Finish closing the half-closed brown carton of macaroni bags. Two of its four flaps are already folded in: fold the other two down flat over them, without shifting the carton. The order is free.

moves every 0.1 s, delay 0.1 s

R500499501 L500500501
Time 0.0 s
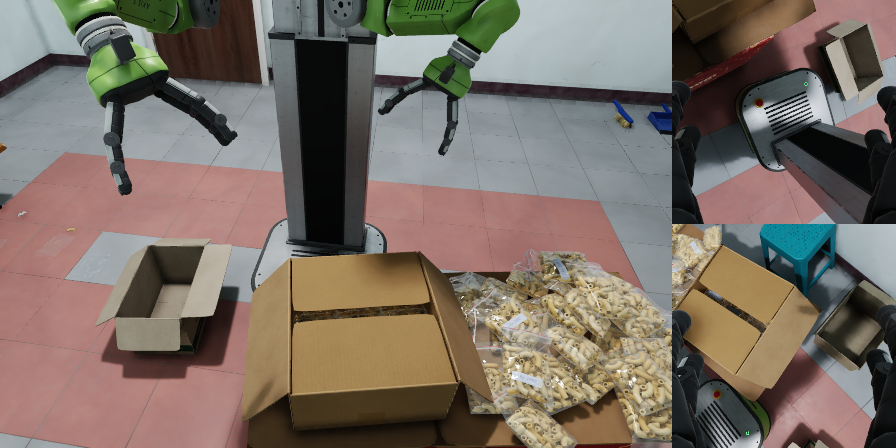C542 R448578367546577456423511438126t518426647i518574647m482574647r482426647e432555466 L543611445452586483419464547126t518574647i518426647m482426647r482574647e511564501

R500500504500501501500 L505500501500502499500
R501502508500503501500 L513499500499506498500
R502504513501504502500 L523499498498511496500
R502506516501506504500 L532500496498515493500
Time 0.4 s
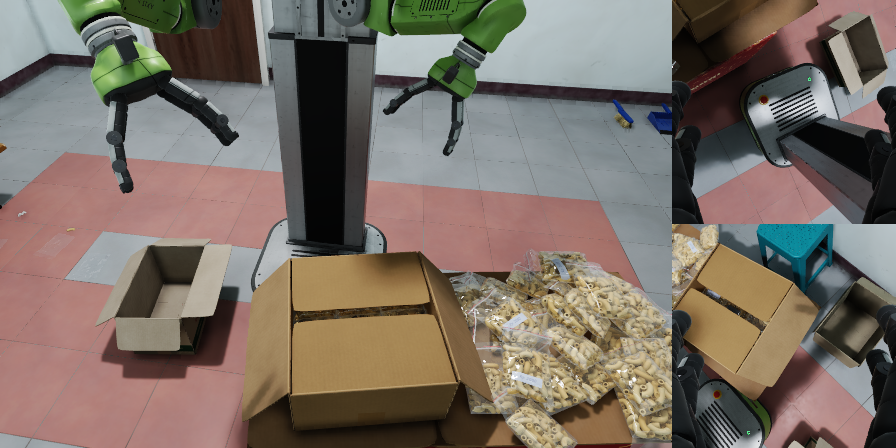C542 R448579369544578455421511440126t518426647i518574647m482574647r482426647e433556468 L547611445453587486422467553126t518574647i518426647m482426647r482574647e513563499

R502508519501507504500 L540499494497520491500
R502508520501507504500 L545498491496524489500
R502508519501508504500 L546498487496526488500
R502508519502508504500 L543498485496527488500
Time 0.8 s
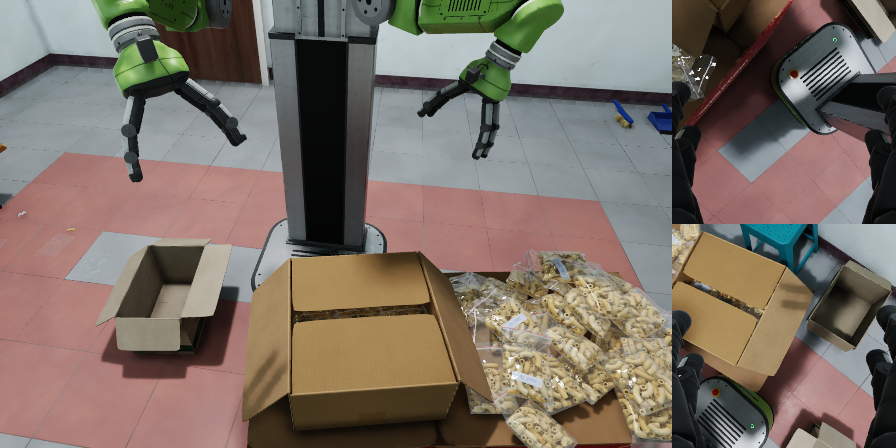C542 R449583377534581452414506449126t518426647i518574647m482574647r482426647e435559477 L565611441462592495439479577126t518574647i518426647m482426647r482574647e525560491

R501508519502507504500 L539496482496527488500
R501508519502507505500 L534495480496527487500
R501509519502507505500 L530495477496527487500
R501509520501507504500 L527494475496527488500e514500486
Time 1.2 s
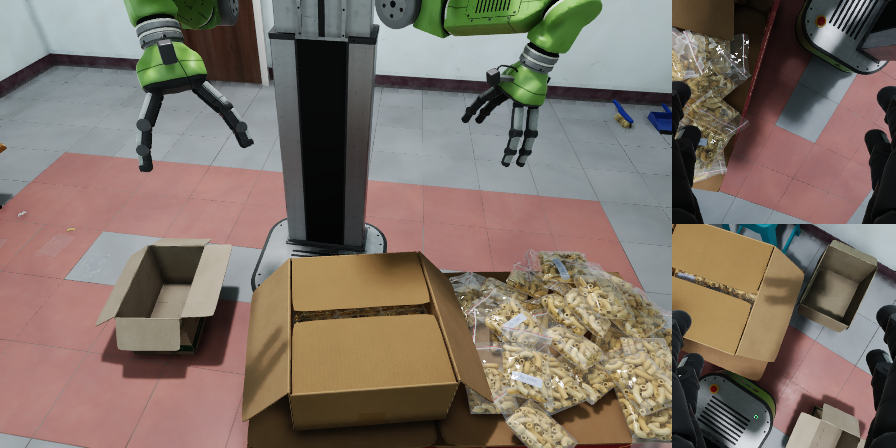C542 R449587386522585451408501461126t518426647i518574647m482574647r482426647e438561489 L583610431481598503479493598126t518574647i518426647m482426647r482574647e538559481

R501508520501507504500 L523492473495527488500e512498487
R501508519502507504500 L519491471495527488500
R501508519502508504500 L515491468495527488500
R501508519501508504500 L511490466495527488500
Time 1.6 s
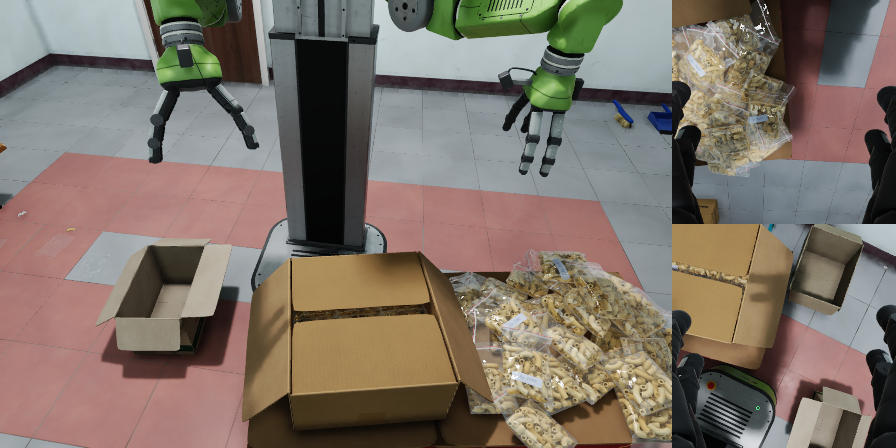C542 R449591393512586451405496470126t518426647i518574647m482574647r482426647e438562496 L592607420497600501515499599126t518574647i518426647m482426647r482574647e543558476

R501509519501507504500 L507488464495526488500
R501509519502507504500 L504486463495527488500
R501508519502507504500 L499486462495527488500
R501508519501507504500 L496485462495527488500
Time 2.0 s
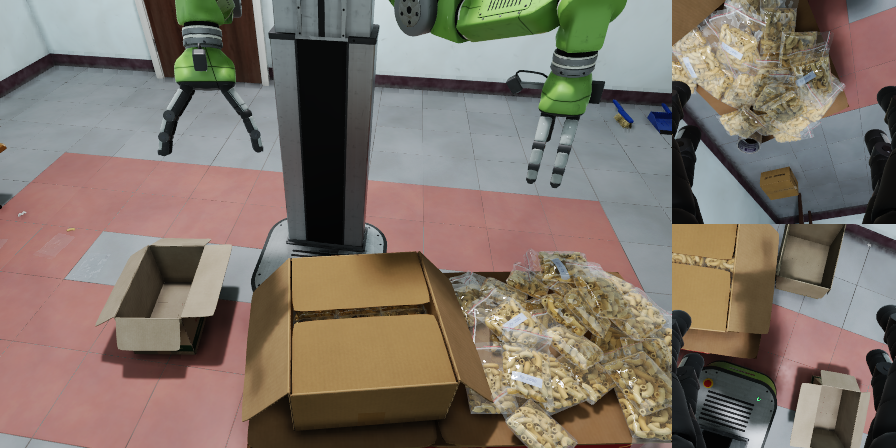C542 R450595401501588452402491481126t518426647i518574647m482574647r482426647e437562503 L596602403513599493554499584126t518574647i518426647m482426647r482574647e545559470

R501509519501508504500e495504512 L492484462496527488500
R501509519502508504500e495507509 L489483461496527488500e498496491
R500508519502507504500 L486482461495527489500
R501508519501507504500 L483481462495527489500
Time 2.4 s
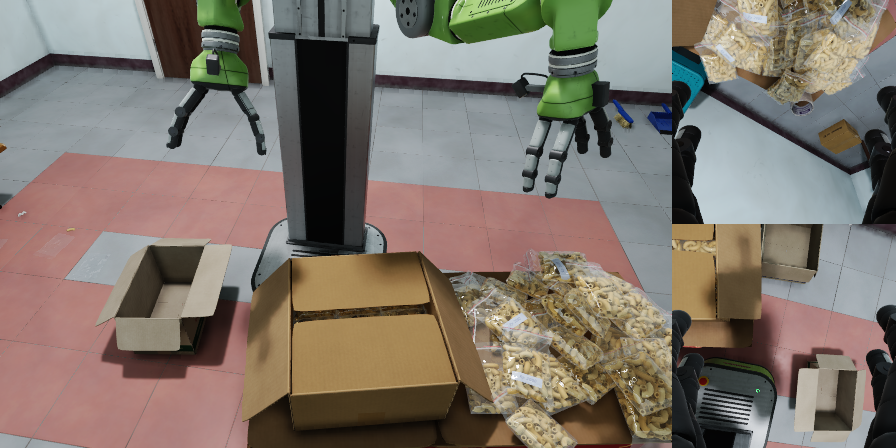C542 R450599411489588455401484494126t518426647i518574647m482574647r482426647e434564510 L591593383526594477585489551126t518574647i518426647m482426647r482574647e544558464

R501509520501507504500 L481482465495525489500
R501508519502507504500 L481482469495523490500
R501507516502507504500 L484486476496519492500
R501506513501505503500 L487489483497514495500
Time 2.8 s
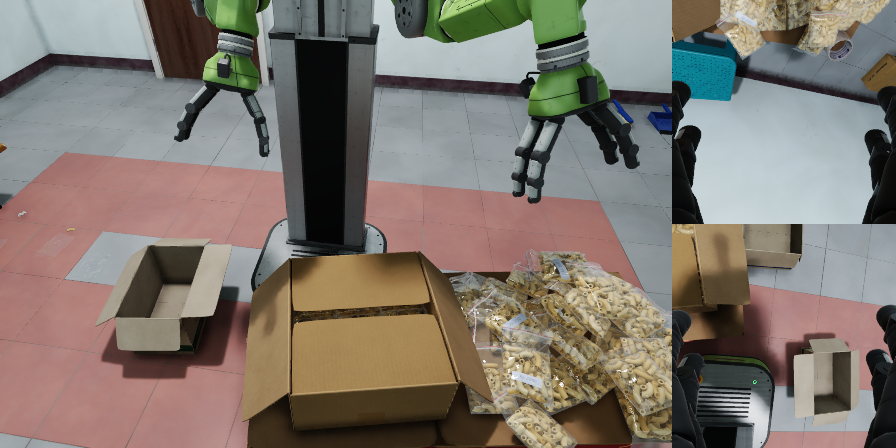C542 R450602418480588458402479503126t518426647i518574647m482574647r482426647e432563512 L584587370529588463595479523126t518574647i518426647m482426647r482574647e543558461

R500503508500503502500 L491494491499509497500
R500501504 L497497497
hold
L500499501499500500500
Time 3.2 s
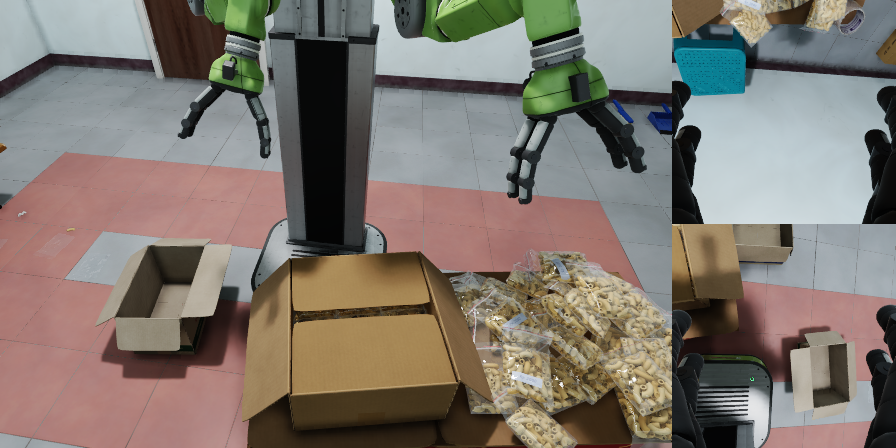C542 R451604420475588459403476507126t518426647i518574647m482574647r482426647e430562513 L582585365528587459596475513126t518574647i518426647m482426647r482574647e543557460

hold
Re503514496
Re503514496
L500499502
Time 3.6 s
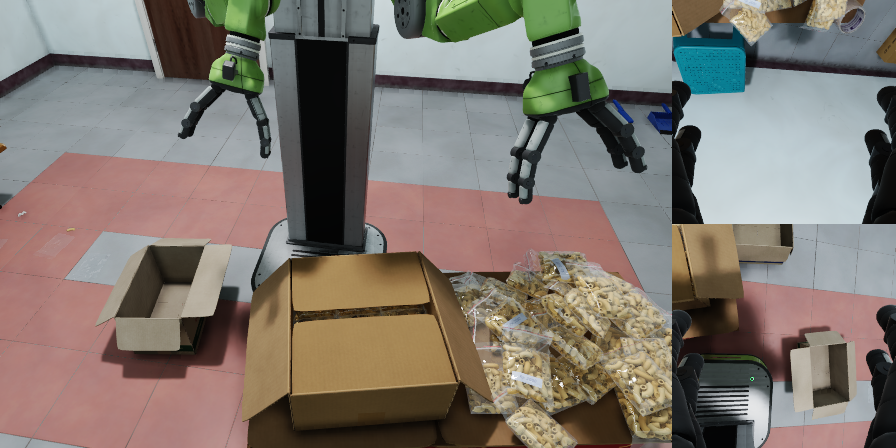C542 R451604420476588459403476507126t518426647i518574647m482574647r482426647e430564513 L582585365528587458596475513126t518574647i518426647m482426647r482574647e543558460

hold
Re502503498 L499499502
L499499502
hold
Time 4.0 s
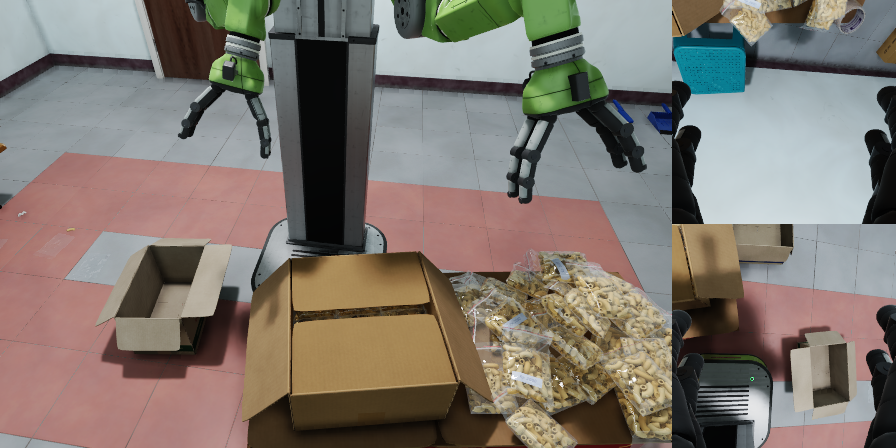C542 R451604420476588459403476507126t518426647i518574647m482574647r482426647e431566512 L581585366528586458596475513126t518574647i518426647m482426647r482574647e543558461

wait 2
R499502501e501505499 L500502501
R499506501e501509499 L500506501
R500510501e501512499 L500510502
R500514501e500514499 L500513501
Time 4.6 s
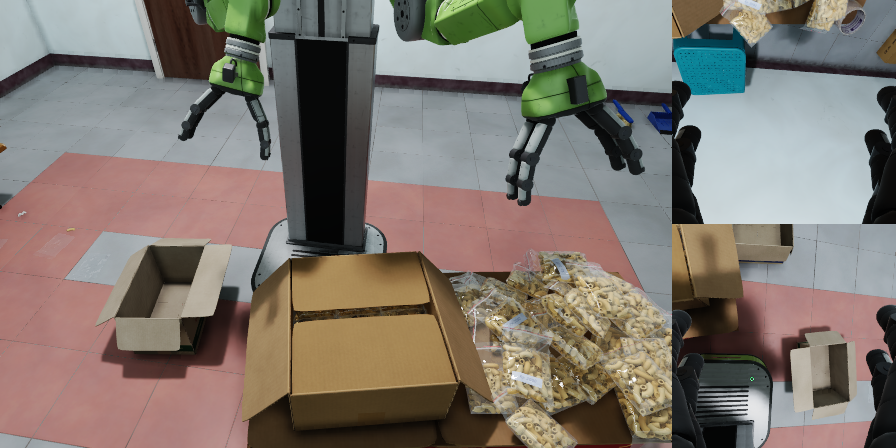C542 R450605420476588459403476507126t518426647i518574647m482574647r482426647e431568512 L582586366528587459596475513126t518574647i518426647m482426647r482574647e543559460

R500519501e500519500 L499518501e500516500
R500522501e501523500 L499521501e500520500
R500525501e500525500 L500525501e500524500
R500528501e500525501 L500527501e500526501
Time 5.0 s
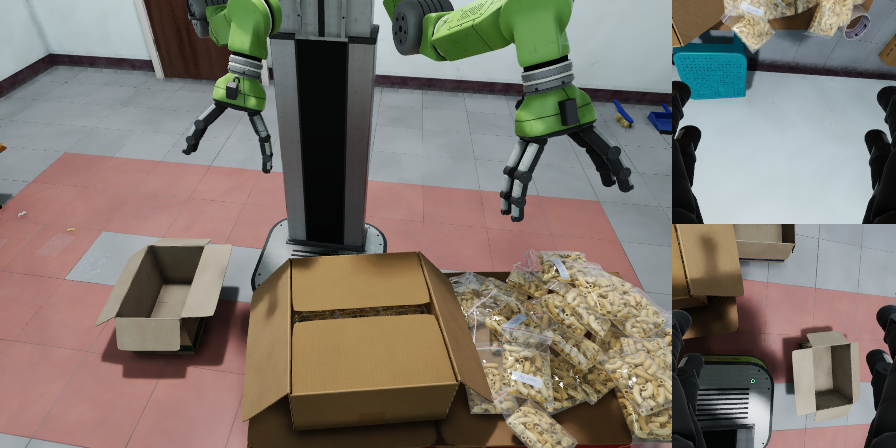C542 R451613420476588459403476507126t518426647i518574647m482574647r482426647e431576512 L581594366528587459596475513126t518574647i518426647m482426647r482574647e543567461

R499528501e500524501 L500527501e500525501
R499523501e500522500 L500523501e500523500
R500520501e501521500 L499521502e500522500
R500520501e500521500 L499520502e500521500
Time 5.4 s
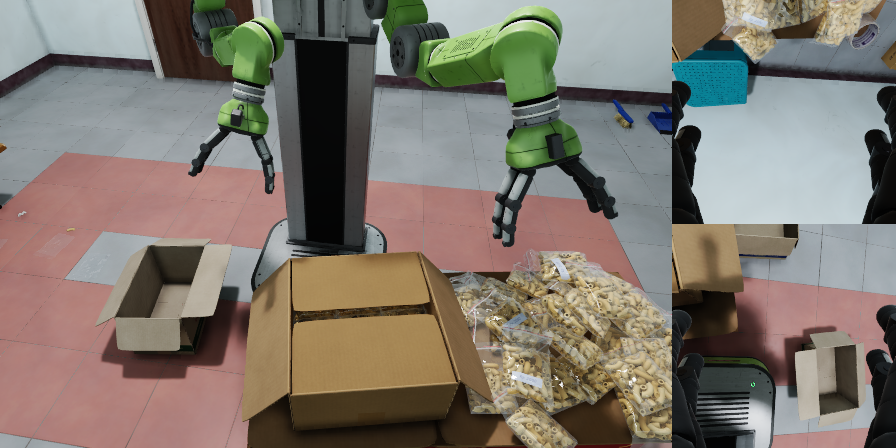C542 R450625420476588459403476507126t518426647i518574647m482574647r482426647e431586512 L582606366528587459596475513126t518574647i518426647m482426647r482574647e543578461

R500521501e500522500 L500521501e500521500
R500521501e500522500 L500521501e500521499
R500522501e500522500 L500521501e500522500
R499520501e500521500 L500519501e500521499
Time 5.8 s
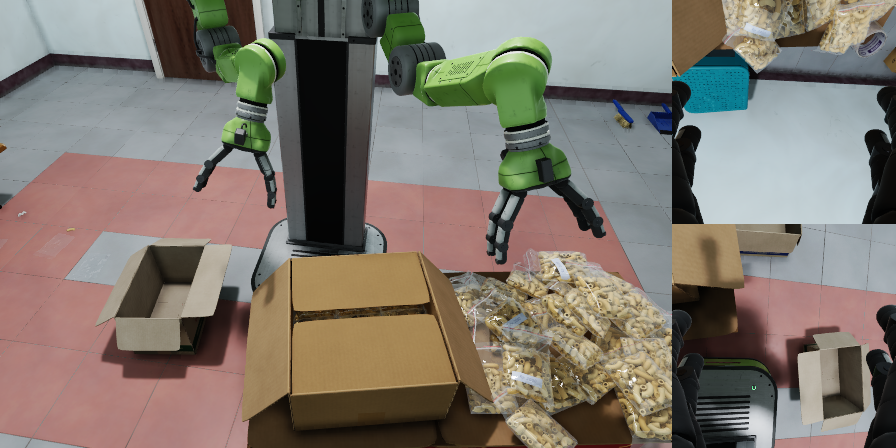C542 R451636420476588459403476507126t518426647i518574647m482574647r482426647e431598512 L582617366528587459596475513126t518574647i518426647m482426647r482574647e542590461

R499520501e500521500 L500519501e500521499
R500521501e500521500 L499521501e500521500
R500520501e501521499 L499520501e500521500
R500519501e501521499 L500519501e500520500
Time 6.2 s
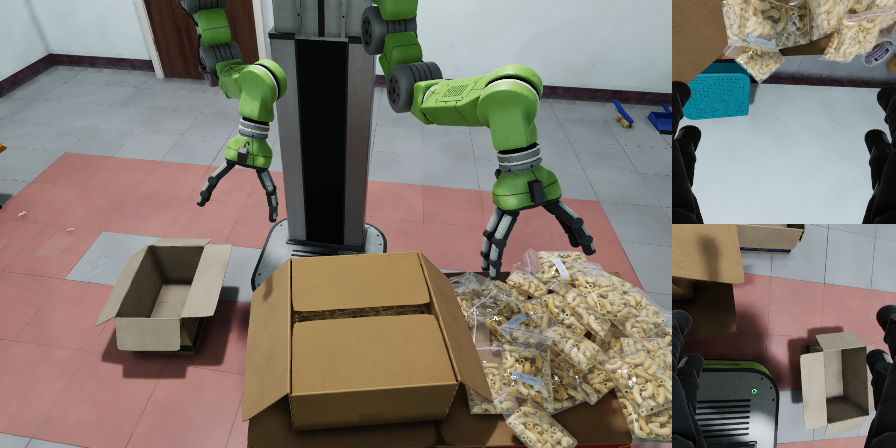C542 R450644420476588459403476507126t518426647i518574647m482574647r482426647e431605513 L582625366528587458596475513126t518574647i518426647m482426647r482574647e542597461

R500520501e500521500 L500519501e500520500
R500521501e500520500 L500520501e500521500
R499520501e501520500 L500519501e500521500
R499520501e501521500 L500520501e500521500
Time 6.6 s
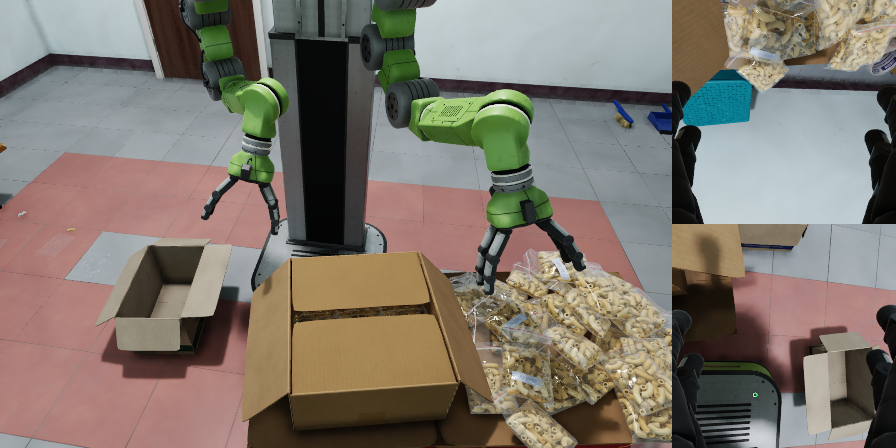C542 R451654420476588459403476507126t518426647i518574647m482574647r482426647e431615512 L582634366528587458596475513126t518574647i518426647m482426647r482574647e543606461

R500520501e501521500 L499521501e500521500
R500519500e501520499 L499520501e500520500
R500520500e501520499 L500519501e500520500
R500520501e500520500 L500519501e500520499
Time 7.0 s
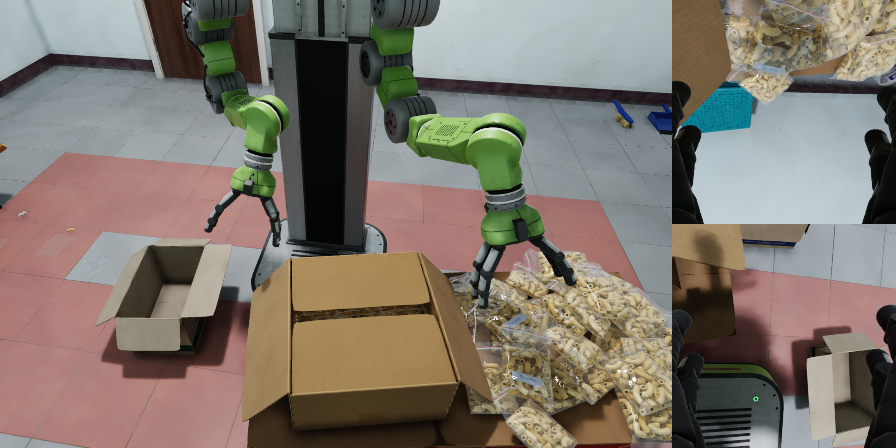C542 R450663420476588459403476507126t518426647i518574647m482574647r482426647e431624512 L581644366528587459596475513126t518574647i518426647m482426647r482574647e542615461

R500519501e500520500 L500519501e500520499
R500516501e501519500 L500516501e500519499
R500512501e501518499 L500512501e501517498
R499509501e501513499 L500508501e500511499
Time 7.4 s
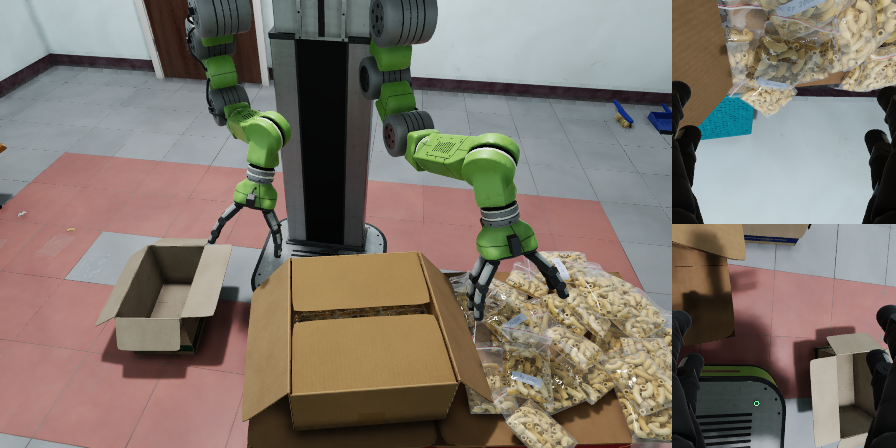C542 R451671420476588459403476507126t518426647i518574647m482574647r482426647e431633512 L582652366528587459596475513126t518574647i518426647m482426647r482574647e543624461

Le500505499
R500501501 L499500501
L499500501
hold
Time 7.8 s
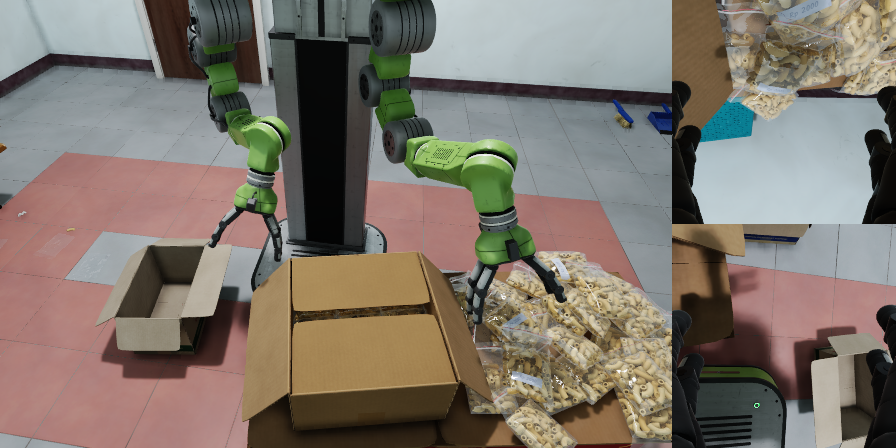C542 R450673420476588459403476507126t518426647i518574647m482574647r482426647e431636512 L581654366528586458596475513126t518574647i518426647m482426647r482574647e543627461

hold
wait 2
Le502509495
hold
hold
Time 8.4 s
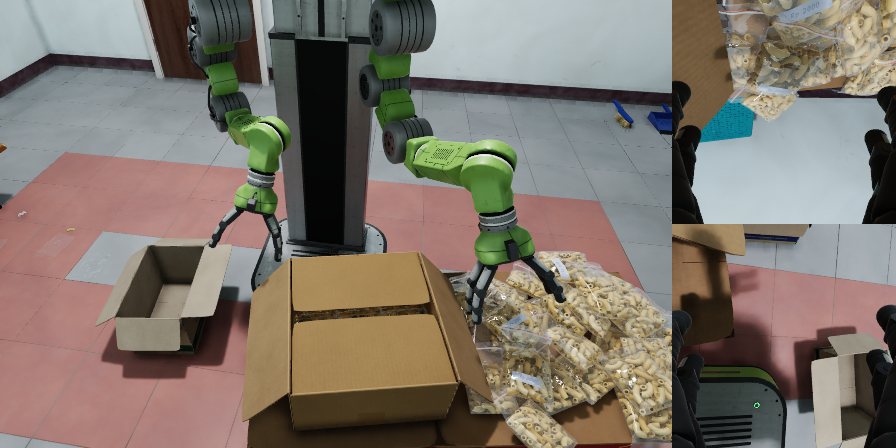C542 R450673420476588459403476507126t518426647i518574647m482574647r482426647e431636512 L581654366528587459596475513126t518574647i518426647m482426647r482574647e543628460

L500500501
L500500500
L501499494499501499500
L502499486499503498500
L504501472498505497500
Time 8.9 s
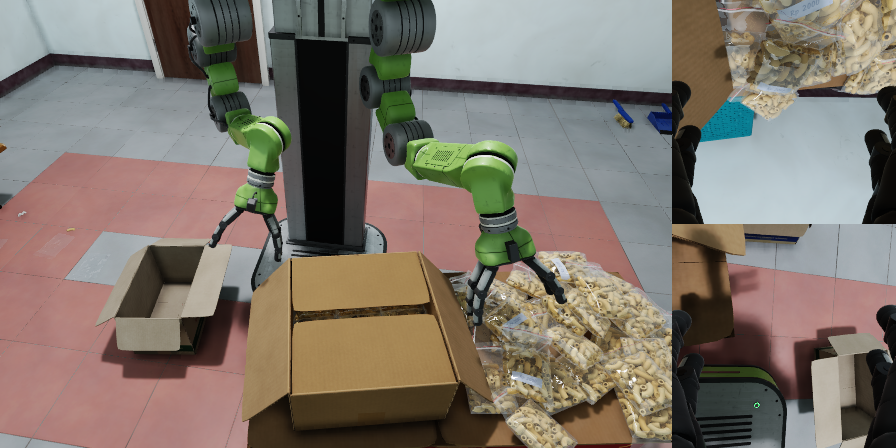C542 R450673420476588459403476507126t518426647i518574647m482574647r482426647e431636512 L582654364528586458596474512126t518574647i518426647m482426647r482574647e543628458

L506502459496507495500
L507503453495508494500
L507504451495508494500
L507505451494508494500
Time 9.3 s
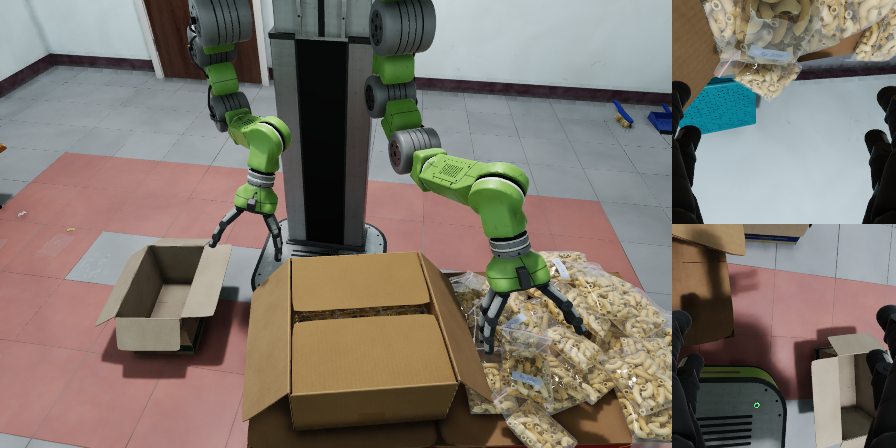C542 R450673420476588459403476507126t518426647i518574647m482574647r482426647e431636512 L584656345530582451595468503126t518574647i518426647m482426647r482574647e546627445

L506507453494508495500
L505511459495507495500
L504515468496506496500
L502520480497504497500
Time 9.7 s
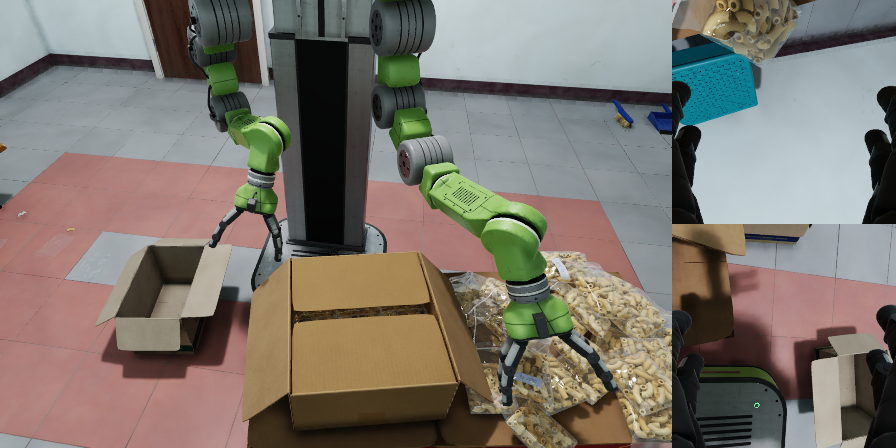C542 R451673420476588459403476507126t518426647i518574647m482574647r482426647e431636512 L587659327530577443592461496126t518574647i518426647m482426647r482574647e548625436

L501524490
L501529495
L502532497
L503527499499500500500
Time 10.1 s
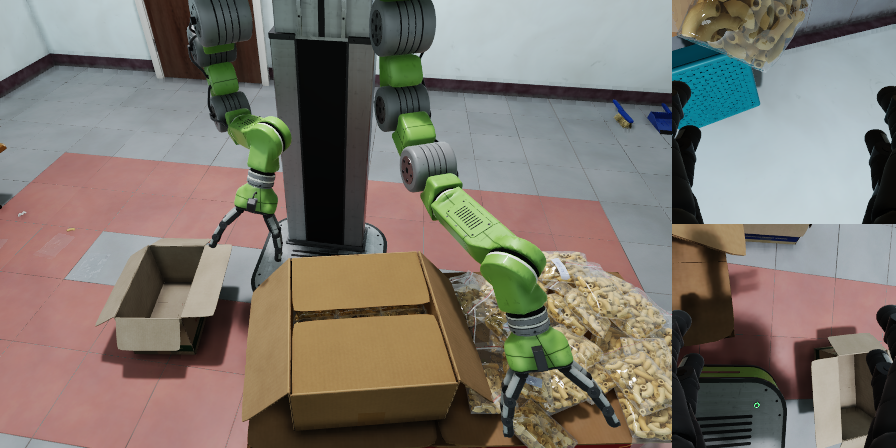C542 R450673420476588459403476507126t518426647i518574647m482574647r482426647e431636512 L588672320530575441591459494126t518574647i518426647m482426647r482574647e549627432

L505518501
L508509504
L511503506
L513500506
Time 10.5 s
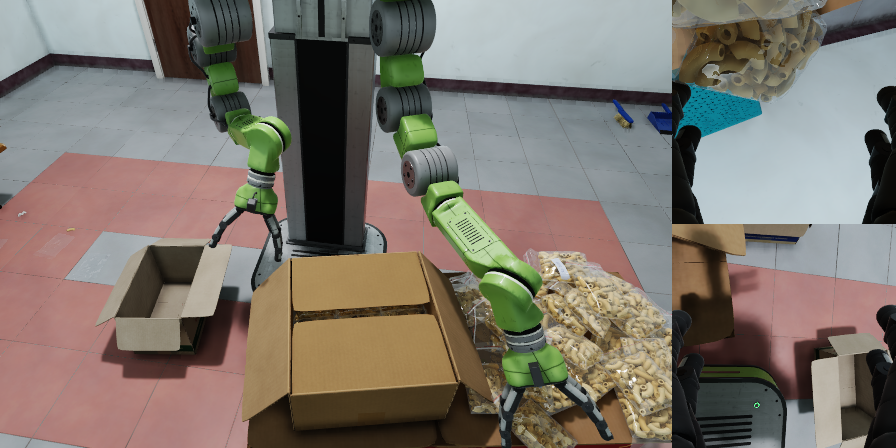C542 R451673420476588459403476507126t518426647i518574647m482574647r482426647e431636512 L590679320530575440591459494126t518574647i518426647m482426647r482574647e550629432

L513500506
L513499506
L514499507
L514499507i500502501
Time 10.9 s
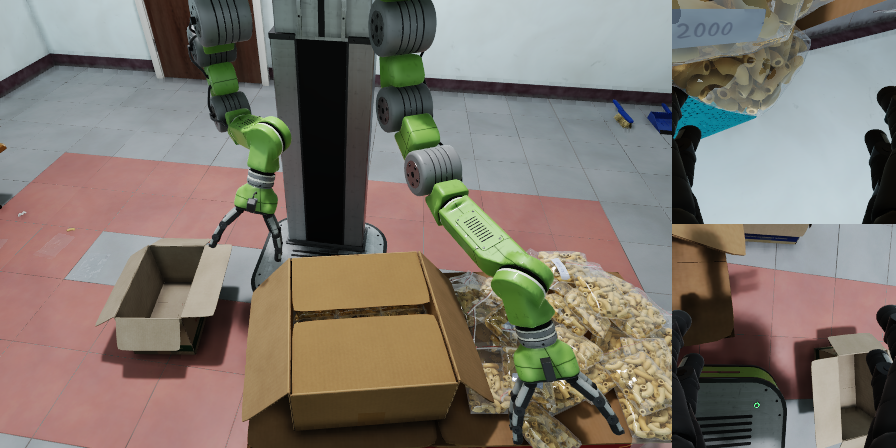C542 R450673420476588459403476507126t518426647i518574647m482574647r482426647e431636512 L596680323530575440591459494126t518574647i518424646m482426647r482574647e553629433

L514500508i500503501
L514500508i500504502
L513499507i500505502
L508497504i500506502
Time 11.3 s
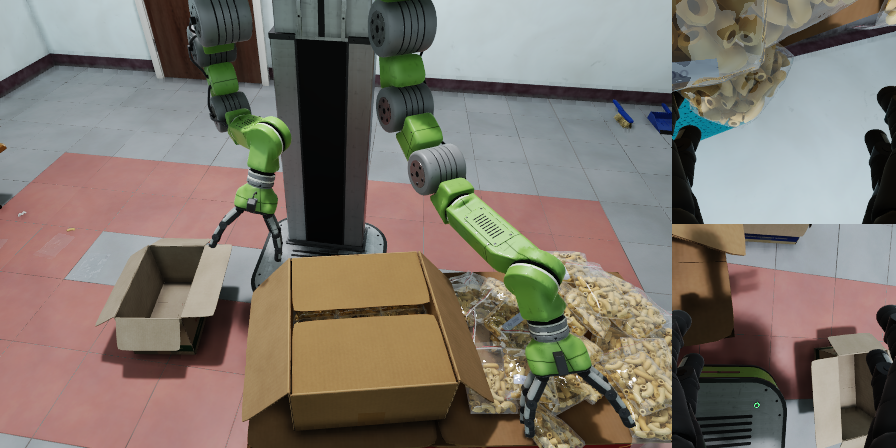C542 R450673420476588459403476507126t518426647i518574647m482574647r482426647e431636512 L602680325529575440591459494126t518574647i518423645m482426647r482574647e555629435

L499494501i500506502
L489486500500499499500i500505502
L480478501501498498500
L475473509503495498500
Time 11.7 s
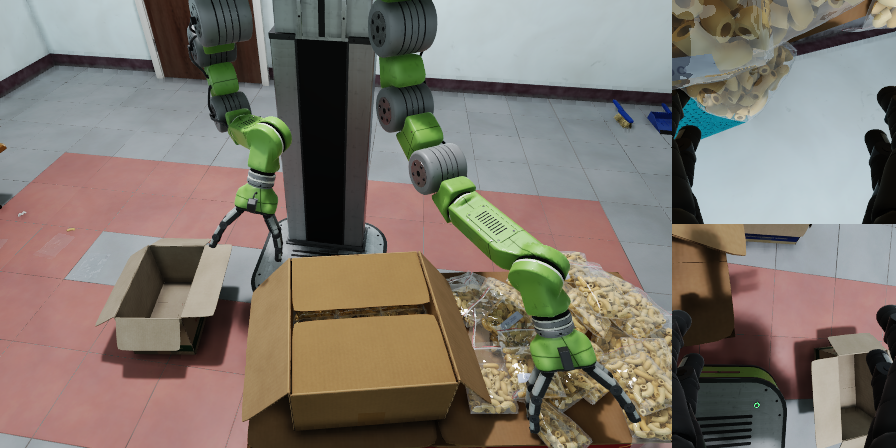C542 R451673420476588459403476507126t518426647i518574647m482574647r482426647e431636512 L602677326530574440591459495126t518574647i518427647m482426647r482574647e555629435

L475472520504492497500i500498499
L479479532504491497500i500497499
L483489541505490497500
L488496547505489496500
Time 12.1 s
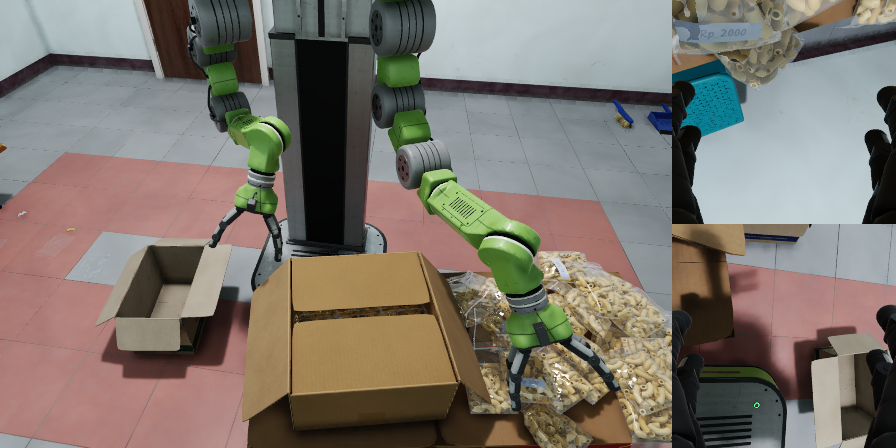C542 R450673420476588459403476507126t518426647i518574647m482574647r482426647e431636512 L592667335539576447589455502126t518574647i518428647m482426647r482574647e548630441

L490499550504488495500
L491503551504486495500
L492507549505485495500
L494511542504486495500
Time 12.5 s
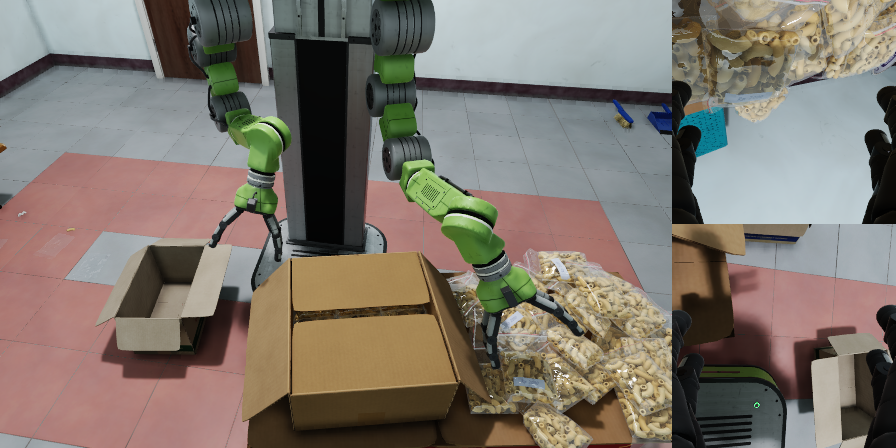C542 R450673420476588459403476507126t518426647i518574647m482574647r482426647e431636512 L588666356552575460585449515126t518574647i518426647m482426647r482574647e541635455

L496514536503488495500
L501512529503490495500
L507508523502492495500
L514504518501493495500
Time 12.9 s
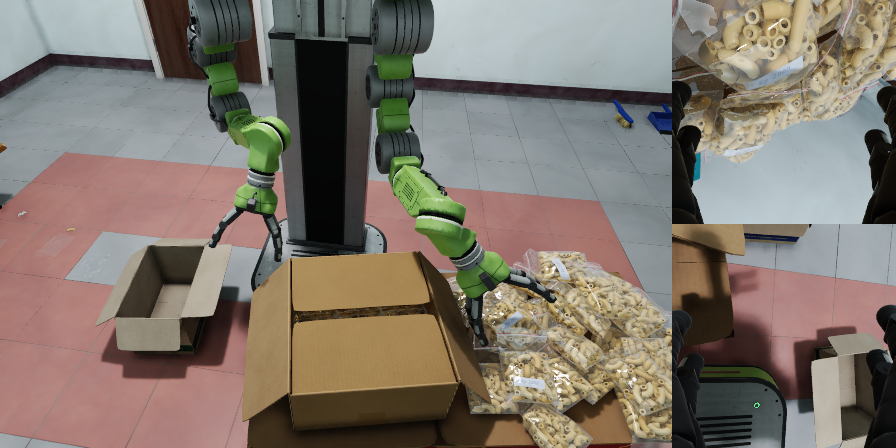C542 R450673420476588459403476507126t518426647i518574647m482574647r482426647e431636512 L587671373564572474577442527126t518574647i518426647m482426647r482574647e538638464

L518501515501494496500
L513498512501495496500
L503497509501495495500
L489493506502493494500
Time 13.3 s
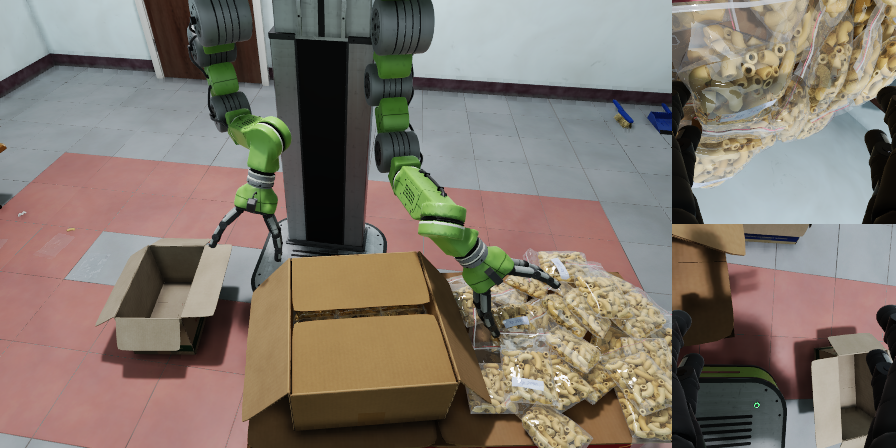C542 R450673420476588459403476507126t518426647i518574647m482574647r482426647e431636512 L594672379570568480570437533126t518574647i518426647m482426647r482574647e538639467

L477489505503492494500
L474489508504492494500
L477492514504492495500
L482494524505491495500
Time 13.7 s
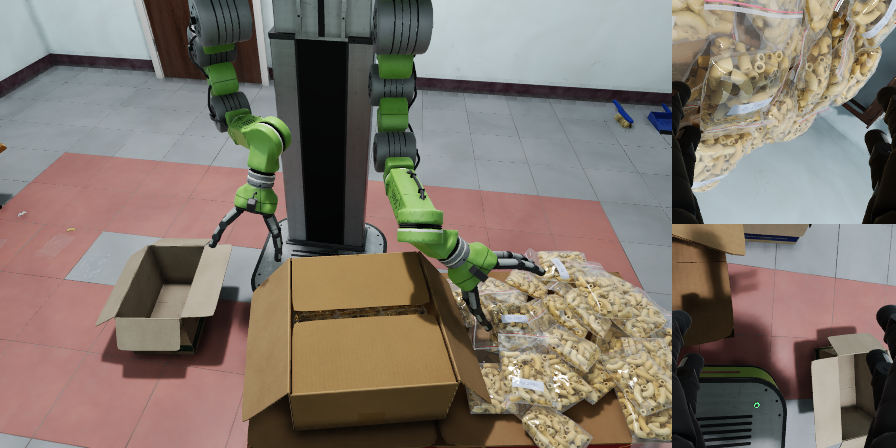C542 R450673420476588459403476507126t518426647i518574647m482574647r482426647e431636512 L586668382578562491561430537126t518574647i518426647m482426647r482574647e536638465

L488497532506491495500
L496503533506491495500
L502507531506491495500
L503505528505493497500
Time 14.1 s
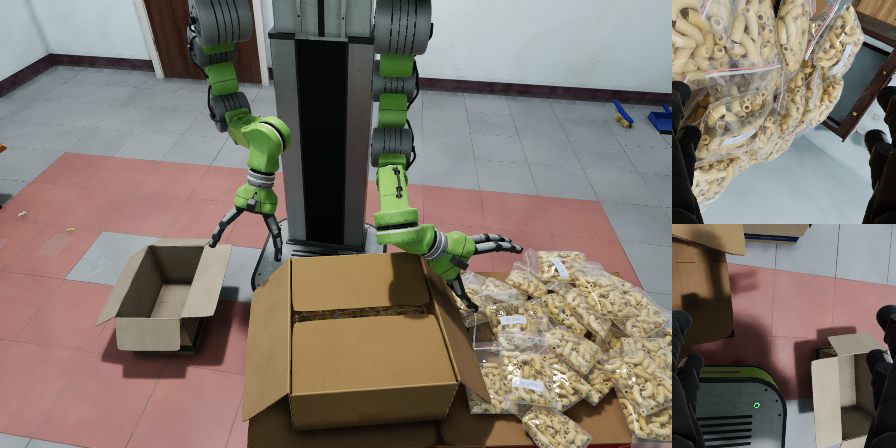C542 R450673420476588459403476507126t518426647i518574647m482574647r482426647e431636512 L581667395583556506550422539126t518574647i518426647m482426647r482574647e535637468

L502502524504496499500
L501500522503497499500
L500499520
L499498516501499500500
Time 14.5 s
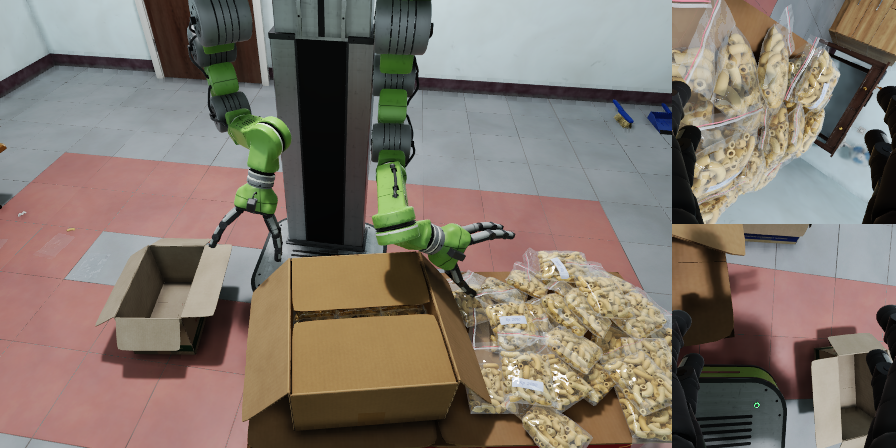C542 R450673420476588459403476507126t518426647i518574647m482574647r482426647e431636512 L582668406584553515544419537126t518574647i518426647m482426647r482574647e535636473

L497496512
L492488509500501500500
L488484507499501500500
L501498502499500500500
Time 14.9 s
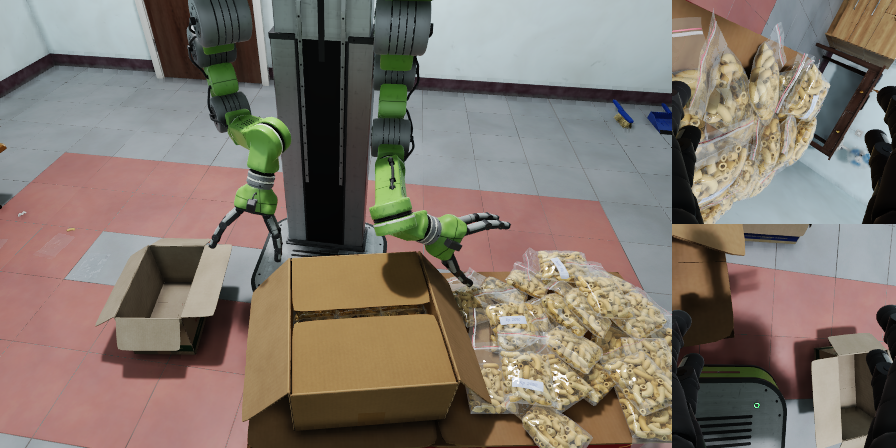C542 R450674420476588459403476507126t518426647i518574647m482574647r482426647e431636512 L581667410584552516544418537126t518574647i518426647m482426647r482574647e535636478

hold
L500499503500500500500
hold
hold
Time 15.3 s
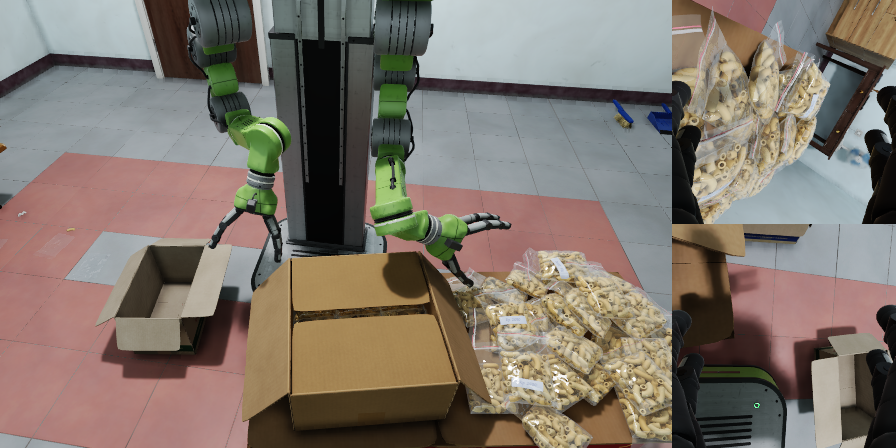C542 R450674420476588459403476507126t518426647i518574647m482574647r482426647e431636512 L581667410584553516544419538126t518574647i518426647m482426647r482574647e535636478

hold
hold
hold
R500499502
hold
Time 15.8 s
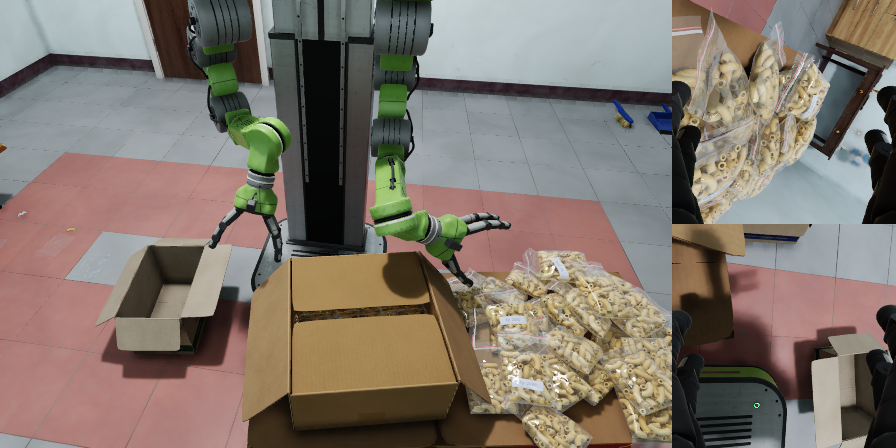C542 R450674420476588459403476507126t518426647i518574647m482574647r482426647e431636512 L581667410584553516544418537126t518574647i518426647m482426647r482574647e535636478

hold
hold
hold
hold
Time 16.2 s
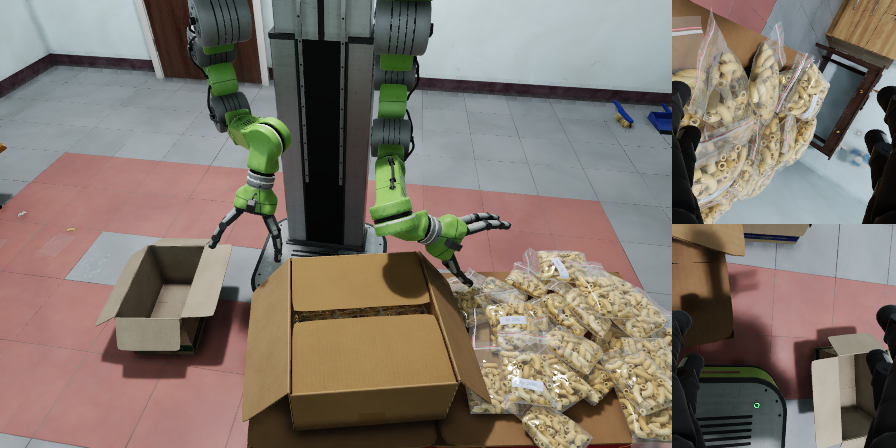C542 R450674420476588459403476507126t518426647i518574647m482574647r482426647e431636512 L581667410584553516544418537126t518574647i518426647m482426647r482574647e535636478

hold
hold
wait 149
L498499501
L497498500
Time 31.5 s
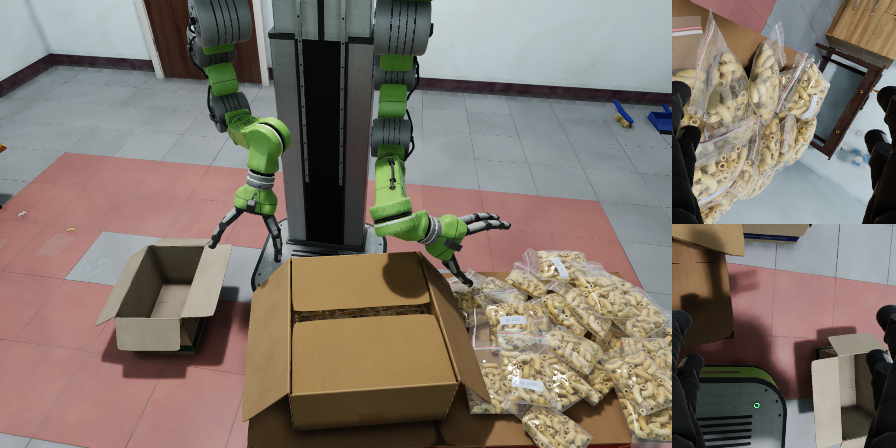C542 R450674420476588459403476507126t518426647i518574647m482574647r482426647e431636512 L581667410584553516544418537126t518574647i518426647m482426647r482574647e535636478

L494496500
L491494500
L487490500
L486487504
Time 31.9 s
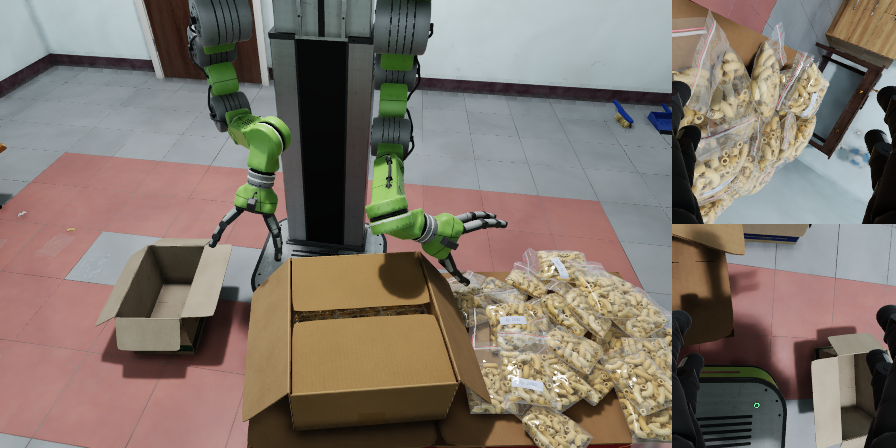C542 R450673421476588459403476507126t518426647i518574647m482574647r482426647e431636512 L579665410584553516544419537126t518574647i518426647m482426647r482574647e535635477

R500501499 L487490513
R501501499499499501500 L489495522499500500500
R501502498497498502500 L490499529498501500500
R501503496497498503500 L490503531498503501500
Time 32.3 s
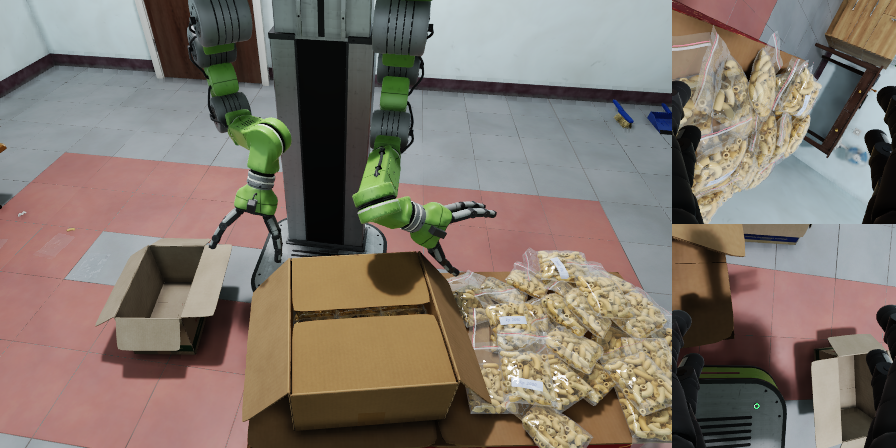C542 R451674420475588459403476506126t518426647i518574647m482574647r482426647e431636512 L573661415584553515544419538126t518574647i518426647m482426647r482574647e535632481

R501505494497498504500 L490510524495506502500
R501505493496498504500 L491518516492509502500
R502505493496497504500 L491520509490511503500
R502506494496497504500 L493518504489512505500
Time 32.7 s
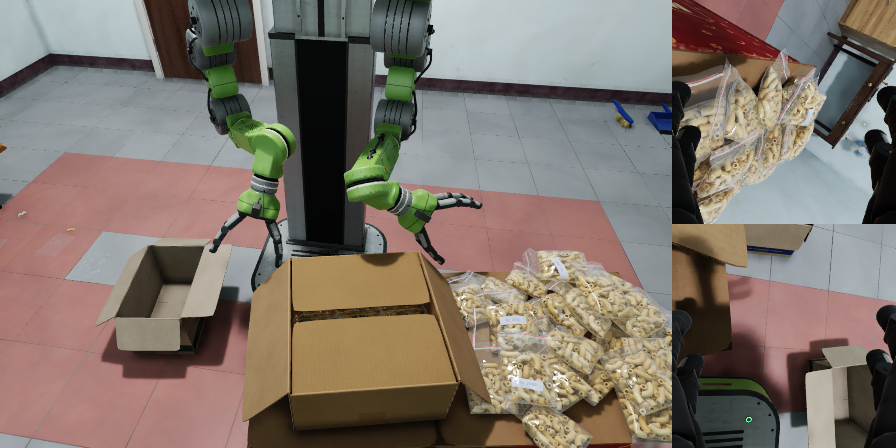C542 R451676417472584453404471505126t518426647i518574647m482574647r482426647e430638511 L568666425583555502550423540126t518574647i518426647m482426647r482574647e540633497

R501506493496498504500 L498516502490512506500
R501506491496498505500 L503515501490512507500
R502506490495497505500 L508514497491512508500
R502506488495497505500 L509512491492511507500
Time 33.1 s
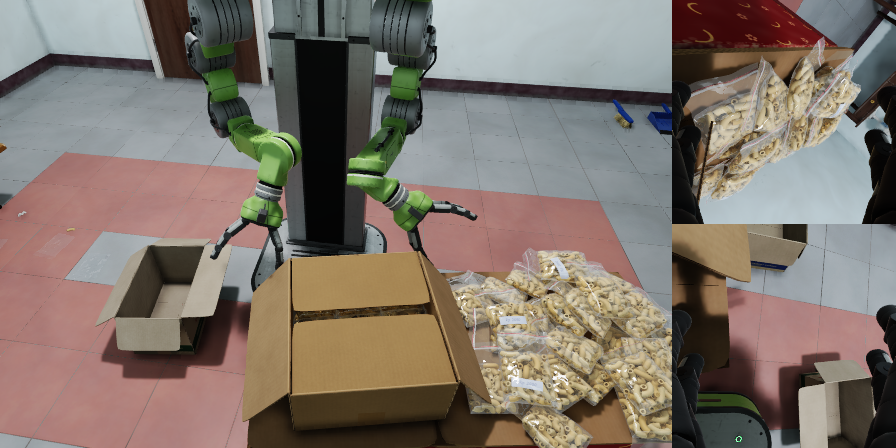C542 R451678413468579448407464503126t518426647i518574647m482574647r482426647e430640510 L567673426576561478564435541126t518574647i518426647m482426647r482574647e547636511

R502505482494498505500 L507509483494508503500
R501504477493498505500 L505506477497504498500
R500503479495499504500 L505503480498500495500
R497500485497500501500 L506500488498497495500
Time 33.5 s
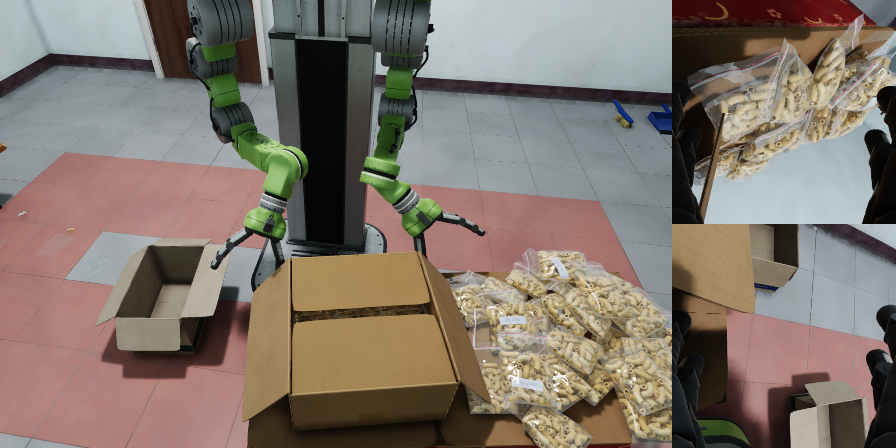C542 R452680406464571440410457503126t518426647i518574647m482574647r482426647e432642507 L570678419570562465571441538126t518574647i518426647m482426647r482574647e543638516

R493496493498501499500 L508496497498494495500
R491493499498502498500 L509494503498491496500
R490492501498503498500 L508493504497492497500
R491493500498502498500 L507494504498494498500
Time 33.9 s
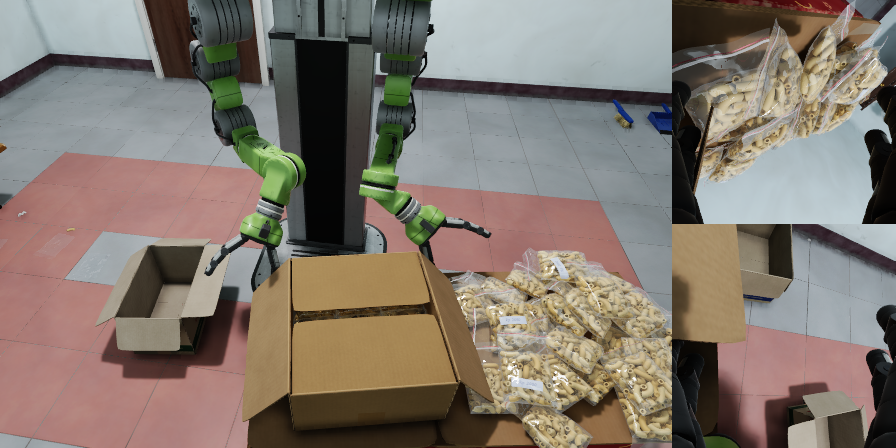C542 R449679401463569438410458506126t518426647i518574647m482574647r482426647e434643506 L574676416577556469564438546126t518574647i518426647m482426647r482574647e542641510

R492493500499502498500 L506495503499493497500
R493493500499503498500 L504494503499492496500
R493494500499503498500 L504493503498493497500
R492493501499503497500 L505492503497493498500
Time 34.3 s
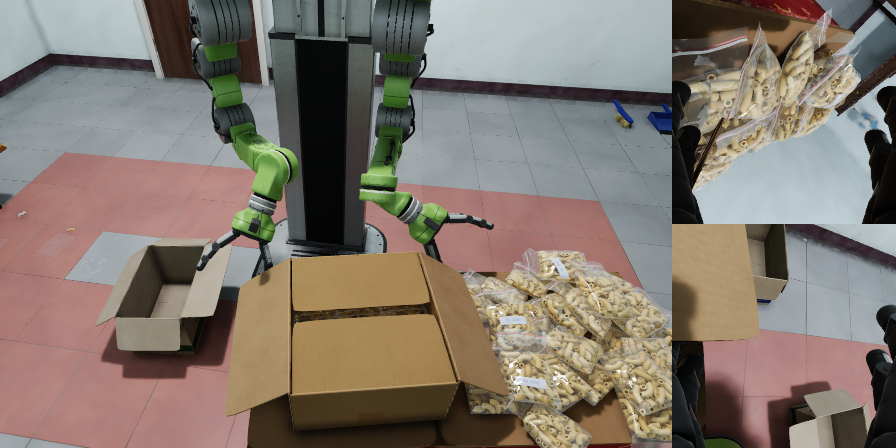C542 R446676401463569438409460510126t518426646i518574647m482574647r482426647e433642508 L576674418582552476556436554126t518574647i518426647m482426646r482574647e541641508

R492491501499503497500 L506489503497493499500
R491489501499504496500 L506487503497493499500
R491486501499505495500 L505482503496493499500
R492482501499505494500 L504478503496493500500m500501501
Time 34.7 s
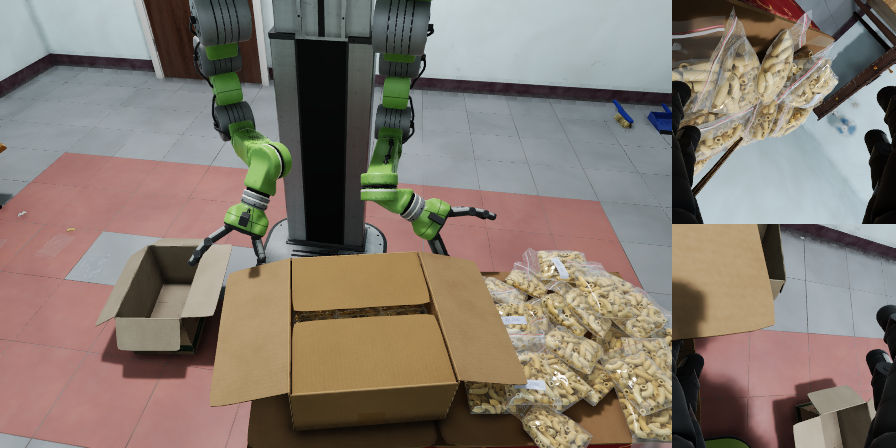C542 R442672402464570439407465515126t518426646i518574647m482574647r482426647e433641509 L579669419585549482549438561126t518574647i518426647m482426646r482574647e541641506

R494478502499505492500 L503472502496495501500
R496474502500505491500t500501500 L501467501497496502500
R502469500501504491500 L496463500498498504500m500501500
R508467500502503491500 L491461498499501506500
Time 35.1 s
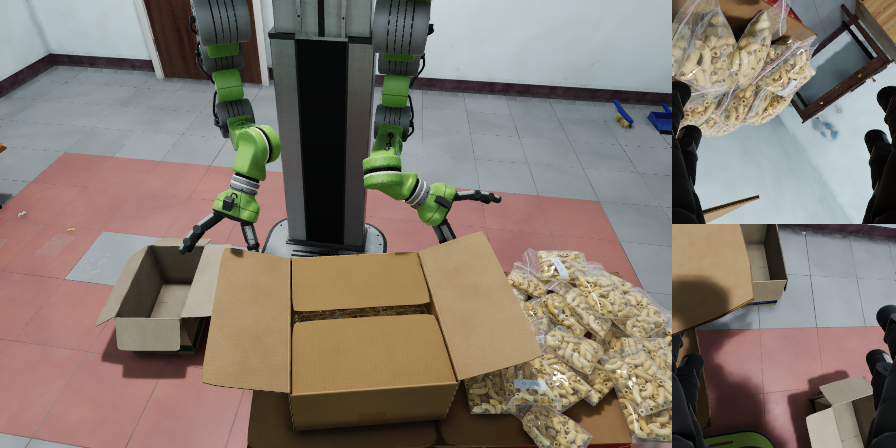C542 R440663403468573440405476522126t518426647i518574647m482574647r482426647e434639509 L580657420586549486545442568126t518574647i518426647m482426647r482574647e540640504

R515467499502501491500 L485463495501504508500
R520467498503500491500 L481467492501507510500
R523471497504500493500 L478473490499509512500m500499499
R525476496504499494500t500499500 L477480489497508513500
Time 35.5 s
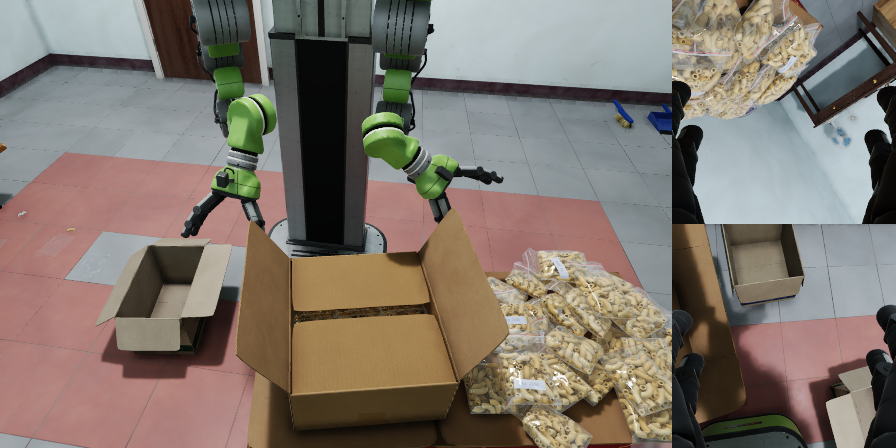C542 R446649402477579443403489524126t518427647i518574647m482574647r482426647e437635502 L573642418578559481555448565126t518574647i518426647m482427647r482574647e539635499

R527482495503498495500 L476488490495506515500
R528487495503497496500e505493490 L474494490495505516500m500499500e496508483
R531493493504496496500e511490480 L472499488495504516500e496508483
R533497491505495496500e512493478 L470504486496503517500e497502487
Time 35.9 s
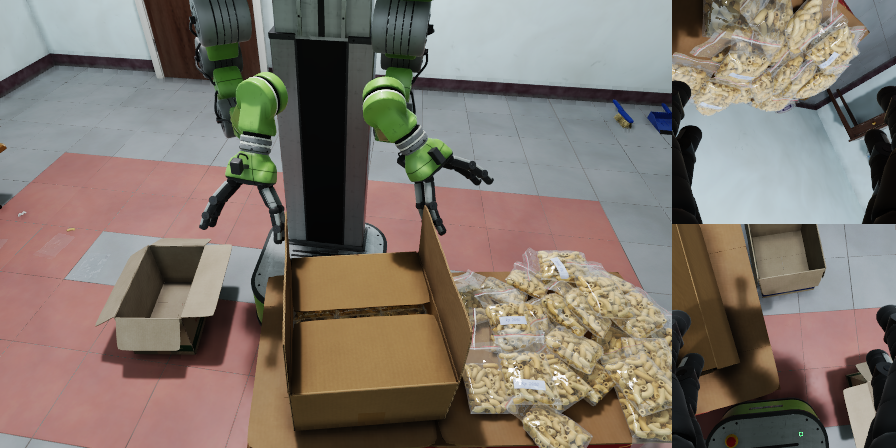C542 R460640400485584447402495520126t518426647i518574647m482574647r482427647e442628490 L560636412558575468573469561126t518574647i518426647m482426646r482574647e538635492

R532504491505494496500e507495488 L471512488497503517500e497504489
R530513492505493497500 L474518489498503517500e498509494
R528519492505493498500 L476524491499502516500
R525522492504494498500 L477528492501502514500
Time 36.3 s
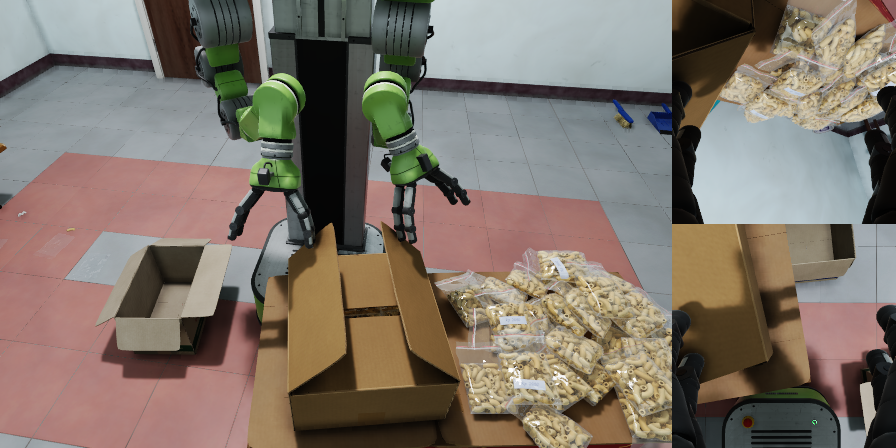C542 R472643396493588452401498512126t518426647i518574647m482574647r482426647e445626485 L549641407539584463580488559126t518574647i518427647m482426647r482574647e537637489

R519524494503495498500e503502496 L482526493502503510500e499511498
R512522497502497499500 L489523495502503506500
R507518499501498499500 L494518497501503503500
R504513500 L496513499
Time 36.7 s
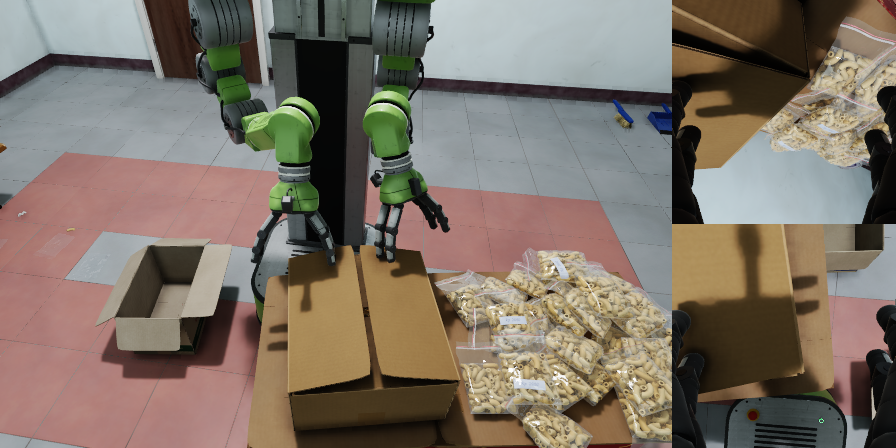C542 R482654393498590457400500504126t518426647i518574647m482574647r482426647e448627481 L540654404524590465583500556126t518574647i518427647m482426647r482574647e537643487

R502510500500499500500 L498510500
R501506500 L499506500
hold
R499500501 L500500501
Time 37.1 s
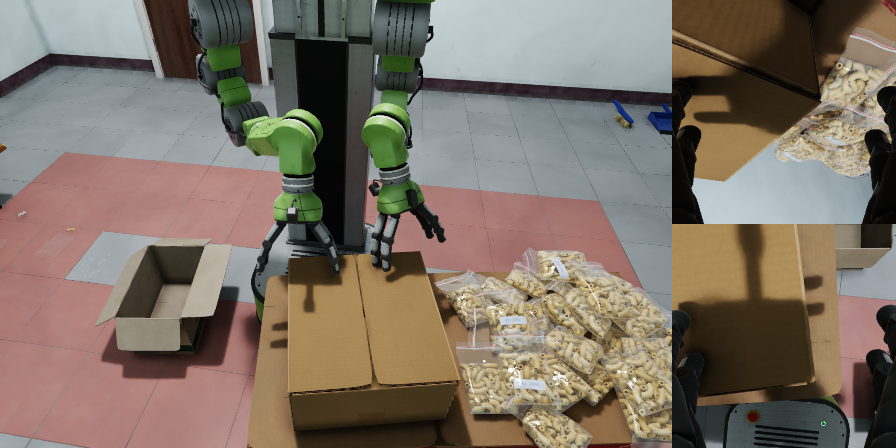C542 R483658393498590457400500503126t518426647i518574647m482574647r482426647e448629482 L540658403523590464584500555126t518574647i518427647m482426647r482574647e537645488

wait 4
R500499501
hold
hold
R497492501e501504498 L498491499500500499500
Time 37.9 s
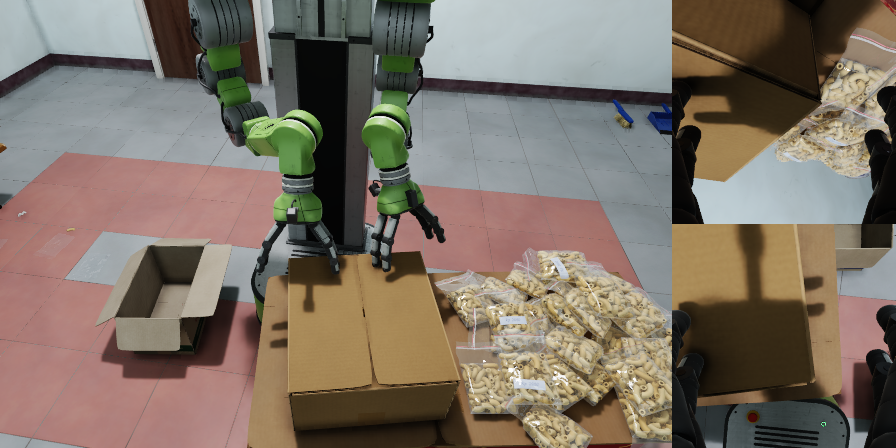C542 R482658393498590457400500503126t518426647i518574647m482574647r482426647e448629482 L540658403523590464584500555126t518574647i518426647m482426647r482574647e537645488

R495483502498500500500e500504497 L497482495500500498500
R494475505496500500500 L496478485501501496500
R493471508495500500500 L496479475501503494500
R492470511494500500500 L498482465502505493500
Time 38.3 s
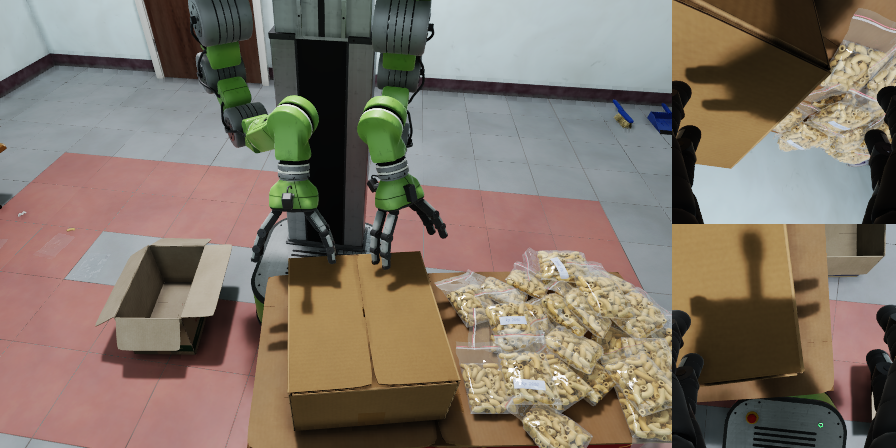C542 R480650394499589454400500503126t518426647i518574647m482574647r482426647e447629482 L539651398527590465584496554126t518574647i518426647m482426647r482574647e536640483

R491471512494500500500 L502486458502506493500
R493478510495500500500 L507490455502506492500
R495485507497500500500 L513492455501506492500
R497492504498500501500 L518493458501508492500
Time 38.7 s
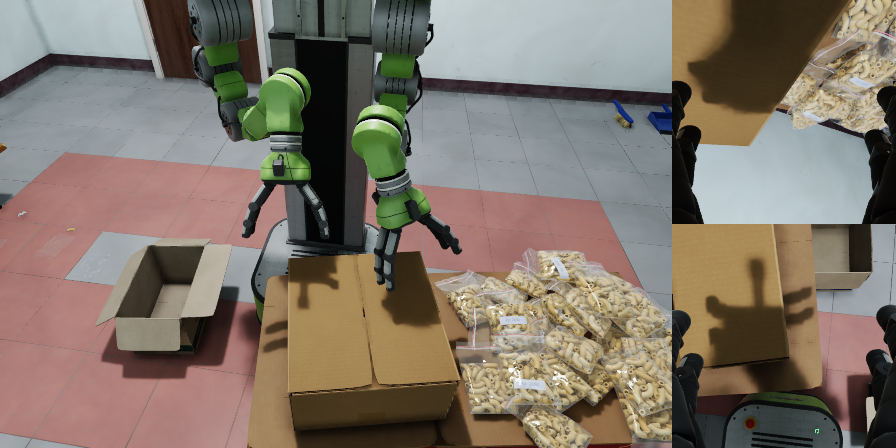C542 R477639398499584446400501503126t518426647i518574647m482574647r482426647e445628487 L541646380534588466587484546126t518574647i518426647m482426647r482574647e532635465

L523493462502511491500
R500499501500500500500 L530496468503513491500
L537499475503514492500
L542502480502515492500
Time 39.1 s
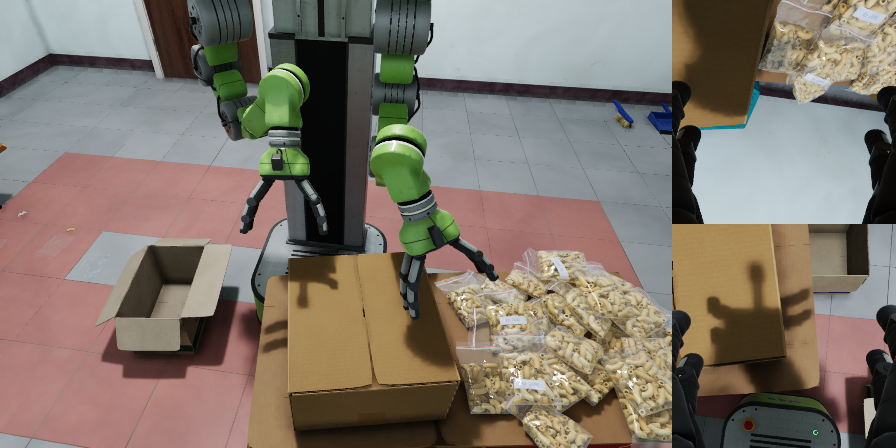C542 R477637398499584446400500503126t518426647i518574647m482574647r482426647e445628488 L554644362540584464591469527126t518574647i518426647m482426647r482574647e534633450

L545505485502515492500
L544511493503514493500
L540517500503514494500
L536524506503513494500
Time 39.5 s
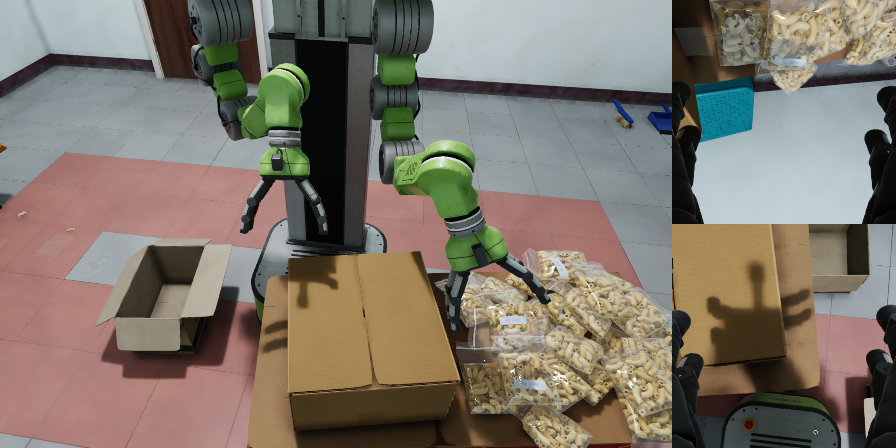C542 R477638398499584446400500503126t518426647i518574647m482574647r482426647e445628488 L573649358539582459591459505126t518574647i518426647m482426647r482574647e540635449

L532529511502512494500
L525532511502511495500
L518532509502510496500
L513532507502508496500
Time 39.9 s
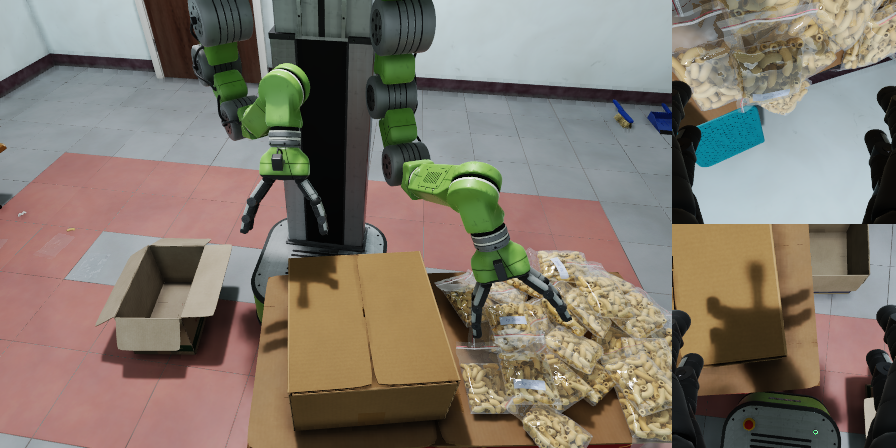C542 R477637399498584446400500503126t518426647i518574647m482574647r482426647e445628487 L585662361538581456587453488126t518574647i518426647m482426647r482574647e543641457

L510529506502507497500
L508524504
L508518501
L510510498
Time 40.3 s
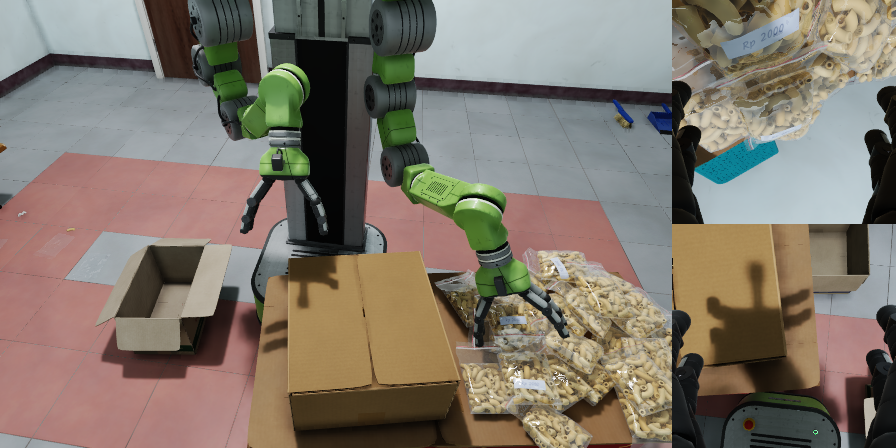C542 R477637398498584446400500503126t518426647i518574647m482574647r482426647e445628487 L588673363537581455585451481126t518574647i518426647m482426647r482574647e543644461

L512504496
L512500495
L512499495
L511498495
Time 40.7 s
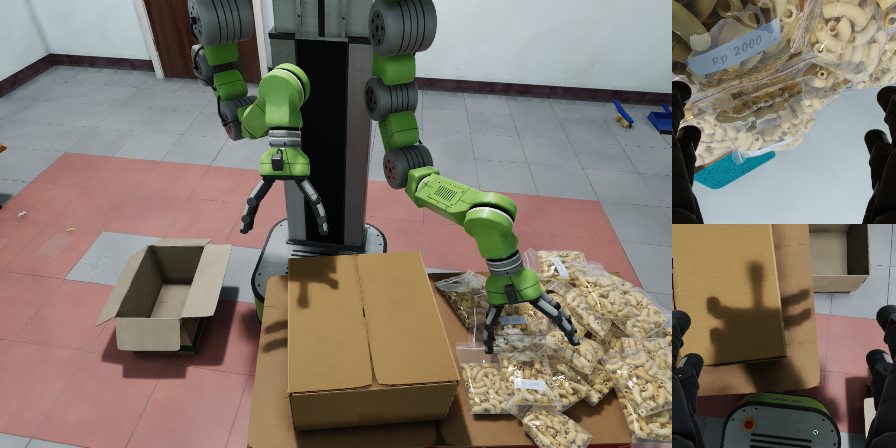C542 R477637398498584446400500503126t518426647i518574647m482574647r482426647e445628487 L594675360537581455585451481126t518574647i518426647m482426647r482574647e544644459

L510499495
L509498495
L508499496
L505499498
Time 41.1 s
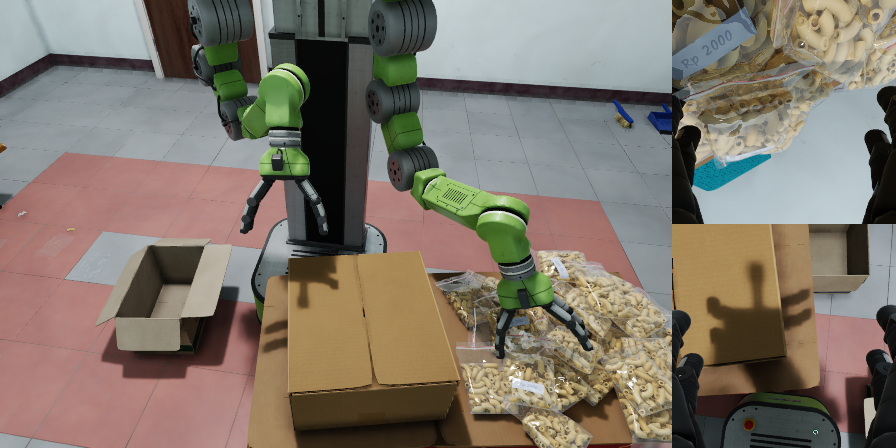C542 R477637398498584446400500503126t518426647i518574647m482574647r482426647e445628487 L598675358537581455585451482126t518574647i518425646m482426647r482574647e547643455

hold
hold
hold
hold
L500499500i500502500
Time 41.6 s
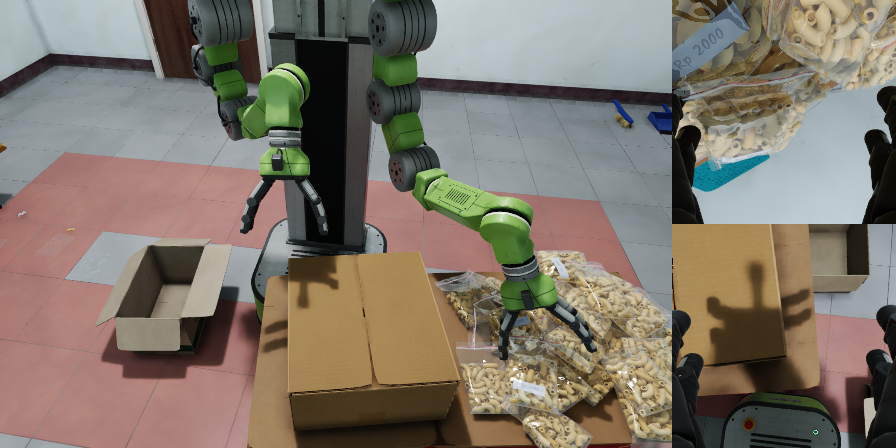C542 R477637398498584446400500503126t518426647i518574647m482574647r482426647e445628487 L599675357537581455585451482126t518574647i518425646m482426647r482574647e547643455

hold
hold
hold
Li500501501
hold
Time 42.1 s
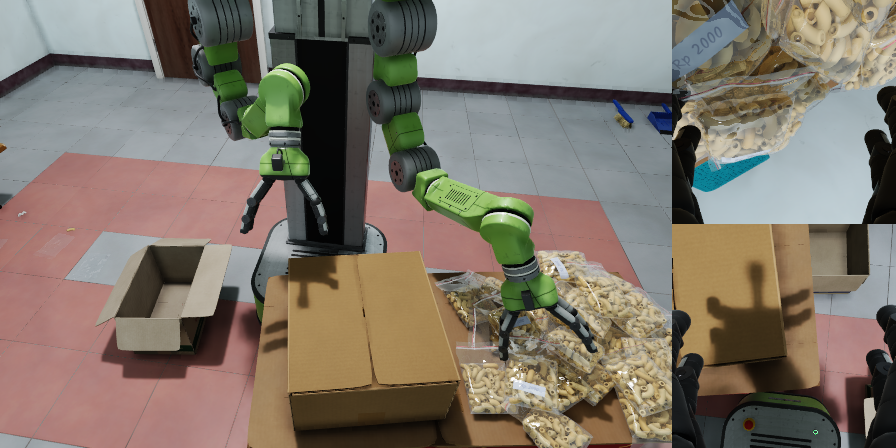C542 R477637398498584446400500503126t518426647i518574647m482574647r482426647e445628487 L599675357537581455585451482126t518574647i518426646m482426647r482574647e547643454

hold
Li500502501
hold
Li500502501
hold
Li500502501
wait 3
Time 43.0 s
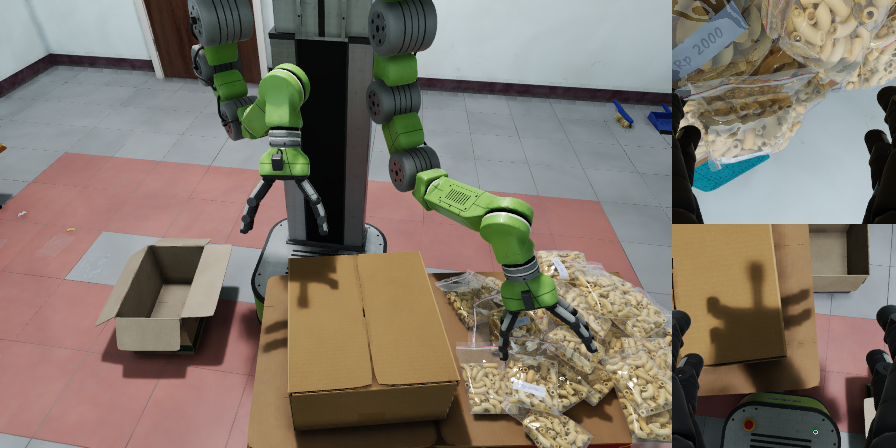C542 R477637398498584446400500503126t518426647i518574647m482574647r482426647e445628487 L599675357537581455585451482126t518574647i518426647m482426647r482574647e547643454

hold
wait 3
L498499501
L492498503500500499500
L485496506
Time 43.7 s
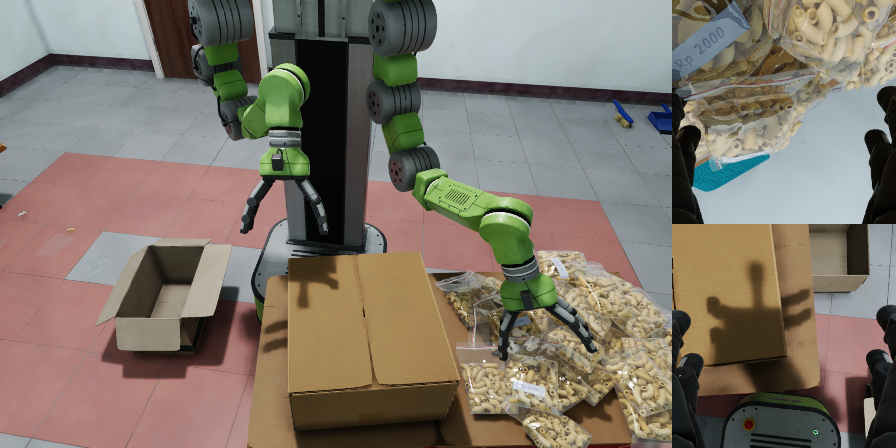C542 R477638398498584446400500503126t518426647i518574647m482574647r482426647e445628487 L598675358538581455585451482126t518574647i518426647m482426647r482574647e547643455

L480492506i500501500
L478488505i500500499
L483476503499499501500i500499499
L489465501499497504500
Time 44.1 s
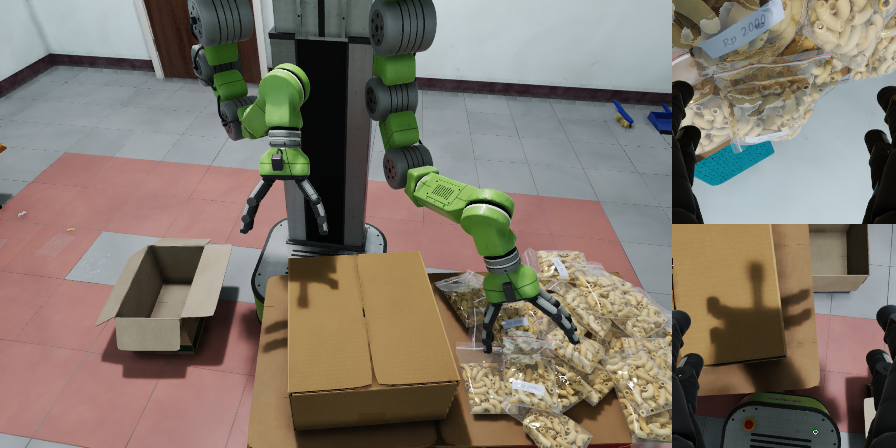C542 R477637398498584446400500503126t518426647i518574647m482574647r482426647e445628487 L590671360538581455585450482126t518574647i518428647m482426647r482574647e544643458

L495457502499495506500
L499453504500494507500i500499500
L501454506500493508500
L501458506500493508500
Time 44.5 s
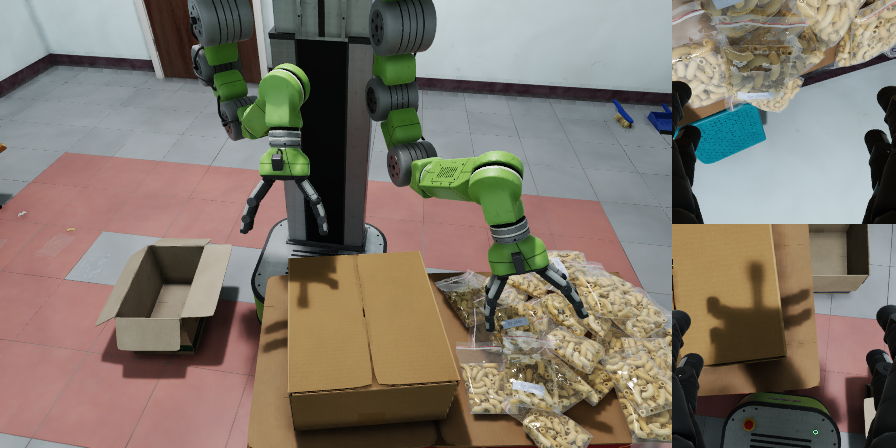C542 R477637398498584446400500503126t518426647i518574647m482574647r482426647e445628487 L588650361533584457591459491126t518574647i518426646m482426647r482574647e546636451

L501467504500494506500
L500476502500496505500
L500487501
L500495501
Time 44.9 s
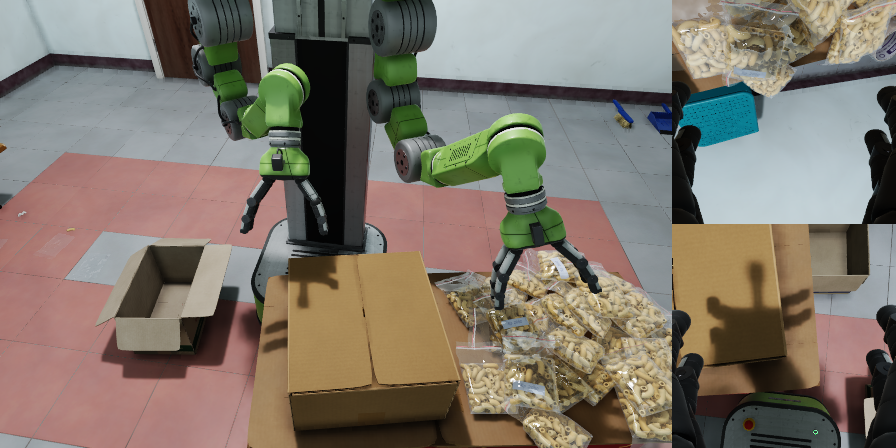C542 R477637398498584446400500503126t518426647i518574647m482574647r482426647e445628487 L588640362530586459594466496126t518574647i518426646m482426647r482574647e549631447

hold
hold
hold
hold
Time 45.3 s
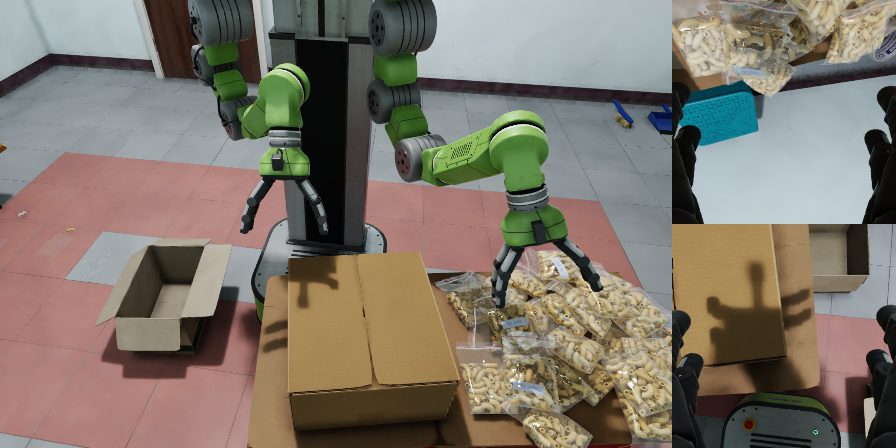C542 R477637398498584446400500503126t518426647i518574647m482574647r482426647e445628487 L589639362530586459594466496126t518574647i518426646m482426647r482574647e549630447

hold
hold
hold
hold
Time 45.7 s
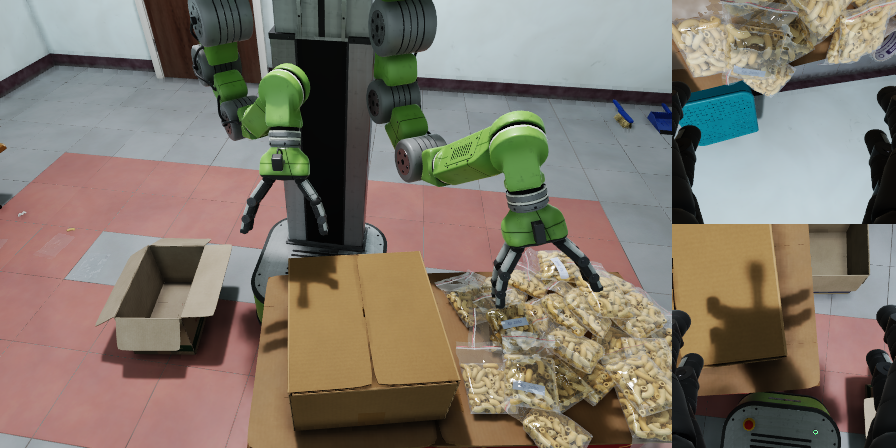C542 R477637398498584446400500503126t518426647i518574647m482574647r482426647e445628487 L589639362530586459594466496126t518574647i518426646m482426647r482574647e549630447

hold
hold
hold
hold
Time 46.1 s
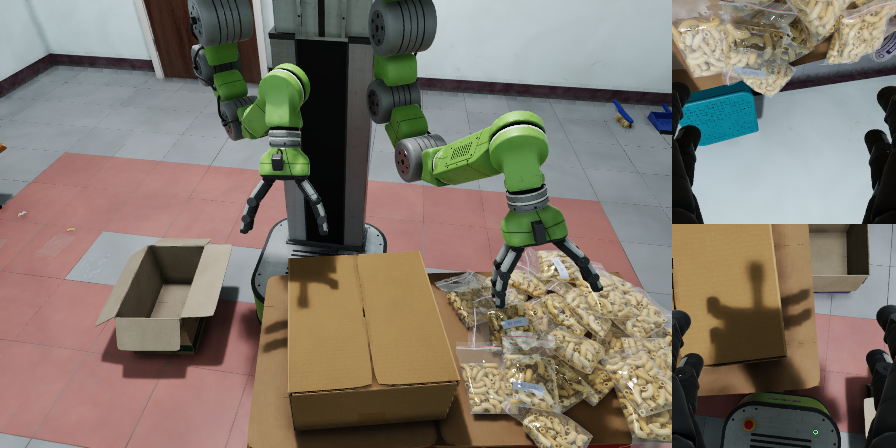C542 R477637398498584446400500503126t518426647i518574647m482574647r482426647e445628487 L589640362530586459594466496126t518574647i518426646m482426647r482574647e549630447

done
